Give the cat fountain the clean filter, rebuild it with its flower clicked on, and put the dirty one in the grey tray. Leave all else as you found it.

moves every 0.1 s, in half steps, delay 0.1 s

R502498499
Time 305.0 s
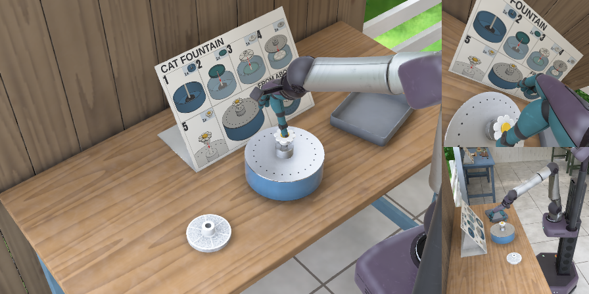C544 R518772553500600500460500592096t515488623i521606624m504606625r487607622l472604602e591682475

hold
Ri501500500r500489501l500498501
Ri502500500m501500500r500458494l502476507
Ri502500500m502500500r502437467l506446496
Rm502500500r503450448l507439468
Rl505462455
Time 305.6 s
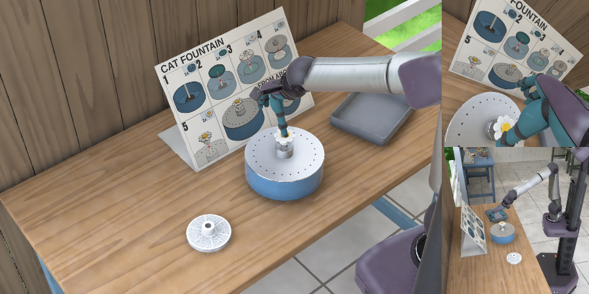C544 R517772553500600500460500592096t515488623i523605624m505606625r488562613l474576609e591682475

Rl501489465
Rl500500486
R504498498t500501500i501499500m500499500r500500495l500501494
R507492497500502500500t500505501i500495501m500498500
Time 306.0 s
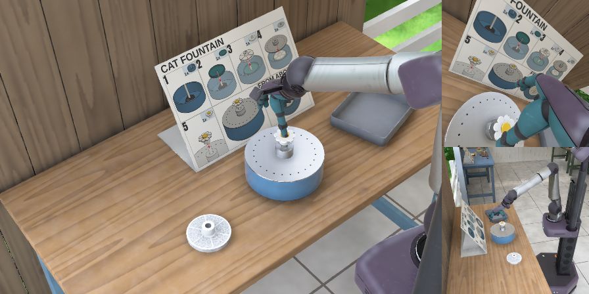C544 R517772553500600500460500592096t515488623i523606624m506606625r490540571l478538563e591682475

R514480492500508500500t500519504i500488503m500490501r500500496l501501497
R528472484501516502500t500509502i500495501m500497500
R542470476501526502500t500498500i500501500m500499500
R547482473501528502500i500505499r500501500
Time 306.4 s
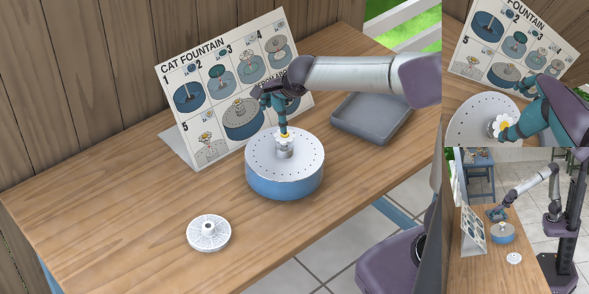C544 R519770552500600500463500593082t515501626i523596627m506600626r490540566l479539559e592682473

R543502477500524500500
R530512485500518500500
R518512490
hold
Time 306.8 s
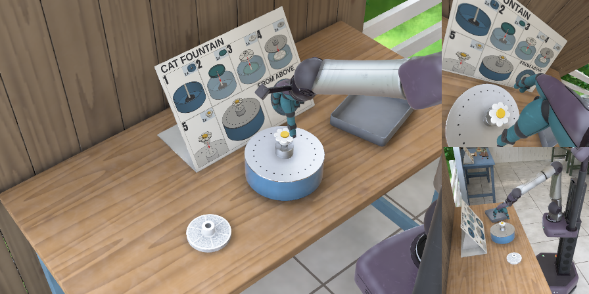C544 R525769548499600500476500597094t515493624i524601626m506602626r490540566l479539559e596681469

hold
R504500498
hold
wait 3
R504498500
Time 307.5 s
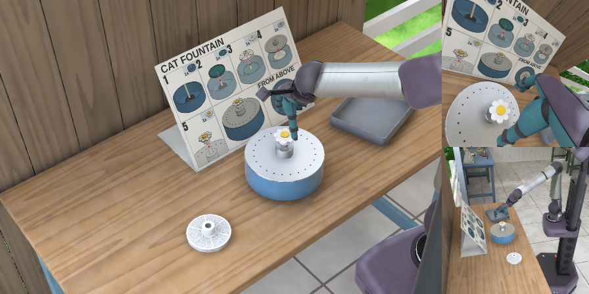C544 R526770548500600500478500598094t515493624i524601626m506602626r490540566l479539559e596681469

hold
hold
R504498498
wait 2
R497522499t500506500i500493500m500494500
R494546501t500511500i500488500m500489500
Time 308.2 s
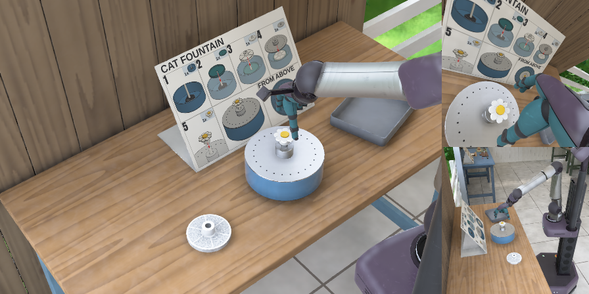C544 R526770548500600500478500598094t515493624i524601626m506602626r490540566l479539559e597681469

R494568501t500510500m500489500
R496576500t500509500i500490500m500489500
R500568500t500510500i500489500m500488500
R500554500t500510500i500489500m500488500
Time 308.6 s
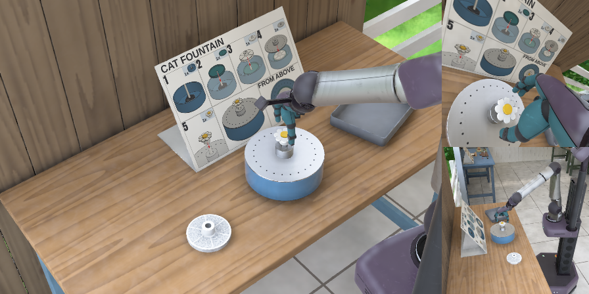C544 R525778548500600500478500598070t515504625i523588626m506589626r490540566l479539559e592681472

R502534499t500509500i500489500m500488500
Rt500509500i500489500m500489500
Rt500509500i500494500m500494500
Rt500502499i500497499m500497499
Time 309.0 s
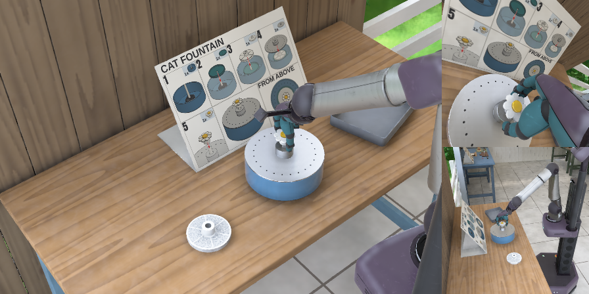C544 R525785548500600500478500598043t515516625i523574626m506574626r490540566l479539559e589682474

Rt501514497i499491498m500491497r500500498l500500499
Rt503529491i498483495m500484494r500500497l500500497
Rt504538486i498479494m499481493
Rt503531489i498482495m500490496r500500497l501500497
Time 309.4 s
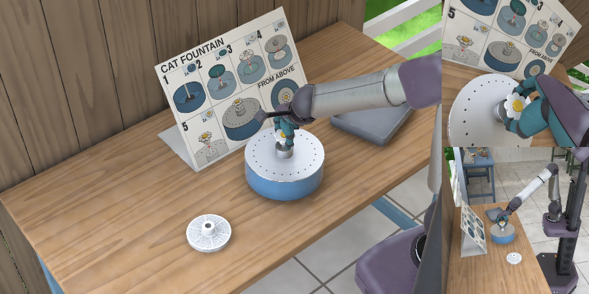C544 R525786548500600500478500598027t515524623i523568625m506563623r490540564l479539558e589682474

Rt503526491i498484496m500491497r500500497
Rt502516496i498487497m500496499l501501498
R502496499t501508499i499490498m500498500r500500497l500500498
R502484499t501500501i500494500m500502502l500500498
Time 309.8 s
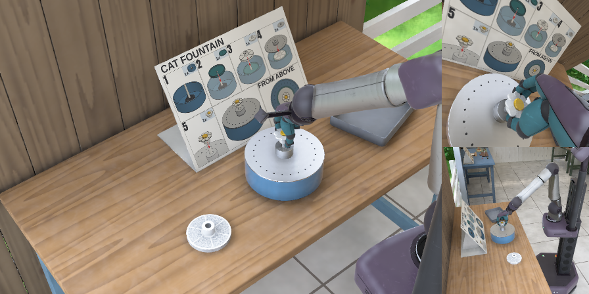C544 R525785548500600500478500598021t515529622i523568624m506561622r491540561l480540555e589682474

R502468499t501498501i500496500m501504502r499501497l500500498
R502454499t501498501i499496500m500504502l500501499
R503444497t501499500r499502500
R501434493500498500500r500501501l500501501
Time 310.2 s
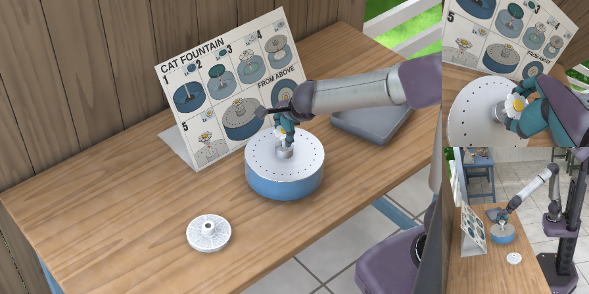C544 R525782548500600500478500598028t515523624i524568625m506564624r490541558l479540552e590682473

R500430480500494500500t501501500i500498500m500501500r500500502l500500502
R495452452500488500500t501501500r500500503l500499503
R489482420499480498500r500499503
R485516389499472498500t500501500m500501500l501499502
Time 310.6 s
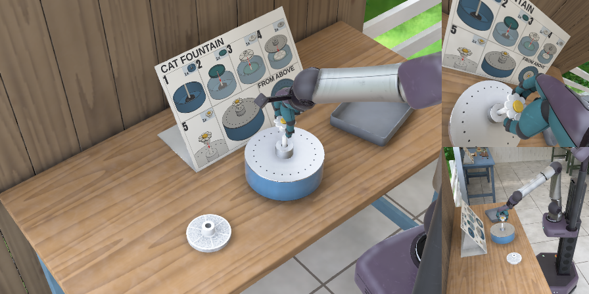C544 R524772546499600500476499597031t515521624i524568626m506566625r490541560l478540554e596681469

R482538371500468500500t499500500r500500502l501500502
R480556363500466500500i500499499r500500502
R480568363498466501500t500501500
R482584371498466501500t501504500i500498500m500499500
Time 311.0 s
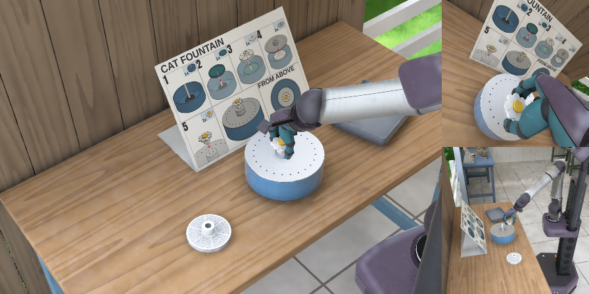C544 R521776527500600501461499592032t515520624i524567625m506567625r490541563l479540557e601680464

R483600383498470501500t501508499i499497500m500497499r500500498l500500499
R487620410500476500500t501510498i499495499m500496498r500500497l500500498
R492632436500484500500t501506499i499495499m500498499
R497626462498490501500m500499500r500500497l501501498
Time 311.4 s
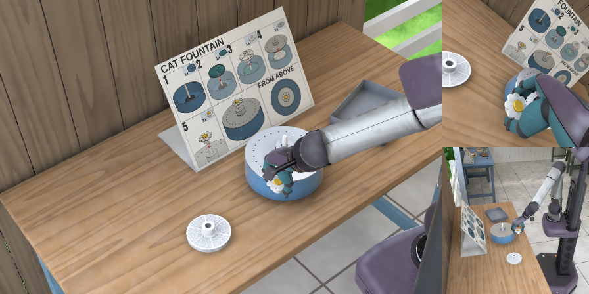C544 R518791509500600501446499584028t515523624i524568626m506564624r490541562l479540556e598680466

R499608478t500502500m500500501r500501498l500501498
R502572488t500501500m500501501
Rt500500501i500496500r500500501l500500501
hold
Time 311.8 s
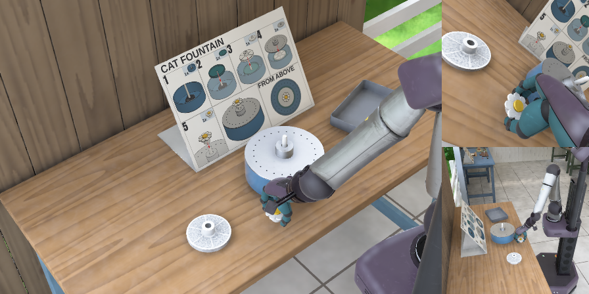C544 R517809504500600500443500582028t515522624i524567625m506563624r490541559l478541554e583683471

Ri500498499m500501500r500500502l501499502
R503500501r500500502l501499502
Rt501502499r500500502
Ri500498500r500499502l500500502
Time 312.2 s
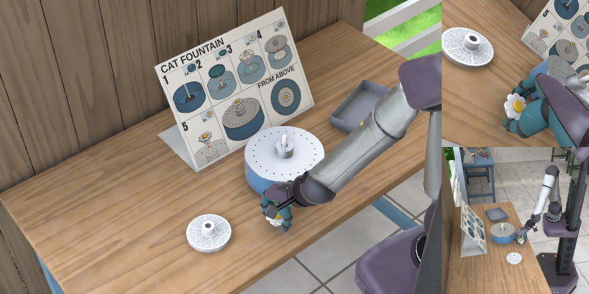C544 R518811504500600500443500582031t515520625i524567625m506565625r490541561l479540556e581684472

R502500499t501501500r500500501l500500501
R502506499t500500501i500499500r500500499l500500499
R502512499t500499501i500501500m500501500l500500499
R502514499t500497500i500504500m500503500
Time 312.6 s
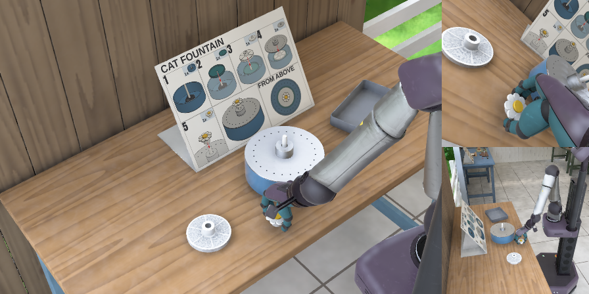C544 R518811504500600500443500582031t515520625i524567625m506565625r490541563l479540557e581684472

R503514501t500496500i500505500m500506500
Rt500496499i500507499m500509500r500500502l500500501
Rt500498500i500505500l500500502
Rt500502499m500505500
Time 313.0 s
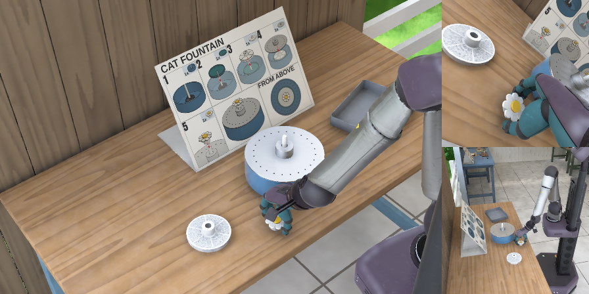C544 R518813504500600500443500582041t515516625i524572625m506571625r490541562l479539557e578685473

R502500499m500502501r500500502l500500502
Rt500503500
Ri499500500
Rt500494500i499506500m500507500r500500501
R502498499t500481500i500518500m500521499
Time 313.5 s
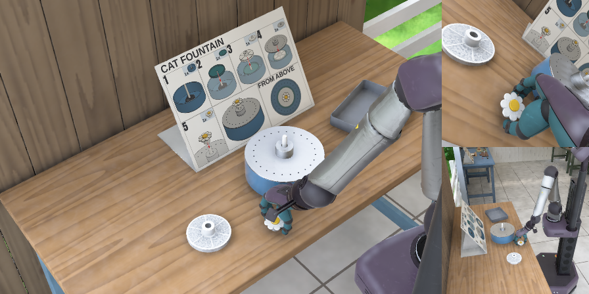C544 R518813504500600500443500582043t515518624i524576625m506576625r490541565l478539559e578685473

R502492499t500473499i500521500m501529498
R502472499t500483500i500516500m501527498
R503444501t500494500m500508500
R501408502m500496501
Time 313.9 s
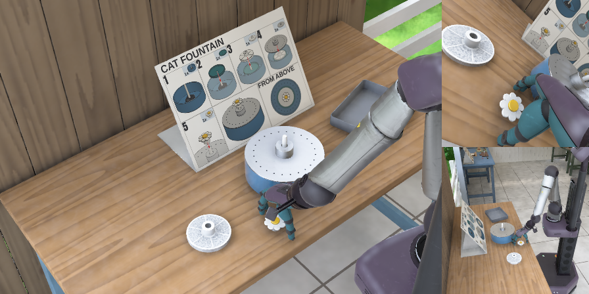C544 R518811504500600500443500582094t515493624i524598626m507606624r490541566l478539559e579684473

R502382504m500492501
R503364507500502500500
R504358515500504500500
R509364537499510498500
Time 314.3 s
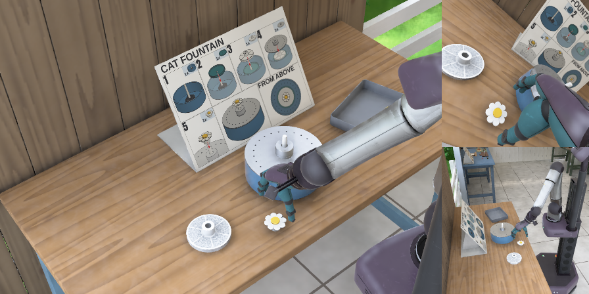C544 R518794506499600501444499583089t515495625i524599626m507599625r490541566l478539559e594681467

R514378564497516499500
R520404592497522499500
R524428616498528501500
R525454633500532500500
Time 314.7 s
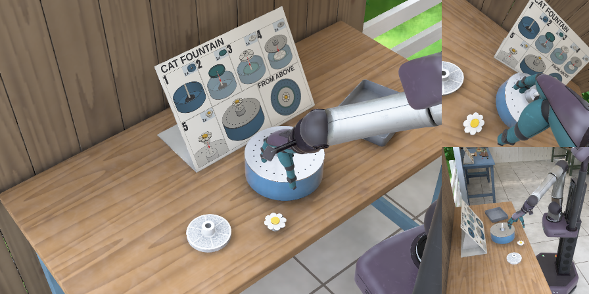C544 R519776515500600500451500587089t515495625i524599626m507599625r490541566l478539559e606680462

R526472641500534500500
R525490639502534499500
R526504630502532499500
R521524600502526499500
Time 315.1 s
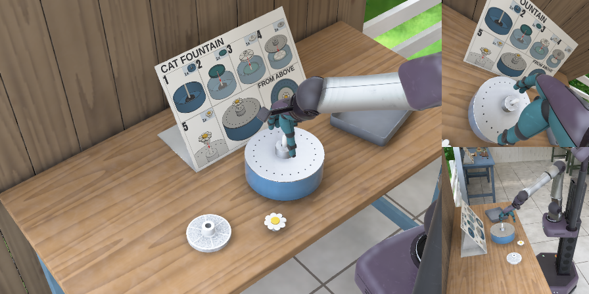C544 R523771537500600500467500595089t515495625i524599626m507599625r490541566l478539559e601680465

R516538567
R510536533
R506522515501504502500
hold
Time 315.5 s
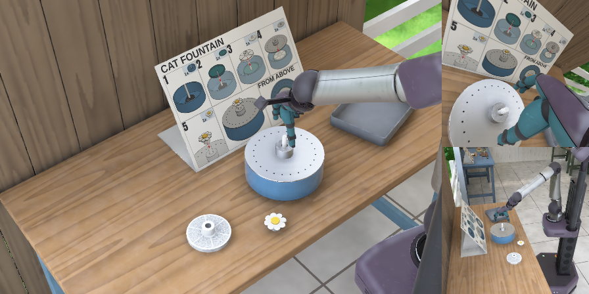C544 R525776547500600500476500597089t515495625i524599626m507599625r490541566l478539559e594681471

hold
hold
R502522499t500505500i500495500m500493501
R502546499t500511500i500489500m500487501
R502568499i500490499m500488500
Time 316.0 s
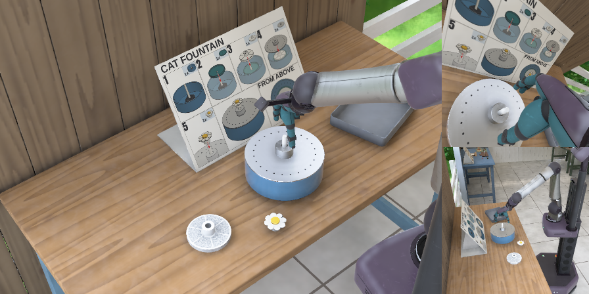C544 R525778548500600500477500597086t515496625i524597626m507597625r490541566l478539559e593681472

R502576499t500509499i500490499m500489499
R502568499t500509500i500489500m500488500
R502556499t500510500i500487500m500488500
R502536499t500511500i500488500m500488500
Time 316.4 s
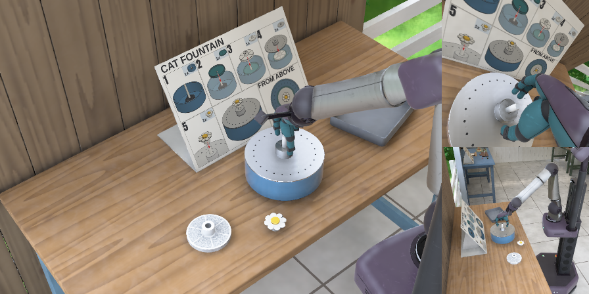C544 R525788548500600500477500597058t515509624i524583625m507581625r490541566l478539559e587683475

Rt500510500i500488500
Rt500510500i500499500m499500500
Rt501504499i500498499m500497499
Rt502517496i499491498m500490497r500500498l501500498
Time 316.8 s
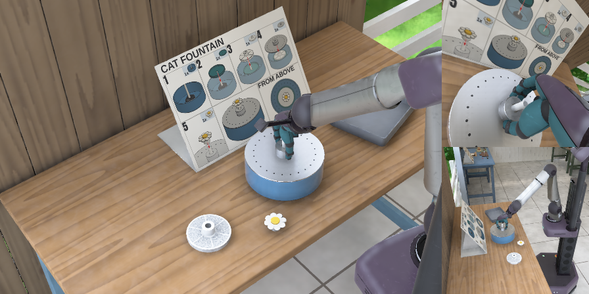C544 R525793548500600500477500597040t514518625i524573626m506572626r490541566l478539559e584684477

Rt503529491i498483496m500483494r500500497
Rt504533490i498482496m499482494l501500497
Rt504534489i498480495m499480493r500500497
R501494497m499481493r500500497l500500498
R503476497l500500498
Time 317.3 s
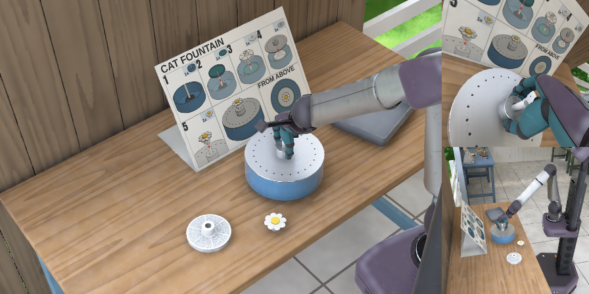C544 R525793548500600500477500597037t515520624i524572625m506571625r491540563l479539556e584684477

R504454498t504535488r499500497l500501498
R502430499
R502414499r500501497l500501498
R502402499
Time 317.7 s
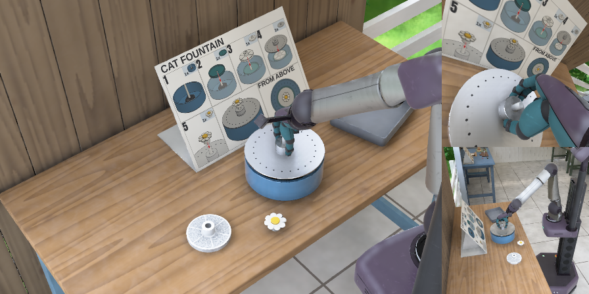C544 R525788548500600500477500597037t515519624i524572625m506570625r490540559l479540554e587683475

R498398496
R487408486500498500500r500501498l500501498
R468426470500494500500
R437454451500488500500
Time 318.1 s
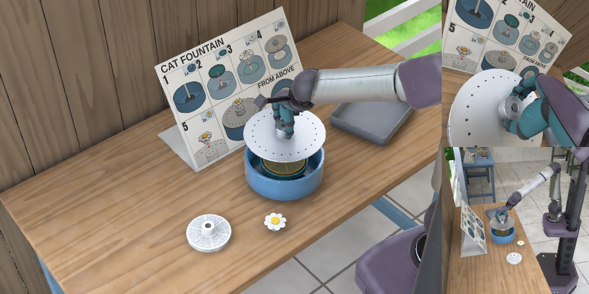C544 R524773548500600500477500597037t515519624i524572625m506570625r490541557l478541552e594681471

R411478436500484500500r499501499
R391498429500480500500
R380514428500480500500
R373522433500478500500
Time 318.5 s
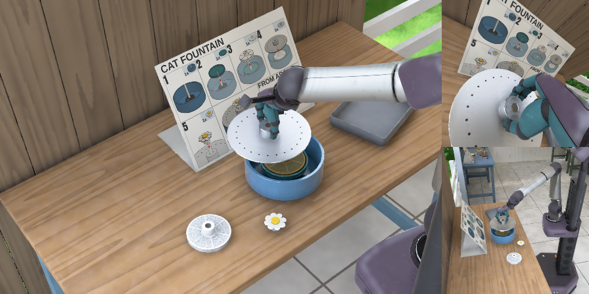C544 R512768539500600500470500595037t515519624i524572625m506570625r490542556l478542551e593681471

R369526439500478500500
R366530447500478500500
R366534455501478502500
R362538463499480503500
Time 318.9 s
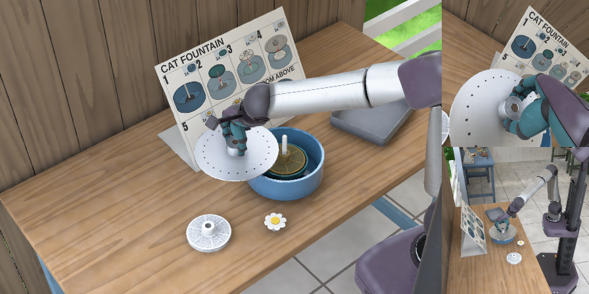C544 R492772530501600500459500591037t515519624i524572625m506570625r490543556l478542551e581684475

R362540472499480503500
R361542481501480502500
R364548489501480502500
R368556496501480502500
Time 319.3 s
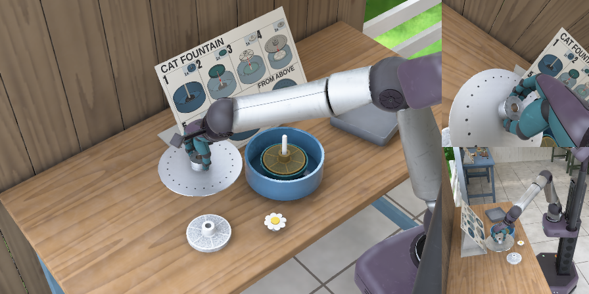C544 R470779525500600500449500586037t515519624i524572625m506570625r490543556l478542551e565691481

R373566504501480502500
R390584508501482502500
R411600510501486502500
R440608508
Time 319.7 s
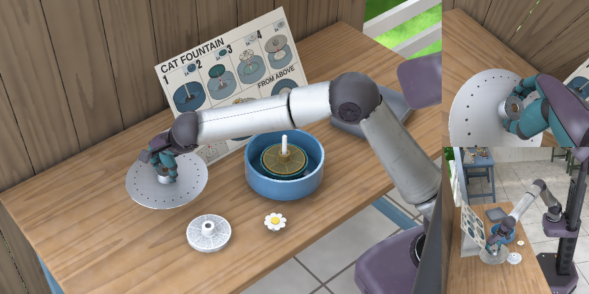C544 R450789525501600500440500580037t515519624i524572625m506570625r490543556l478542551e549704486

R467604505
R486584502501498502500
R498560501
R502534499
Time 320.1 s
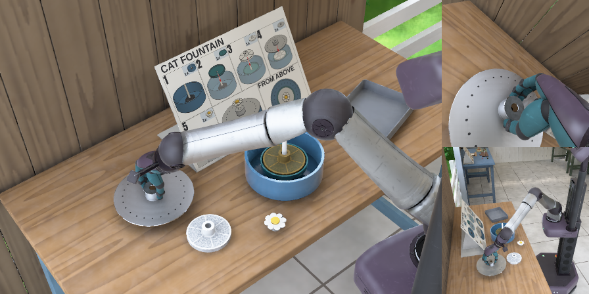C544 R442805526500600500437500578037t515519624i524572625m506570625r490543556l478542551e539714488

hold
hold
hold
Rt503527493i497485496m500487496
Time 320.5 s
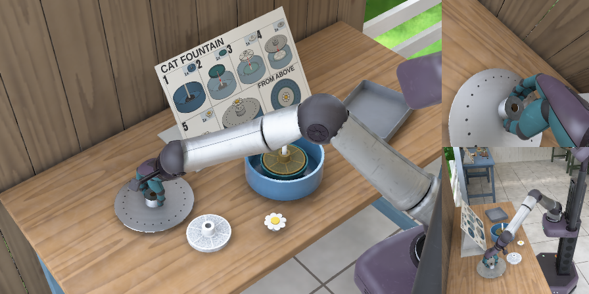C544 R441810526500600500437500578037t515519624i524572625m506571625r490543556l478542551e538716488

R503494501t501509499i499495499m500495499
R504472500t500499500i500501500m500501500
R512446502t500497500i501503500m500503500
R538424508500506500500t500496500i501505500m500505500
R571416518500510500500t500486499i500517499m500516499r500500503l500498504
R602418526500516500500t500485500i499517500m500518500r500499503l500499503
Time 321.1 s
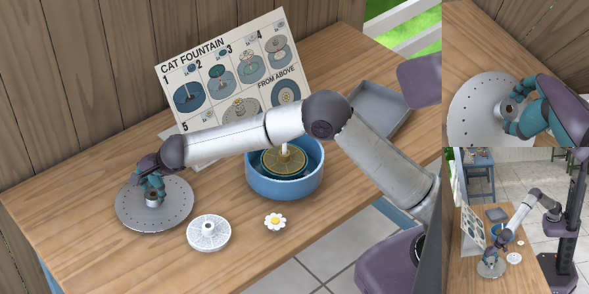C544 R443804526500600500438500578044t515516624i525575625m506574626r490543556l478542551e540713487

R622422530500518500500t500489500i499512500r500498507l501498506
R634426534500520500500t500496500r500499503l501500503
R639430536500520500500m500501500r500500502l500500503
R643432534499522498500r500500502l500500502
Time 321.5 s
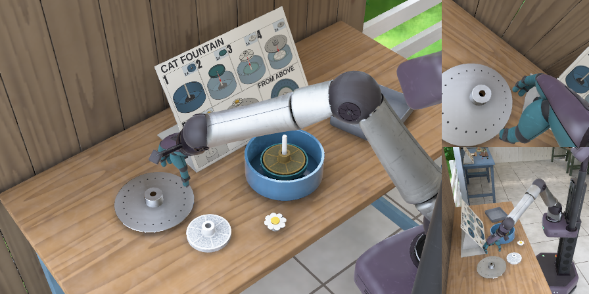C544 R459792531499600501445499583075t515502624i524591625m506591626r490541562l478540556e553700485

R644436536499522498500
R645438534499522498500r500500502
R646438535499522498500r500500502l501500501
R646440535500522500500r500500502
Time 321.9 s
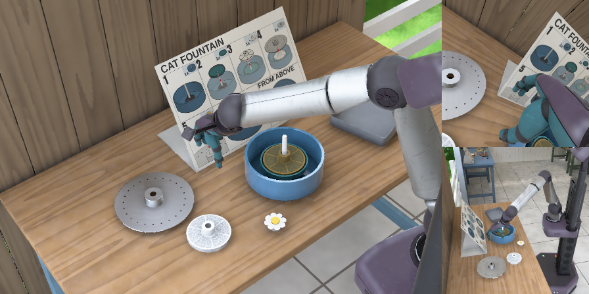C544 R481782537500600500455499589075t515502624i524591625m506591625r490541564l478540558e569690481

R647442537500522500500
R647448537500522500500r500499501
R646456535499524498500
R633476532499522498500l500499501
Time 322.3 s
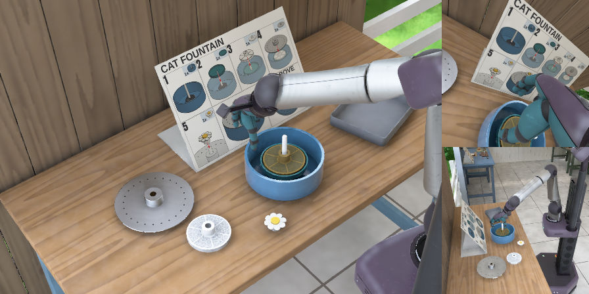C544 R503773542499600501466499594075t515502624i524591625m506591625r490541565l479540559e585683475

R614500527499518498500
R582532519500512500500
R550552511
R524548505
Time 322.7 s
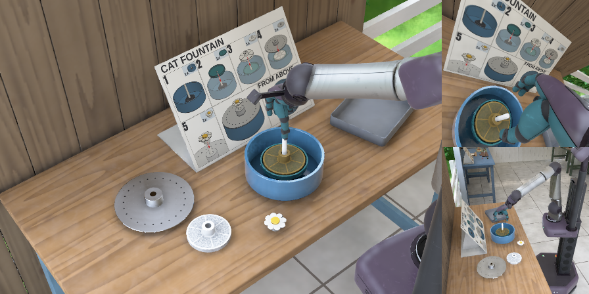C544 R522771547500600500475500597075t515502624i524591625m506591625r490540566l478539560e594681470

hold
R504512500
hold
hold
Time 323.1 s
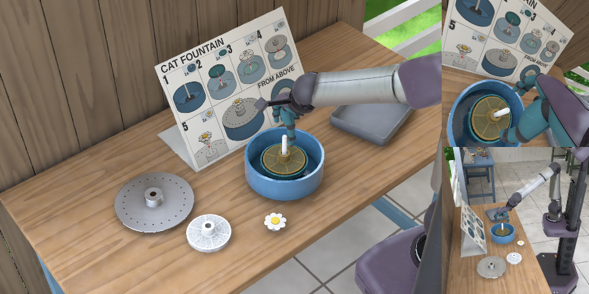C544 R525777548500600500477500597075t515502624i524591625m506591625r490540566l478539560e593681471

hold
R502530499t500512500i500488500m500488500
R502562499
R502592499t500512500i500489500m500488500
R502602499t500511500i500488500m500488500
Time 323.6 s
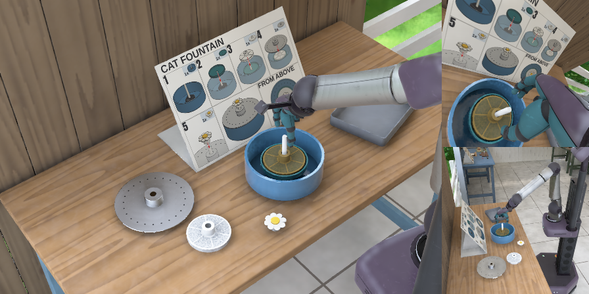C544 R525781548500600500477500597057t515510624i524582626m506582626r490540566l478539560e591682473

R504592498t500510500i500488500m500488500
R503574497t500509500i500487500m500487500
R504546498500500500500t500510500i500489500m500489500
Rt500510500i500494500m500494500
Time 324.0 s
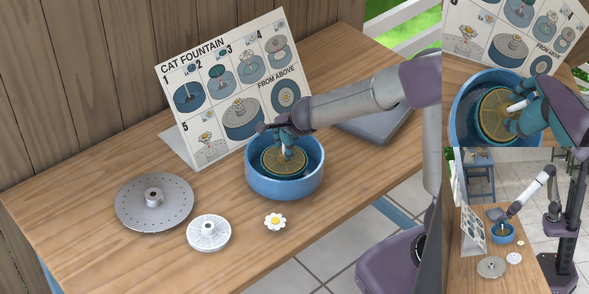C544 R524796548500600500477500597031t515522624i524568626m506568626r490540566l478539560e582684477

Rt500501499i499499499m500499499
Rt501511497i498494498m500496497r500501498l501501498
Rt502521493i498489496m500490495r500500497
Rt503525491i498486495m499488495r500500497l501500497
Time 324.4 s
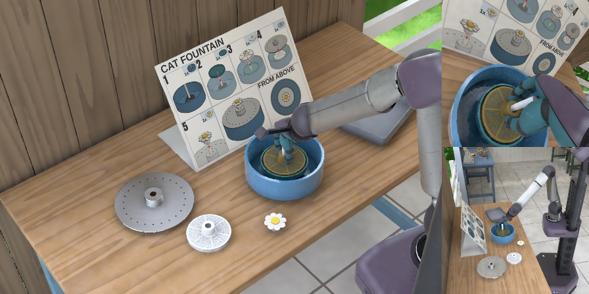C544 R525798548500600500477500597023t515526624i524564625m506563625r490540566l479539559e580685478

Rm499489495r500500497l501500497
Rt503526491i498485495m499487495r500500497
Rr500500497l500500498
Rr500500497l500500498
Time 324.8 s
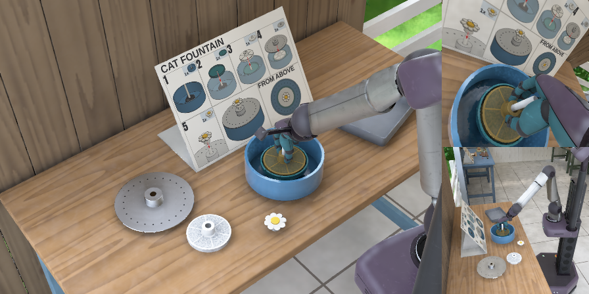C544 R525799548500600500477500597020t515527624i524563625m505561624r490540561l479539556e580685478

R502496499
R502478499m501489495r500501497l500501498
R502454499
R502430499
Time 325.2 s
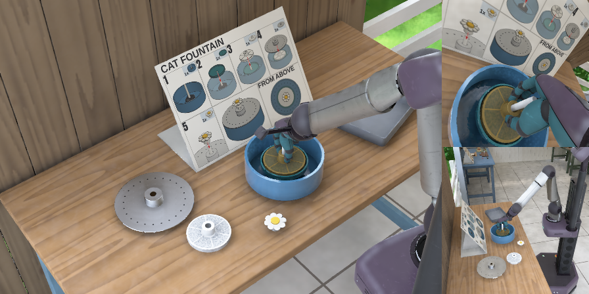C544 R525797548500600500477500597020t515527624i524563625m506561625r490540558l479540553e580685478

R504414498i497485495m499489495r500501499l500501498
R504406498t502524492i497487496m499490496
R502400499t502519495i498489497m499493497r500501499
R504396500t503521493i498488496m500491496r499501499
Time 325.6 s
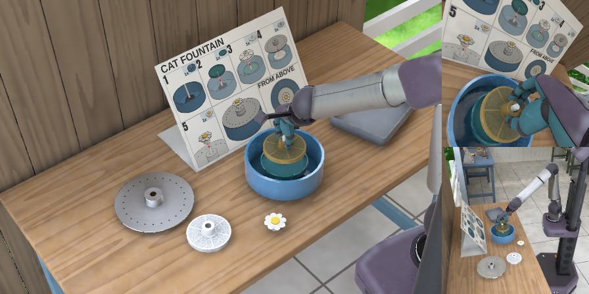C544 R525785548500600500477500597020t514527624i524563625m506561625r490541557l478541551e588683474

R511398504500502500500t503524492i498486495m500490496r499501499l500501500
R529418518500508500500t504527491i497485495m500489495r500501499
R553444536500514500500
R579476557498522501500m499488495r500501500
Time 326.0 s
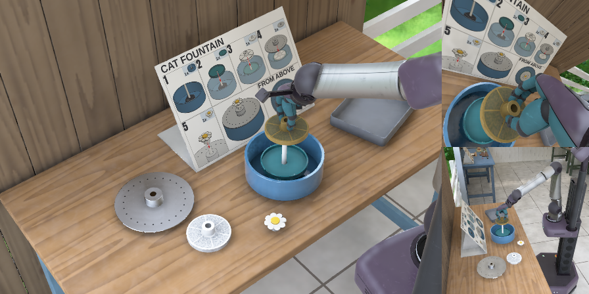C544 R527770549500600501479499598020t514527624i524563625m507561625r490542556l478542551e595681470

R599498573498528501500i498485495
R611516581500532500500
R615526586500532500500
R617532585500532500500t503523492i498486495m499490495
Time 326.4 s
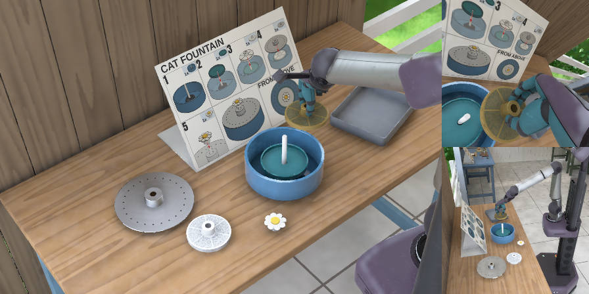C544 R541770560500600500493500600020t515527624i524563625m506561625r490543556l478542551e596681470

R617534585500532500500t503518495i498489497m499492497
R617536585502532499500
R617538585502532499500t503520494i498488496
R617540585502532499500t502521493i498487495m500492496
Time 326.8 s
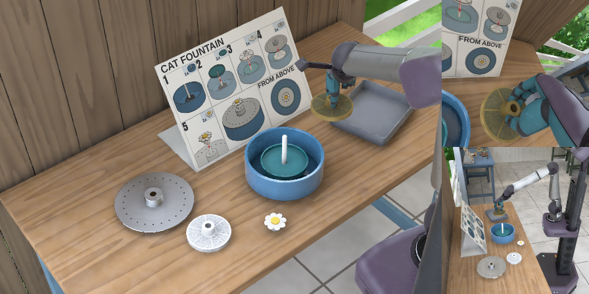C544 R559775574500600500510500599021t515527624i524564626m505561625r490543556l478542551e594682475

R614540584502532499500t503524492i498485495m500490496
R614544584500532500500t503527490i498484494m500489495
R612546583500532500500
R607554578500530500500
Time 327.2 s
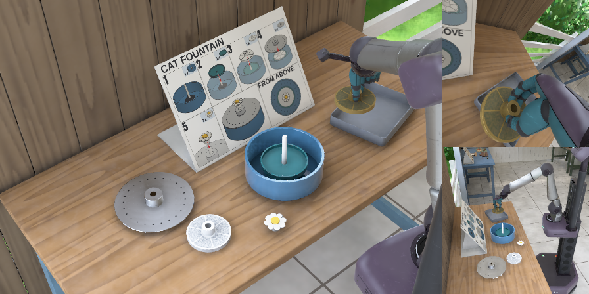C544 R576782587500600500527500596020t514527624i525563625m506561625r490543556l478542551e590684485

R600562570502528499500t504526491e486534584
R574570551502520499500
R548570531502514499500
R523552514
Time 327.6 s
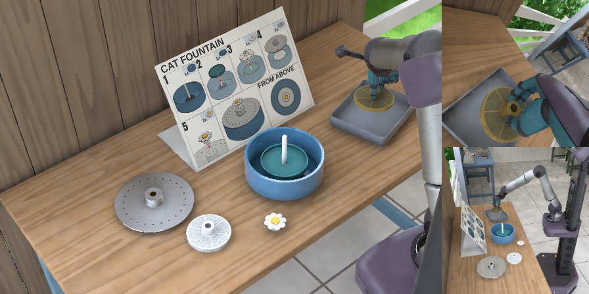C544 R590792598500600500540500592020t514528624i525563625m506561625r490543556l478542551e587689498

R511530504
hold
hold
Rt505526490i496484494
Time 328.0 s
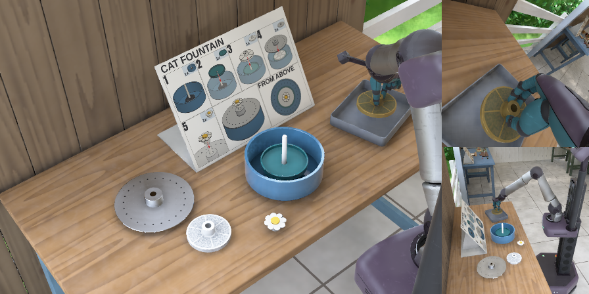C544 R592797599500600500542500591020t514528624i525563625m506561625r490543556l478542551e585692502

hold
hold
hold
hold
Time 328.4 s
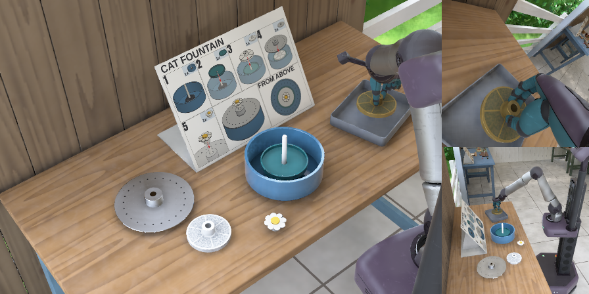C544 R592797599500600500542500591020t514528623i524563625m506561625r490543556l478542551e585692502

R499498498
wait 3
R497514508
R496530515
R494548516
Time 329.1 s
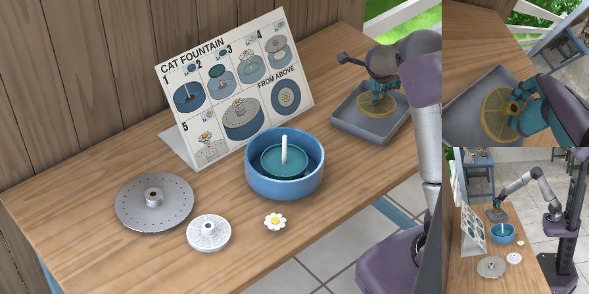C544 R592798599500600500542500591020t514528623i524563625m506561625r490543556l478542551e585692503

R498554510
R499550503t505526491
R502540499
hold
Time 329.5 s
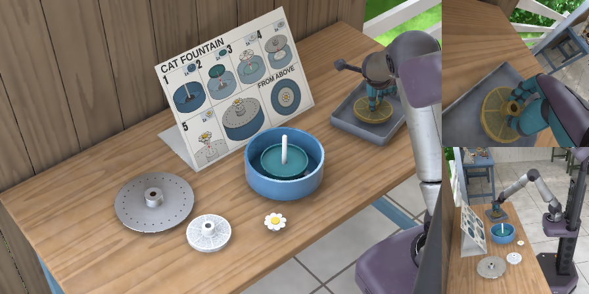C544 R591805601500600500542500591020t515527624i524563625m506561625r490543556l478542551e581696508

hold
hold
R501502497
hold
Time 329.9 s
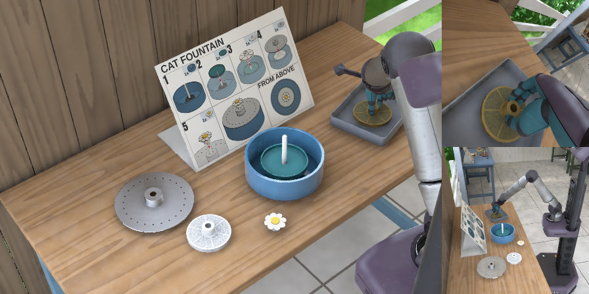C544 R591808601500600500542500591020t515527624i524563625m506560625r490543556l478542551e580697509

hold
R502500499t503520494i498487496m500493497
R502494499t501507499i499496499m500497499
R501474497t500499500i500501500m500501500
R498448490500498500500t500497500i500503500m500503500
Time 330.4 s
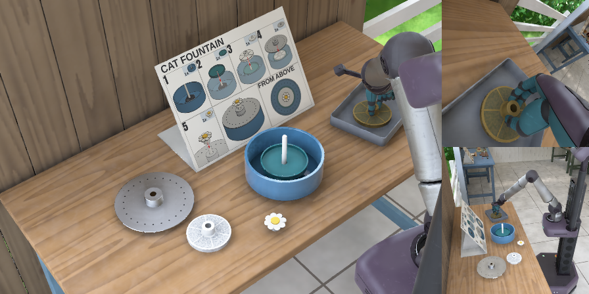C544 R591808601500600500542500591021t515526624i524563625m506560625r490543556l478542551e580698509

R488426468500492500500t500496500i500505500m500505500
R476416439500486500500t500485500i500517500m500520500r500498503l501498503
R463422409500478500500t500481500i499521500m500524500r500497504l500499503
R452434388500474500500t500486500r500498507l500499504
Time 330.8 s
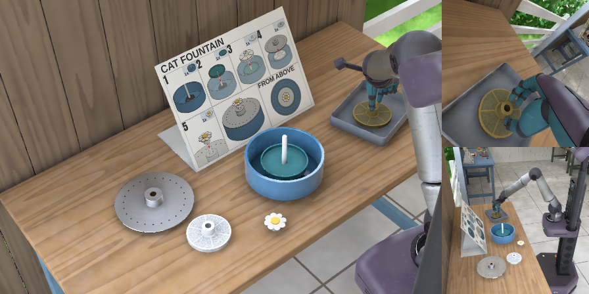C544 R589799598500600500539500592035t515520624i524571626m506569625r490543557l478542552e583692502

R443448377498470501500l500499502
R437460373498470501500r500499503l501498504
R432468372498468501500r500500502l501499504
R428474372500468500500r500500502
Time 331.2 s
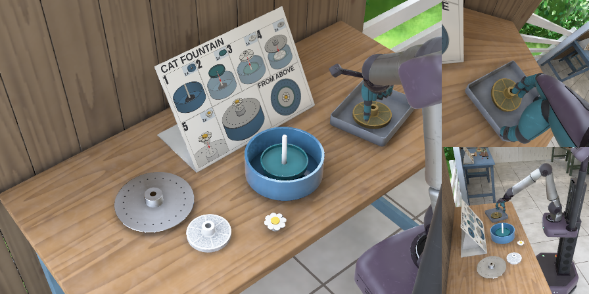C544 R581790580500600500525500597066t515506624i523587626m506587625r490540563l478540556e589684484

R424480374500468500500r500500502
R420484375498468501500l500500501
R416486380498468501500r500500501
R408488383498468501500
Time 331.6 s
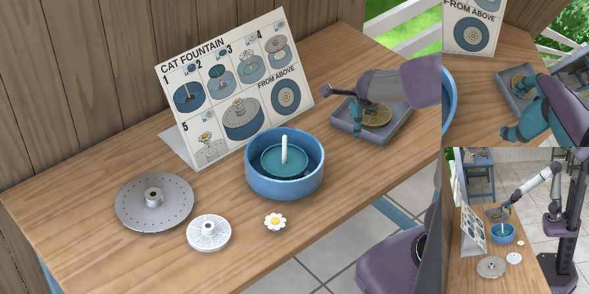C544 R569787561500600501509499600067t515506624i523587626m506587625r490540566l479539559e598681469

R405492386498466501500
R400494388498466501500
R396496395500466500500
R393498398500468500500
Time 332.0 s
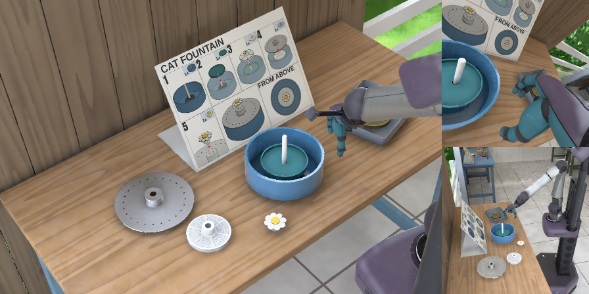C544 R554785543500600500491500600067t515506624i523587626m506587625r490540566l478539560e605680461

R388500402500468500500
R386502407498468501500
R380504412498468501500
R377504416498468501500
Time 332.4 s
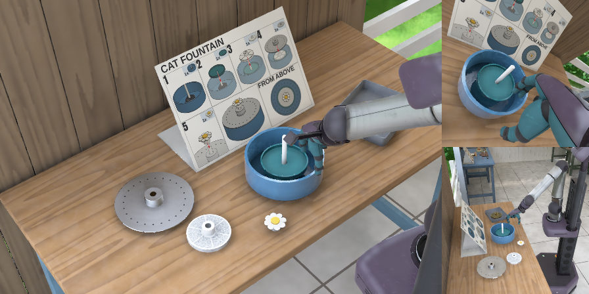C544 R537785528500600501474499597067t515506624i523587626m506587625r490540566l478539560e606680462

R375508421498468501500
R372508424499466503500
R370512432499466503500
R369514434499468503500
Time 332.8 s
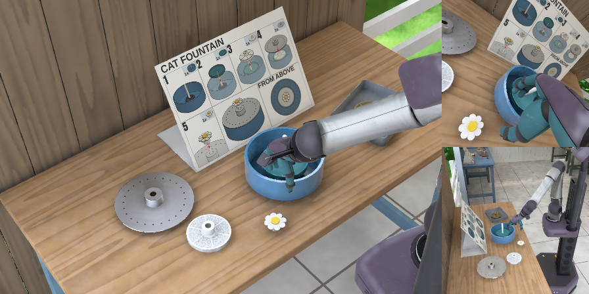C544 R518786515500600500458500591067t515506624i523587626m506587625r490540566l478539560e597680466

R367518439500468500500
R365522445500468500500
R368528450500468500500
R373536457499470503500
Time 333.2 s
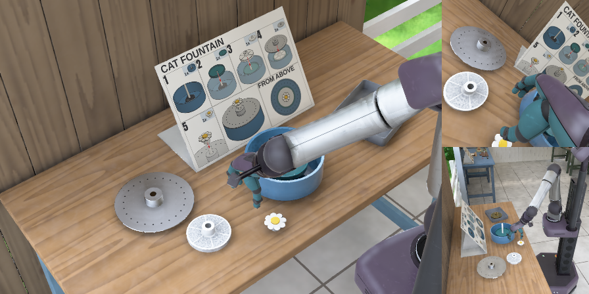C544 R497789506501600500443500582067t515506624i523587626m506587625r490540566l478539560e584683471

R398546465499476503500
R426552475499482503500
R460540487
hold
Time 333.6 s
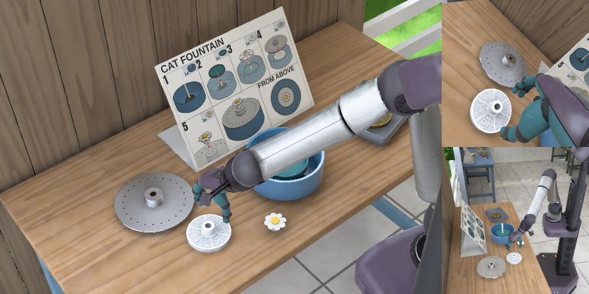C544 R479795500501600500432501573067t515506624i523587626m506587625r490540566l478539560e569688474

R495508498
hold
hold
hold
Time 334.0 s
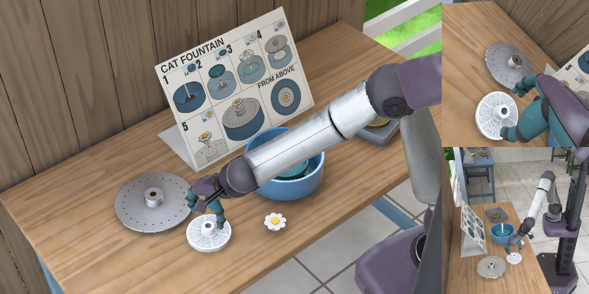C544 R477798499500600500430500572067t515506624i523587626m506587625r490540566l478539560e566690475

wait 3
R503498501
hold
hold
R503520501t500513500i500489500m500488500
R502544499
R502562499t500512500i500489500m500488500
R502564499t500510500i500488500m500488500
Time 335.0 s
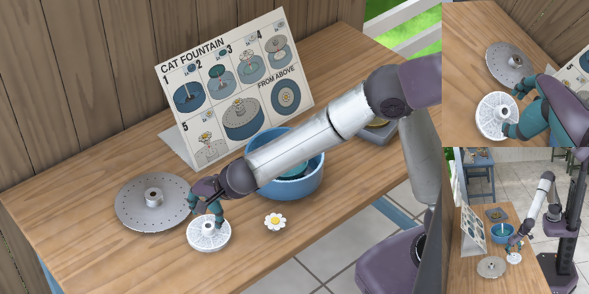C544 R476801499500600500430500572049t515515624i523579626m506578625r490540566l478539560e564690475

R502546499t500509500i500487500m500489500
Rt500509500i500487500m500488500
Rt500510500i500494500m500495500
Rt500500499m501500500
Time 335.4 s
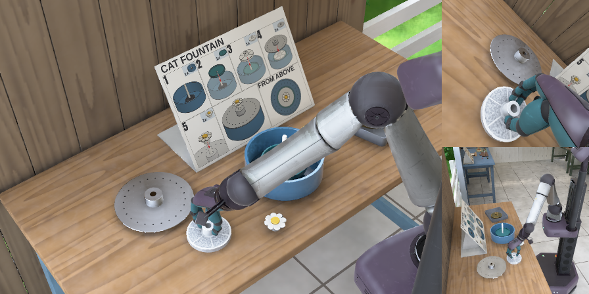C544 R476809499500600500430500572025t515526625i524565626m506565625r490540566l478539560e559693473

Rt501507497i499496498m500498498r500500499l501500499
Rt501514495i499492497m500493497r500500497l501500497
Rt502519494i499490496m499491496
Ri499491497r500500497l501500497
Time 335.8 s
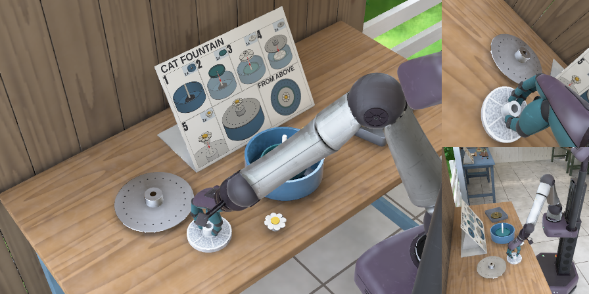C544 R476809499500600500430500572022t515527624i524563625m506564625r490540565l479539558e559694473

Rt501519495i498491497r500500497l501500498
Rl500500498
R503494501r500500497l500500498
R509478507500502500500
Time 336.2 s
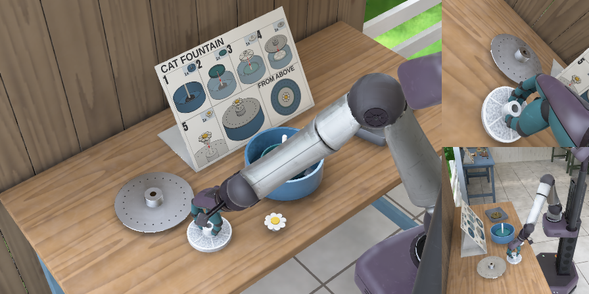C544 R476809499500600500430500571021t515527624i524563625m505564624r490540561l479539555e559694473

R518458516500506500500t502518495r500501497l500501498
R539436535500512500500
R559420555500518500500
R571410570500522500500r500501498l500501498
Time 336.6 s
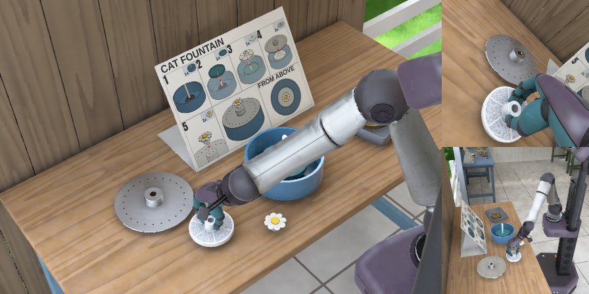C544 R478805502500600500432500573021t515527624i523563625m505564624r490540558l479540553e563691474

R579406577500524500500
R582406580500526500500
R585406581500526500500r499502499l500501500
R588408584502526499500
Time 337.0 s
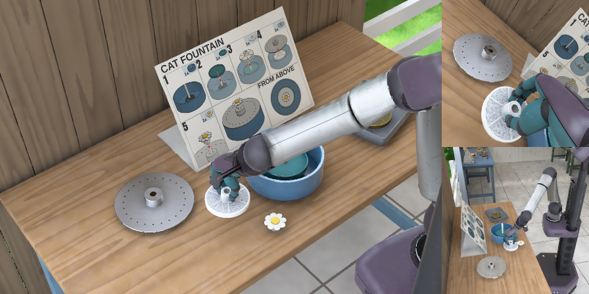C544 R489791513499600500441500581021t515527624i523563625m505564624r490541556l478541551e577685475

R588408584500528500500
R589412586500528500500
R590414588500528500500
R593424591499530498500
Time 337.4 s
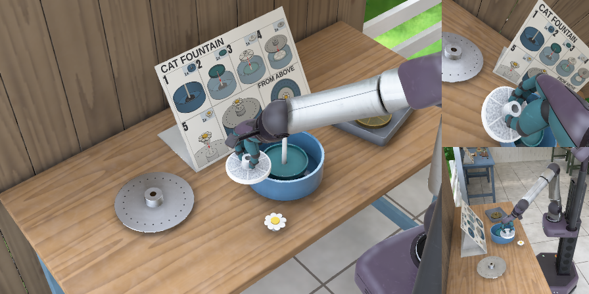C544 R503777526499600500454500589021t515527624i523563625m505564624r490543556l478542551e589682472

R594436592499530498500
R590462588500528500500
R581492578502526499500
R562526558502518499500
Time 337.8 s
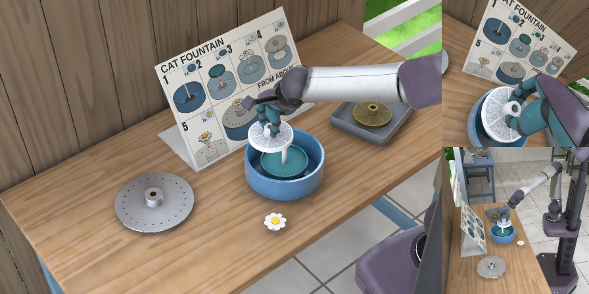C544 R516767540500600500469500595021t515527624i523563625m505564624r490543556l478542551e596681469

R540548537502512499500
R521544519500506500500
hold
hold
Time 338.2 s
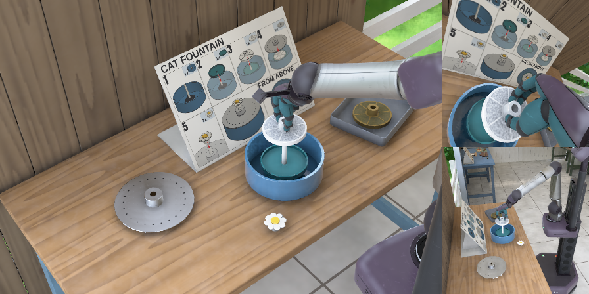C544 R524772548500600500476500597021t515527624i523563625m505564624r490543556l478542551e595681471

R504502498
hold
hold
R502504499
R499510498
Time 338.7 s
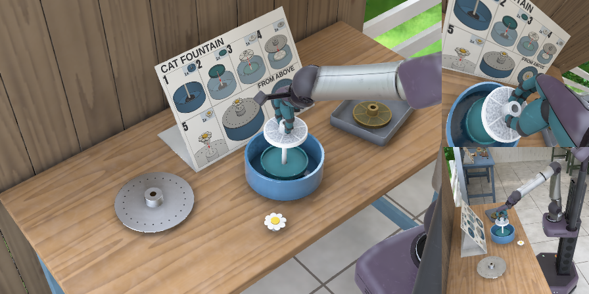C544 R525773548500600500477500597021t515527624i523563625m505564624r490543556l478542551e594681471

R499514498
R501516497
R502514499t501518494
R504514498
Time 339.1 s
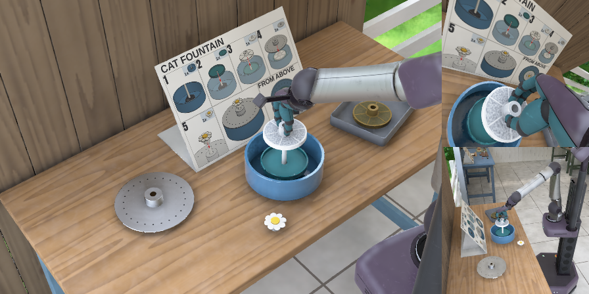C544 R524775548500600500477500597021t515527624i523563625m505564624r490543556l478542551e593681472

hold
R504506498
hold
hold
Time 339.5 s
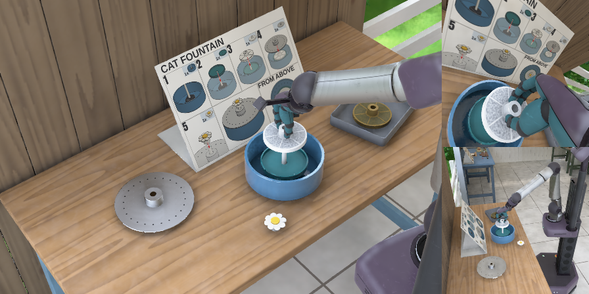C544 R524777548500600500477500597021t515527623i523563625m505564624r490543556l478542551e593681472

hold
R502520499
R502542499
R502566499
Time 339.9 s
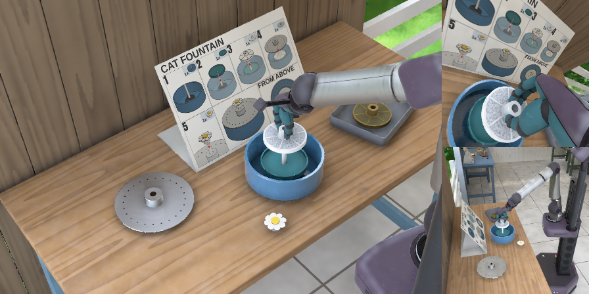C544 R524779548500600500477500597021t515527623i523563625m505564624r490543556l478542551e592681473

R502578499
R504582498
R504578498
R504564498
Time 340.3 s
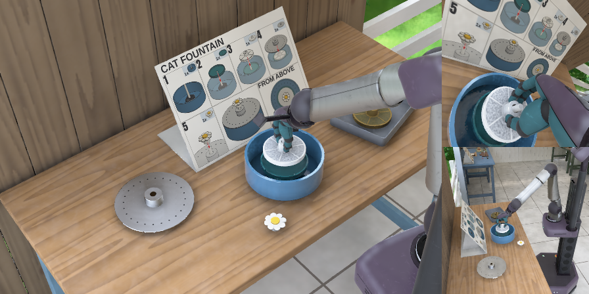C544 R524791548500600500477500597021t515527623i523563625m505564624r490543556l478542551e586683476

R502548499
R502528499
hold
hold
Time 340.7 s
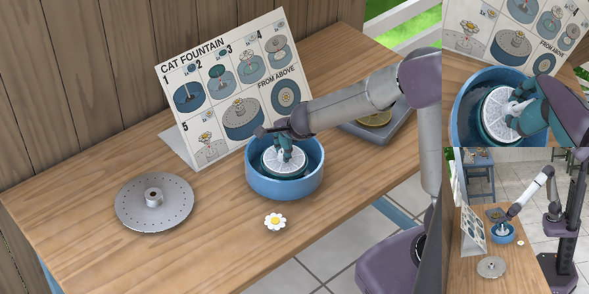C544 R524798548500600500477500597021t515527623i523563625m505564624r490543556l478542551e581685479

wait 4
R504498498t500509498i499495499m500496499
R504492498t500499500i500499500m500499500
R504472498t500498500i500502500m500502500
R502448499t500496500i500504500m500504500
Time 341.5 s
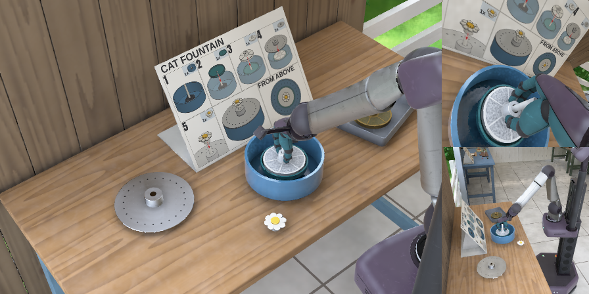C544 R524798548500600500477500597024t515525624i523563625m505564625r490543556l478542551e580685479

R502418499t500491500i500514500m500512500r500499502l500499501
R499404498t500478500i500525500m500523500r501497503l501498505
R485414496500498500500t500477501i500526500m500525501r500498506l500499503
R465436489500494500500m501517500r500499504l501498504
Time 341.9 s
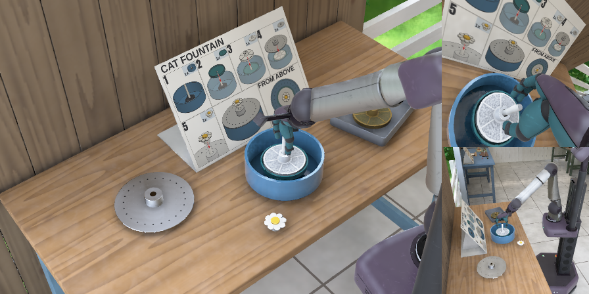C544 R524787548500600500477500597057t515510624i524583626m505582625r490541559l478540554e587683476

R433462481500488500500l501498503
R403480472500484500500i500501500r500500502l501499503
R379494467500480500500r500500502
R368504461500480500500r500500502l500500502
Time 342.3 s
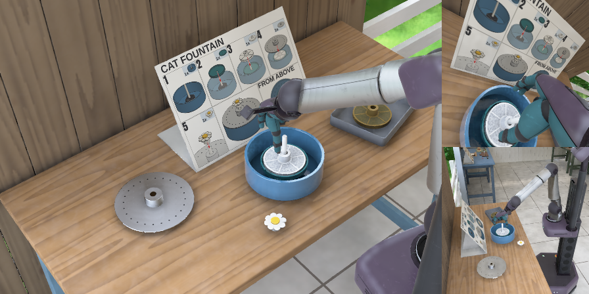C544 R513780545500600500471500596080t515499625i524594626m506594625r490540563l479539558e587683475

R363510461500478500500r500500502
R363516459500478500500r500500502e424532537
R362520461501478502500r500500502
R363524461501478502500
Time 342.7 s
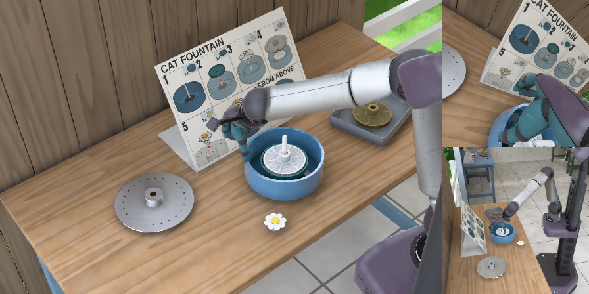C544 R492782540501600500460500592080t515499625i523594626m506594625r490540565l479539559e576686480

R363528461501478502500
R363530461499478503500
R363532461499478503500
R366534462501478502500
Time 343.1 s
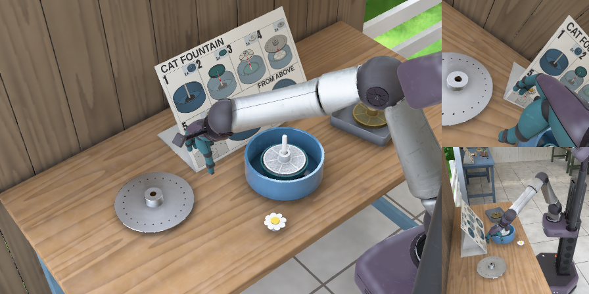C544 R470787534500600500450500586080t515499625i523594626m506594625r490540566l479539559e563693485

R369538463501480502500
R376542464501480502500
R396546471501484502500
R423548477501488502500
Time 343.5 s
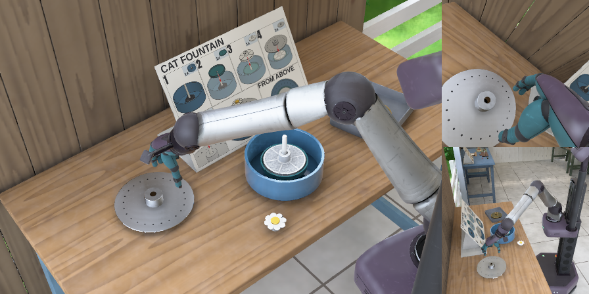C544 R450793528500600500441500580080t515499625i523594626m506594625r490540566l479539559e549704488

R455536487
R479520492
hold
hold
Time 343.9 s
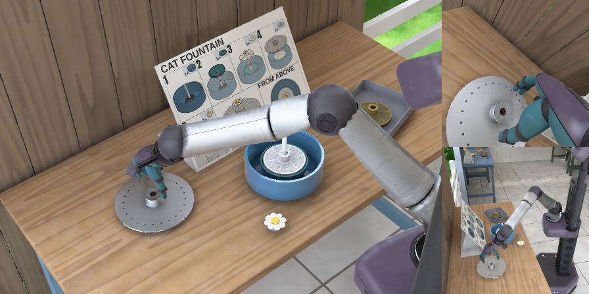C544 R442798526500600500437500578080t515499625i523594626m506594625r490540566l479539559e542712489

hold
R501522497t500505500i500495500m500494500
R502546495t500511500i500489500m500488500
R502562495i500489500m500488500
R503562497500498500500t500510500i500489500m500488500
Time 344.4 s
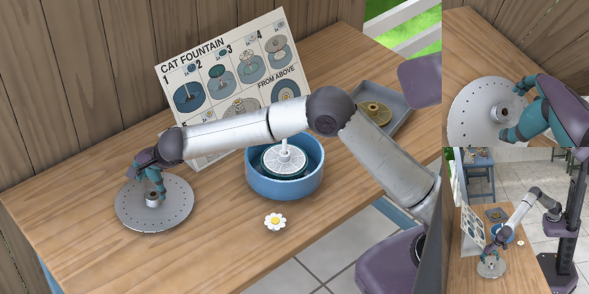C544 R441801526500600500437500578070t515504625i523589626m506588625r490540566l479539559e541713489

R503544497t500509500i500489500m500488500
Rt500509500i500488500m500488500
Rt500509500i500488500m500490500
Rt500510500i500494500m500501500
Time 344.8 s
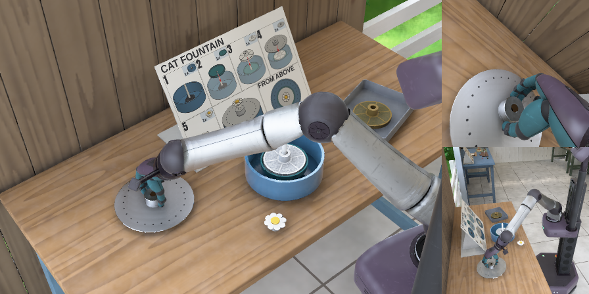C544 R441809526500600500437500578043t515516625i524574626m506573625r490540566l479539559e538716488

Rt501506499i500497499m500498499r500500499
Rt502520495i499491497m499491496r500500497l500501498
Rt503531490i498483495m499483494l501500497
Rt503534489i498482495m499483494r500500497l501501497
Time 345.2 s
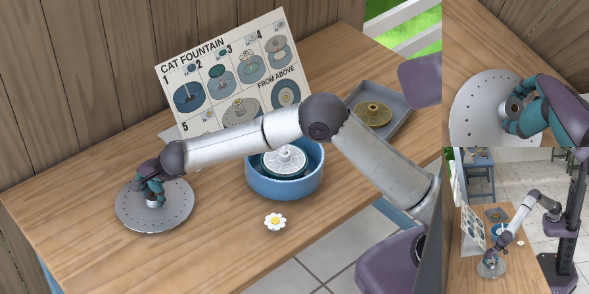C544 R442810525500600500437500578039t515518625i524572626m506571625r490540565l478539559e538716488

R502494499t504536489i498480495m500482494r500500497l501501498e501504508
R502474499r500500497l501501498
R504446498r500500497l500500498
R514410498500502500500r500500497l500500498
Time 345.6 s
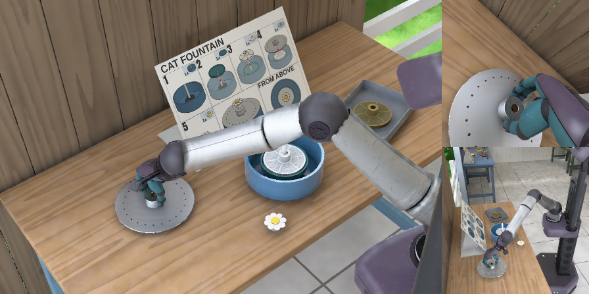C544 R442809525500600500437500577037t515518624i525571626m506570625r490540561l479540555e538716489

R531382496500504500500
R560376494500510500500t504536488i497481494r500501498l500501498
R589384490500514500500
R613400489500516500500
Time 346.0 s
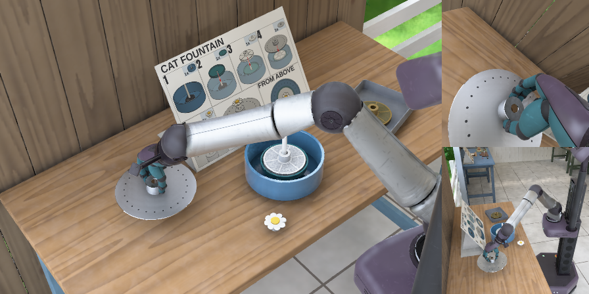C544 R445794525500600500438500579037t515518624i525570626m507570625r490540558l479540553e545708488

R629416492500518500500r500501498l500501499
R637428500500520500500
R643436508499520498500
R647442517499520498500r499502499
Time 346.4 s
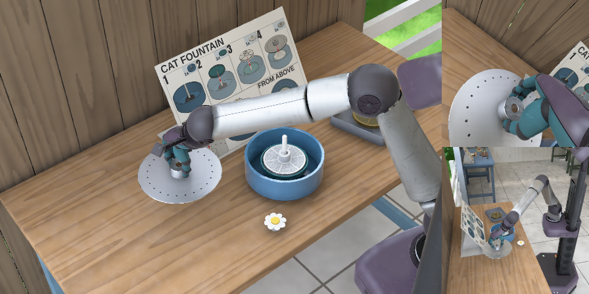C544 R463780524499600500446499584037t515518624i525570626m507570625r490542556l478542551e561694482

R648446526499522498500
R647450533500522500500
R644452542500522500500
R641456550499522498500
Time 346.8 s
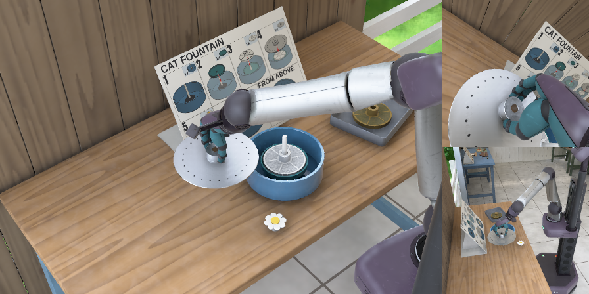C544 R485772527500600500456499590037t515518624i525570626m507570625r490543556l478542551e578686477

R641460559499522498500
R638468567499522498500
R632476574500522500500
R618496571500520500500
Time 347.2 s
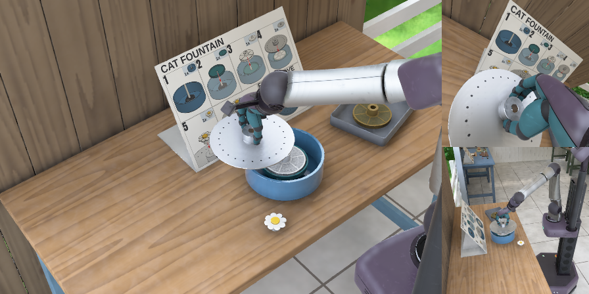C544 R506766536500600500466500594037t515518624i525570626m507570625r490543556l478542551e591682471

R597518565500516500500
R567542545500512500500
R540558526
R520550511
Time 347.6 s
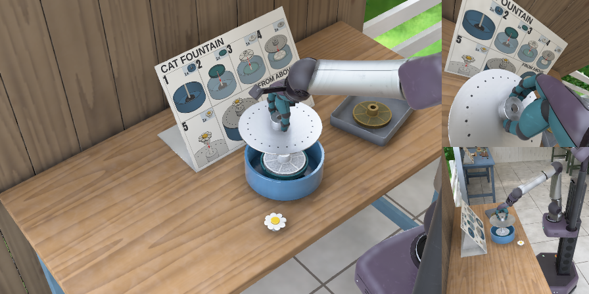C544 R522767546500600500475500597037t515518624i525570626m507570625r490543556l478542551e596681469

hold
hold
hold
hold
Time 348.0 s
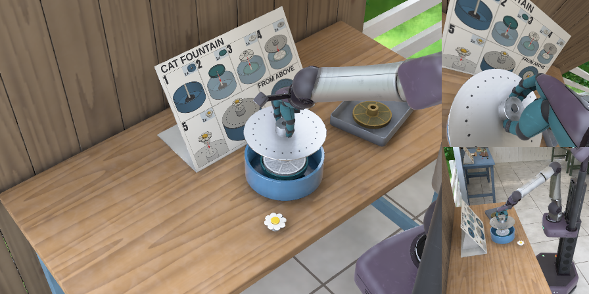C544 R524774548500600500477500597037t515518624i525570626m507570625r490543556l478542551e594681471

hold
R503506501
R502514504
R504522505t505536489i497480494
R503526503
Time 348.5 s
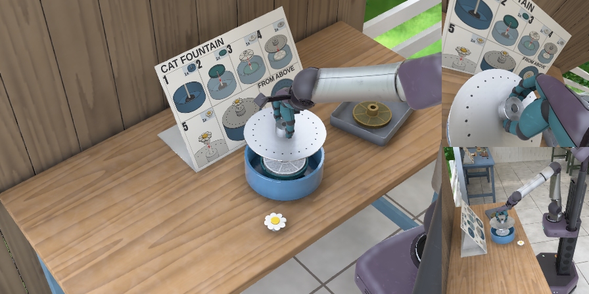C544 R524775548500600500477500597037t515518624i525570626m507570625r490543556l478542551e594681471

R504524500
R502522499
R502520499
R502516499
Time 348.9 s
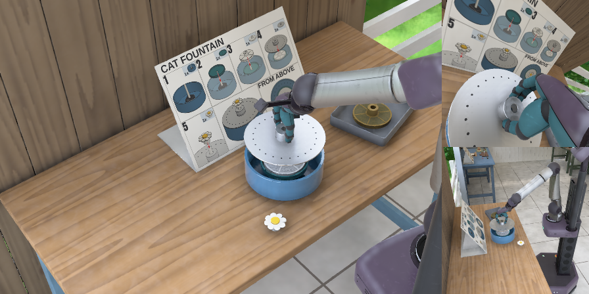C544 R525779549500600500477500597037t516518625i524570626m507569625r490543556l478542551e592682473

R502510499
hold
hold
hold
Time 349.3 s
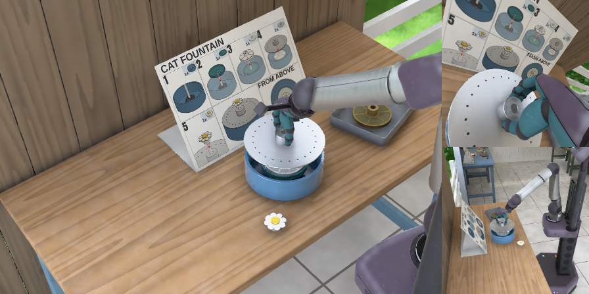C544 R524781549500600500477500597037t516518625i524570626m507569625r490543556l478542551e591682474

hold
hold
R504498498
hold
R503498497
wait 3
R504516498
R504532498
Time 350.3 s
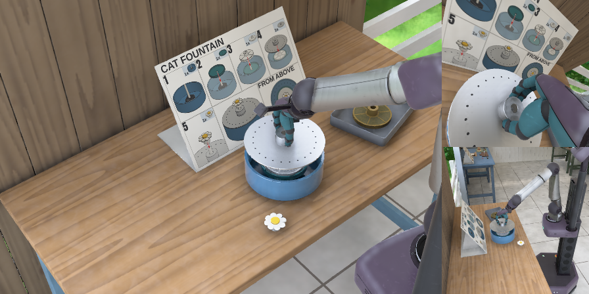C544 R524782548500600500477500597037t516518625i524570626m507569625r490543556l478542551e591682474

R504548498t503536488m499484494
R502552499
R503546501
R504538498
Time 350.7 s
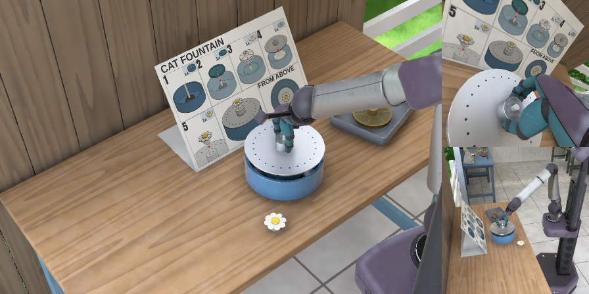C544 R525788548500600500477500597037t516518625i524570626m506569625r490543556l478542551e588683476

R502522499
hold
hold
hold
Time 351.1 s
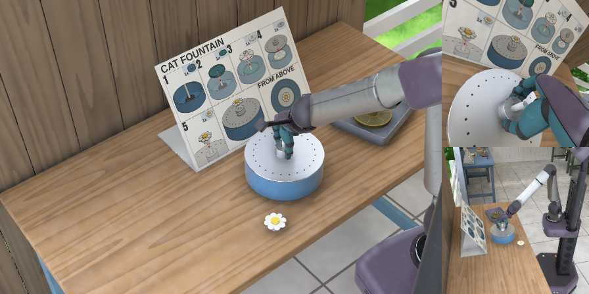C544 R525793548500600500477500597037t516518624i524570626m506569625r490543556l478542551e585684477

hold
Rt501519496i498490497m500492497
R504494498t500501500i500499500m500499500
R504474498t500498500i500502500m500502500
R504448498t500496500i500504500m500504500
R503424497t500493500i500511500m500511500r500499502l500499501
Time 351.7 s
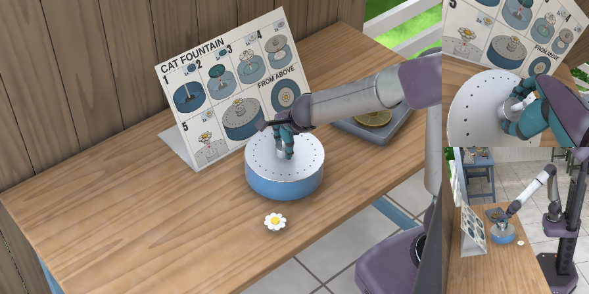C544 R525791548500600500477500597042t516515625i524572626m506571625r490543556l478542551e585684477

R501416491500498500500t500481499i500521500m500522500r501496503l500500503
R496430465500492500500t499486500i500517500m500518500r500499505l500499504
R492452436500484500500t499493499r500499503
R486474402500476500500r500501505l501497504
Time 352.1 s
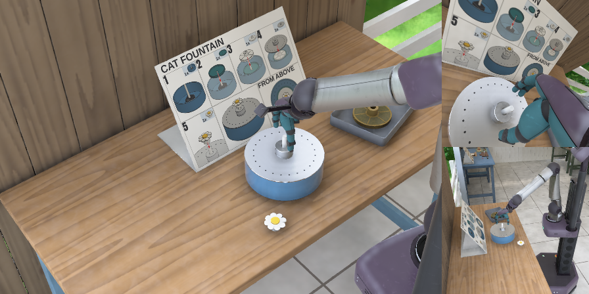C544 R524780546500600500475499597078t515499624i524592626m506591625r490541560l478541555e592682473

R483490379500470500500t500502500l501498503
R481500365500468500500r500501503l501499503
R481510360499466498500i500499500r500500502
R479524361497466499500l500500502
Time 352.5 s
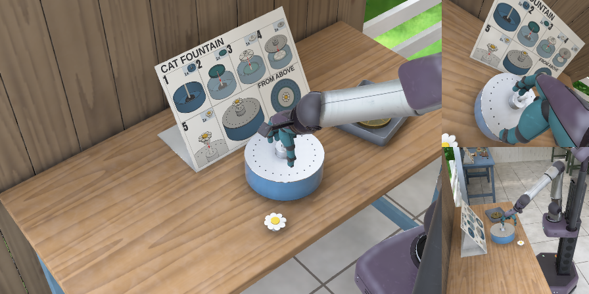C544 R521778528500600501460499592077t515501624i524593626m506593625r490541564l479539558e599681466

R481540369497468499500l500500501
R484564392498474501500r500499501
R489586420500480500500
R497596451
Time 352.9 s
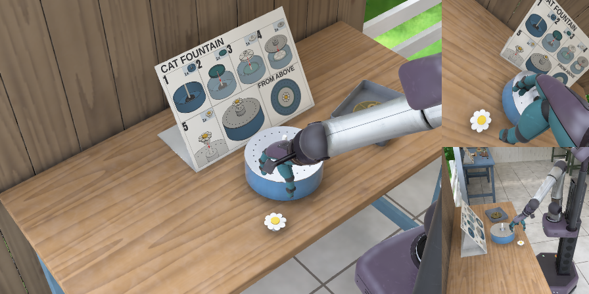C544 R518785509500600501446500584076t515501624i524592626m506593625r490541566l478539560e603680463

R500592474
R502564488
R502536495498498501500
hold
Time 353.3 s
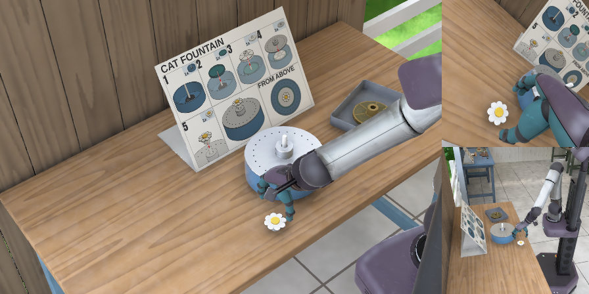C544 R517798504500600500443500582076t515501624i524592626m506593625r490540566l478539560e594681468

hold
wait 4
R501498502
hold
hold
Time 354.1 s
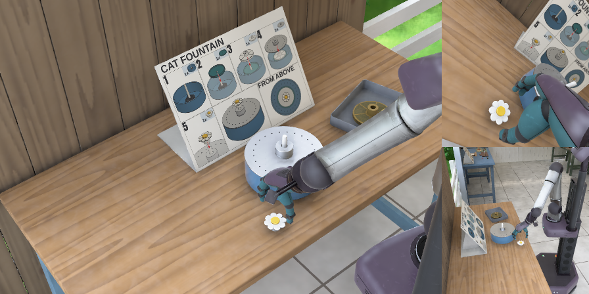C544 R517799504500600500443500582076t515501624i524592626m506593625r490540566l478539560e593681468

hold
hold
R498524496t500505500i500491500m500495500
R495546493
R495564493t500505500i500497500m500495500
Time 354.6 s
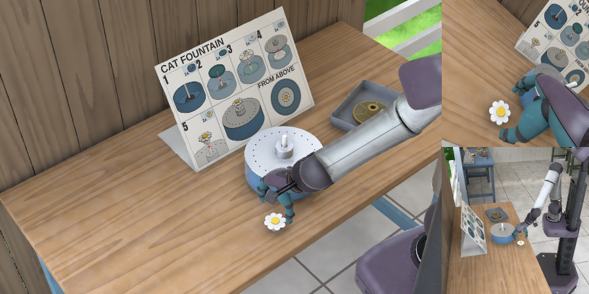C544 R517800504500600500443500582070t515504624i524587626m506590625r490540566l478539560e592681468

R498564494t500505500i500498500m500495500
R501546497t500502500i499499500m500499500
Rt500507500i499495499m500497499r500500499l500500499
Rt500503500i500500499m500498500r499500500l501500500
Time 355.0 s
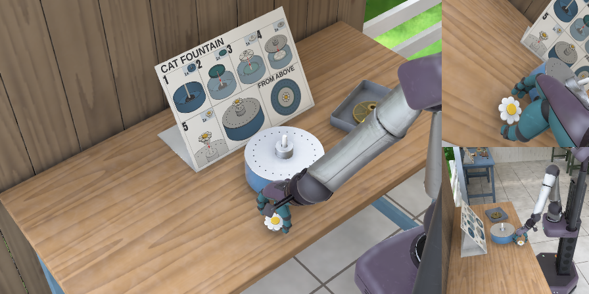C544 R516809504500600500443500582061t515508624i524584626m506586625r490540566l478539560e583684472

Rt500510500i500497500m500494500r500500498l501500499
Rt500499500i500502500m500499500r500500501l500500501
hold
Rt500501500i500498500m500498500
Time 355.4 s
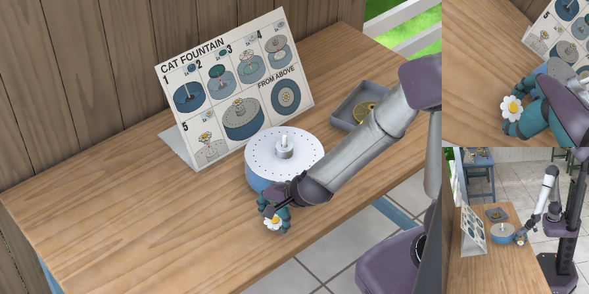C544 R516810503500600500443500582053t515514624i523582625m506582625r490540565l479539559e581684472

Rt500504500i500495500m500495500
Ri500495500
Rt500504500i500495500m500495500
Rt500499500i501500500m500499500
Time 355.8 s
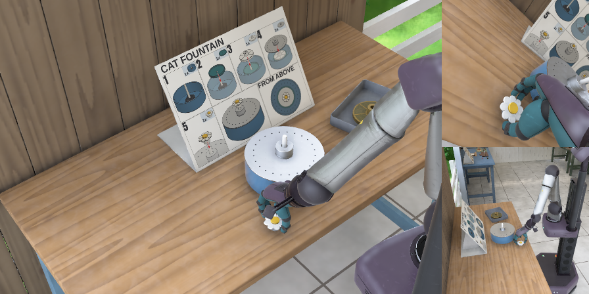C544 R516810503500600500443500582048t515515625i524578625m506578625r490540566l478539560e581684472

Rt500505500i500498500m500498500r500500499l501500499
Rt501513498i499495499m500496499r500500497l501500497
Rt501519497i499492499m500493498
Rt501517497i499492499r500500497l501500497
Rt501517497i499490499m500491498r500500497l501501497
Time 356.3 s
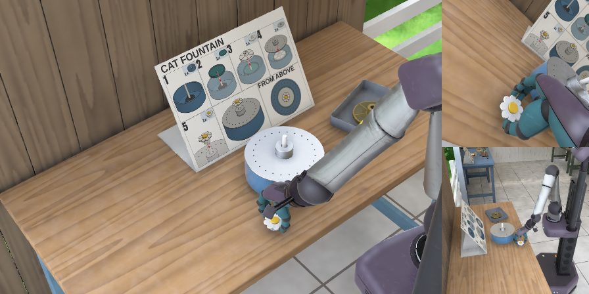C544 R516810503500600500443500582045t515517624i524578625m506577625r490540564l479539557e581684472

Rr500500497
Rr500500497l500500498
Rr500500497l500500498
hold
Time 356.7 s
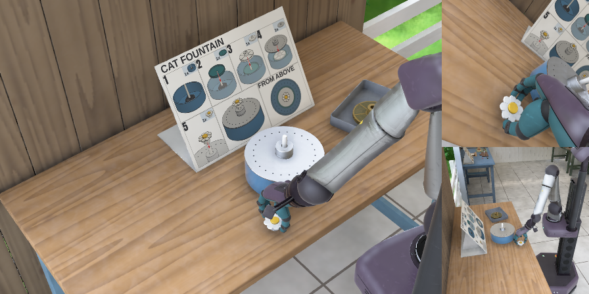C544 R516810503500600500443500582045t515517624i524578625m506577625r490540560l479539554e581684472

Rr500501498l500501498
hold
R502482499
R502458499r499501499l500501499
R503424501
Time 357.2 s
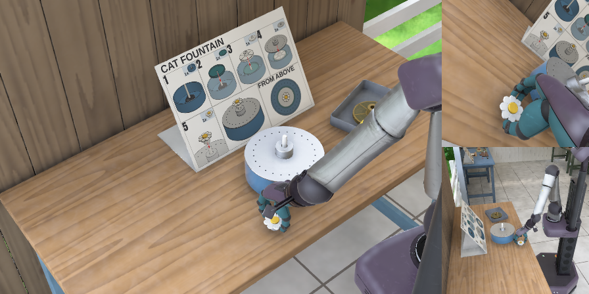C544 R516809503500600500443500582045t515517624i524577625m506577625r490541558l479540552e582684472

R504392505500502500500
R505372517500504500500r500501499l500501499
R508364534500508500500
R514374559500514500500
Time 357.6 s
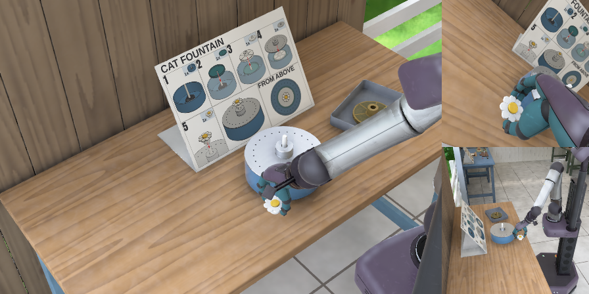C544 R517793505500600501444499583045t515517624i524577625m506577625r490542556l478542551e595681467

R518388583498520501500
R522406606498526501500
R524422622500530500500
R526436632500532500500
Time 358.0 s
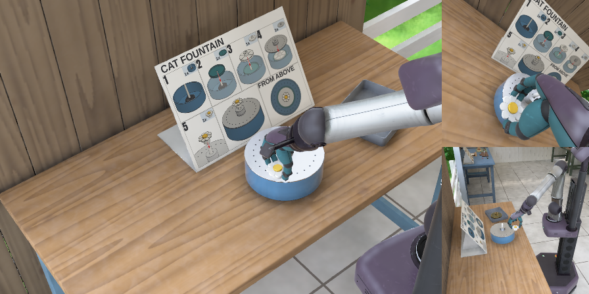C544 R519776518499600500453500589045t515517624i524577625m506577625r490542556l478542551e604680462

R529448638500532500500
R528466632500532500500
R525486620502528499500
R519512590502522499500
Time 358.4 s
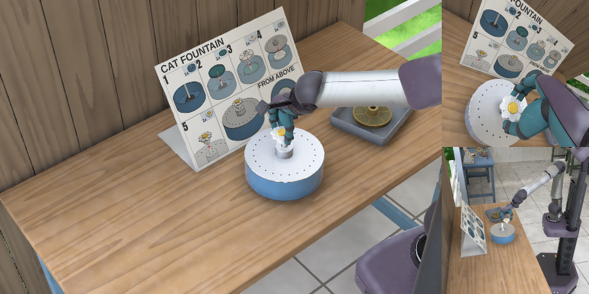C544 R522768539499600500469500595045t515517624i524577625m506577625r490542556l478542551e601681465

R514538557
R507542527t500517497r500501500
hold
hold
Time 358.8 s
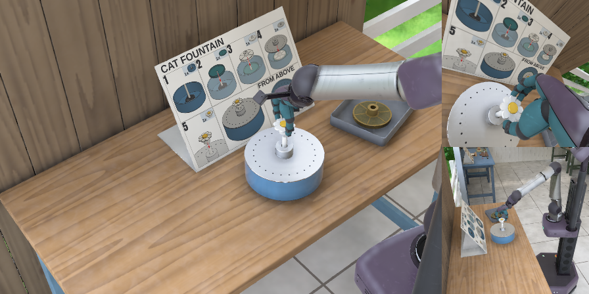C544 R524773548500600500476500597045t515517624i524577625m506577625r490543556l478542551e595681471

hold
R504500498
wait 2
R504504498
R504510498
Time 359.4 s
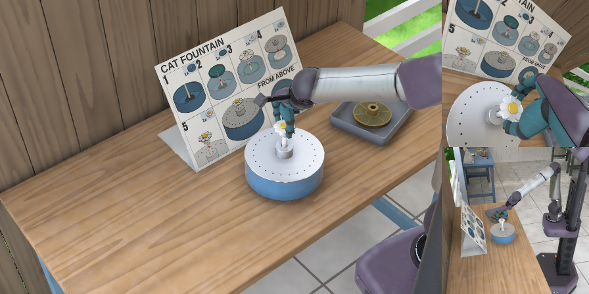C544 R524774548500600500477500597045t515517624i524577625m506577625r490543556l478542551e594681471

R504514498
R504516498
R504514498
hold
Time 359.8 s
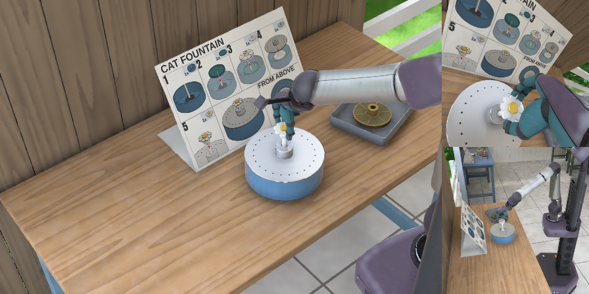C544 R524776548500600500477500597045t515517624i524577625m506577625r490543556l478542551e593682472

hold
hold
hold
R502506499
R502514499
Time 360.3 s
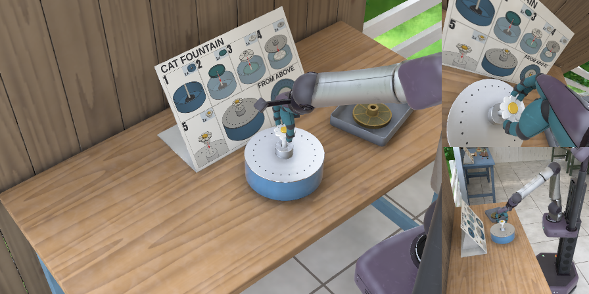C544 R525777548500600500477500597045t515517624i524577625m506577625r490543556l478542551e593682472

R502518499
R504520498
hold
hold
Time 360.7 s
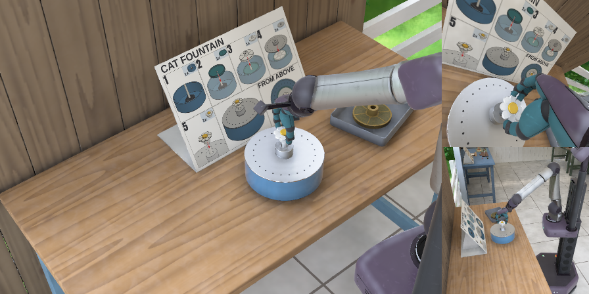C544 R524780548500600500477500597045t515517624i524577625m506577625r490543556l478542551e592682473

R502502499
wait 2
R503498501t501513498i500493499m500494499
R503494501t500505500i500498500m500498500
R503486501t500499500i500501500m500501500
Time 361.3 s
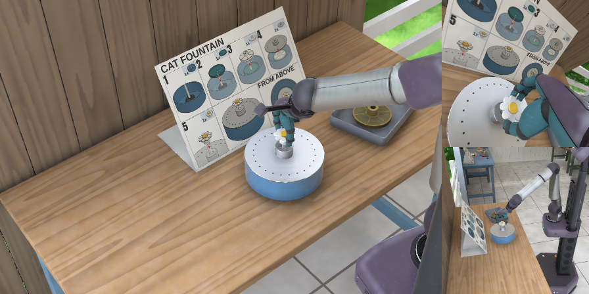C544 R525781548500600500477500597045t514517624i524577625m506577625r490543556l478542551e591682473

R503478501t500497500i500503500m500503500
R501472502t500496500i500505500m500505500
R501472506
R498478520t500497500i500502500m500502500r500499502l500499501
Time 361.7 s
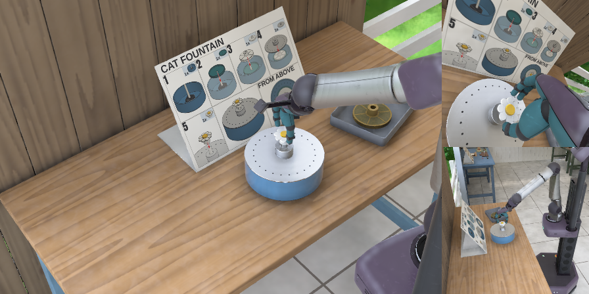C544 R524778548500600500476500597053t514513625i524581625m506581625r490543556l478542551e592682473

R493486535r500500504l501498505
R493496544t501499500r500499504l500498504
R491502545r500497504l501498504
R495512533r500498504l500499504
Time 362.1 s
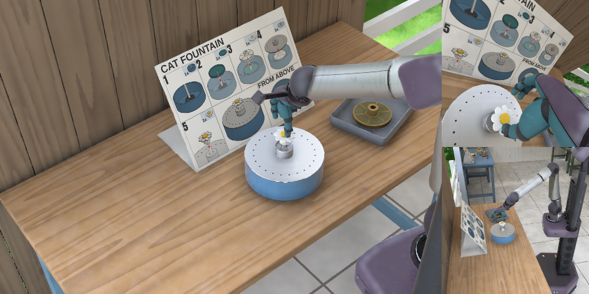C544 R523776553500600500477500597056t515511625i524582625m506582625r490542560l478540555e591682474

R499520518r500499505l501499504
R501526506l500500503
R503528501t500501500
R504532500
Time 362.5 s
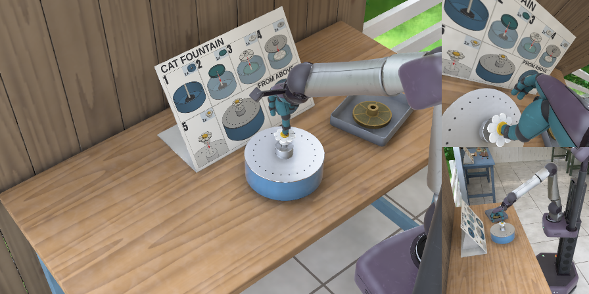C544 R522778557500600500476500597059t515509624i524582625m506582625r490540565l478539559e588683477

R504532500t500504500
R506532499t501505500
R506530499
R506516499504502498500t502506501
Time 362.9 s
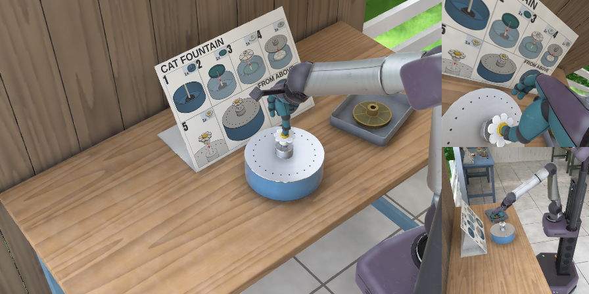C544 R522778557499600498476502597059t514508624i524582625m506582625r490540566l478539559e588683478

R506502499t502507501
R507492495t502507501
R507486491t502507501
R509484476
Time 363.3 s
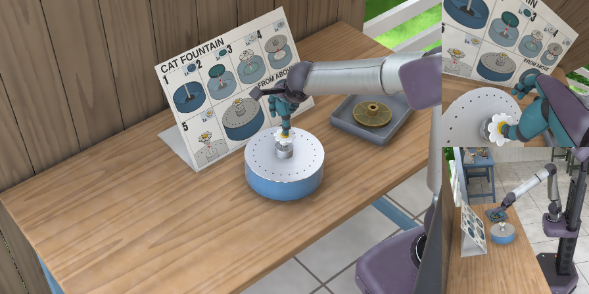C544 R522778556500600498477502597056t515511624i524582625m506582625r490540566l478539559e588683478

R510488463t500502500
R513498455t499497500
R513508455
R510518467t499497500
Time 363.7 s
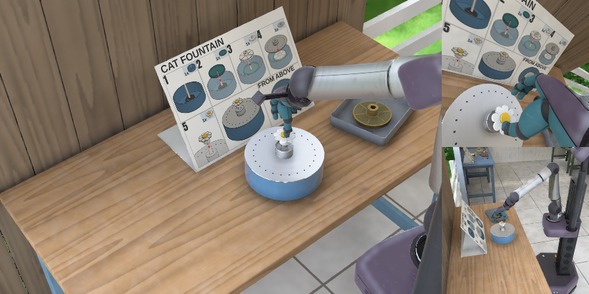C544 R524777551500600500477500597054t516514625i524582625m506582625r490540566l478539559e591682474

R507524480
R505524491
R503520497
hold
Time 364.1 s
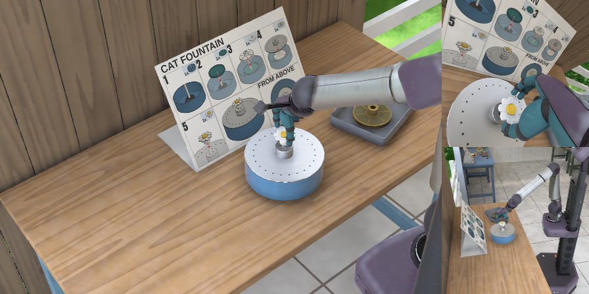C544 R524780548500600500477500597055t515512625i524582625m506582625r490540566l478539559e592682473

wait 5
R504498498
hold
hold
Rt500505500i500495500m500495500
hold
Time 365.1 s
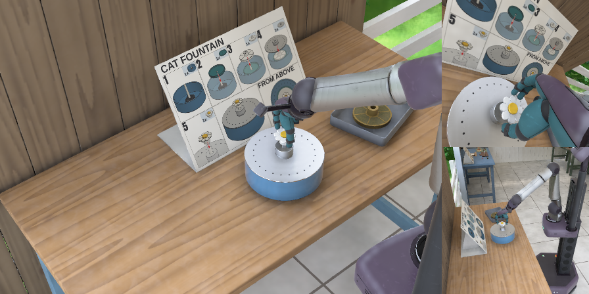C544 R525781548500600500477500597055t515512625i524582625m506582625r490540566l478539559e591682473

Ri500495500m500495500
Rt500499500i500495500m500495500
Rt500500499i500499500m500499500
Rt500507499i499498499m500498499
Rt501513498i499496499m500496498r500500497l501500497
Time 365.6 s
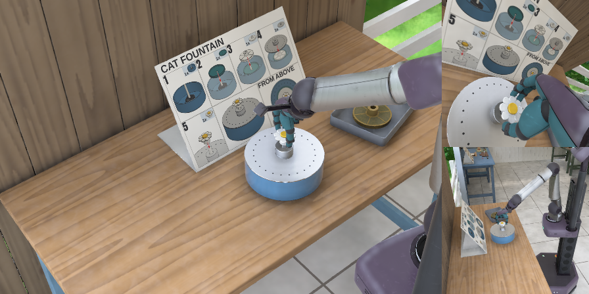C544 R525781548500600500477500597048t515514624i524577626m506577626r490540566l478539559e591682473

Rt501516498i499493499m500494498
Rr500500497
R504496498i499492499m500493499r500500497l501501497
R502494499
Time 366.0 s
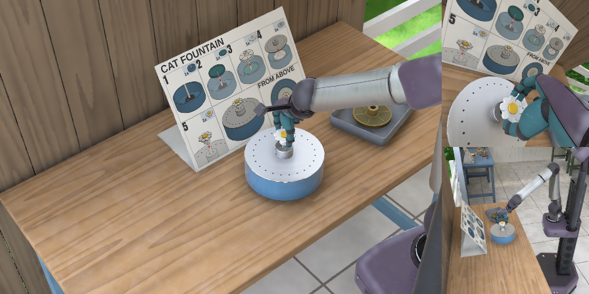C544 R525781548500600500477500597046t515516624i524577625m506576625r490540562l479539556e591682473

Rr500500497
R502492499r500501497l500500498
hold
hold
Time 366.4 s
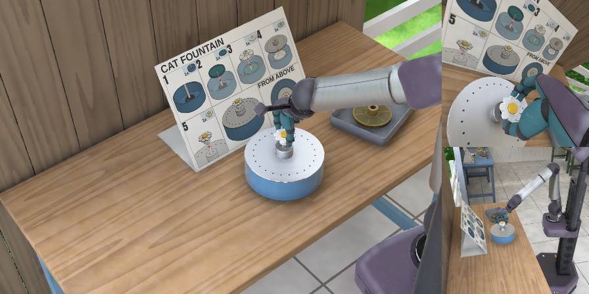C544 R525781548500600500477500597046t515516624i523577625m506576625r490541559l479540553e591682473

Rr500501498l500501498
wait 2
R504496498t501507499i500496500m500496499
R504492498t500499500i500499500m500499500r500500501l500499501
R504472498t500498500i500502500m500502500
R503444497t500496500i500504500m500504500
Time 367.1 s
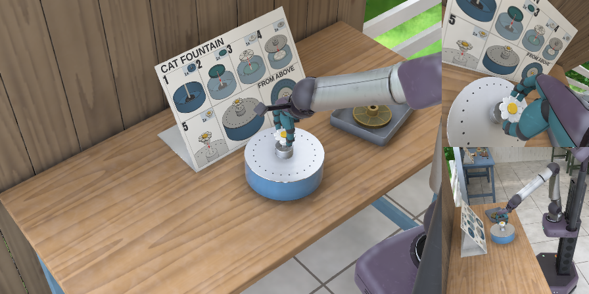C544 R525781548500600500477500597047t515515624i524577625m506577626r490542557l479541551e591682473

R507414482t500490500i500511500m500511500r500500502l500500502
R511394460t500482500i500518500m500519500l501498503
R519394427t500486500r500499506l501499505
R525406400
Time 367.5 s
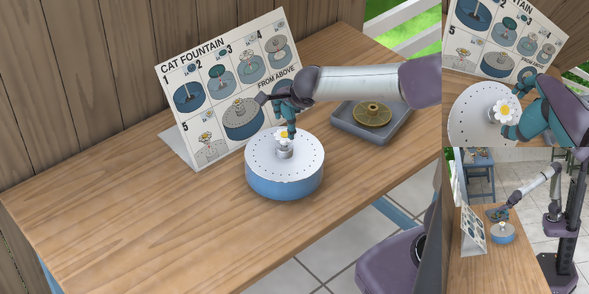C544 R525770546500600500477500597069t515505625i524589626m506588626r491541559l478539554e597681469

R527428395r499499504l500500502
R525448406l500500502
R519470437r500500502
Rr500500502
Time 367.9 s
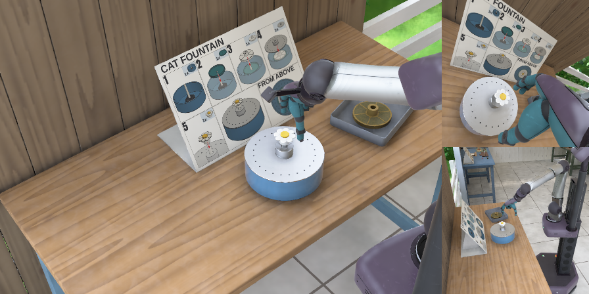C544 R528757531500600501477499597085t515497624i524597625m506597626r490540564l479539558e609681458

Rl500500501
R503498497
hold
hold
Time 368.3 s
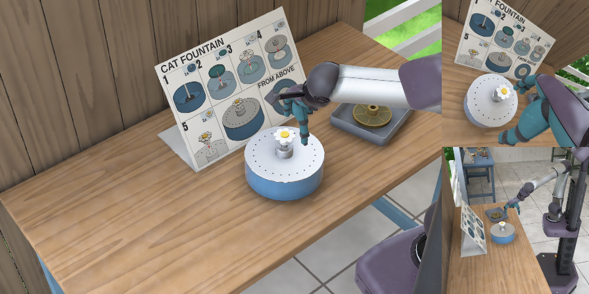C544 R529755527500600500477500597085t515497624i524597625m506597626r490540566l478539559e612681456

hold
hold
hold
hold
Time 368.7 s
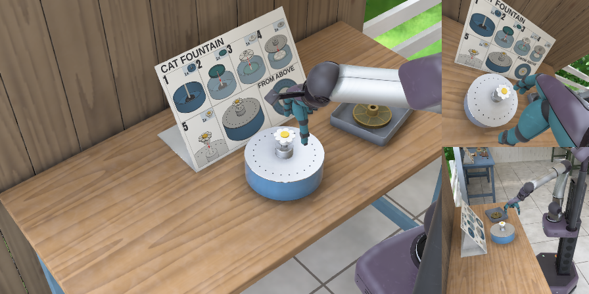C544 R529755527500600500477500597085t515497624i524597625m506597626r490540566l478539559e612681456

hold
hold
hold
hold
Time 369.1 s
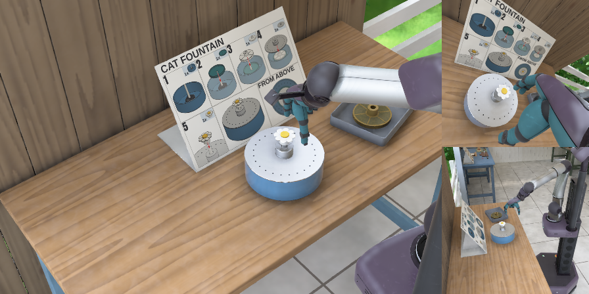C544 R529755527500600500477500597085t515497624i524597625m506597626r490540566l478539559e612681456

done
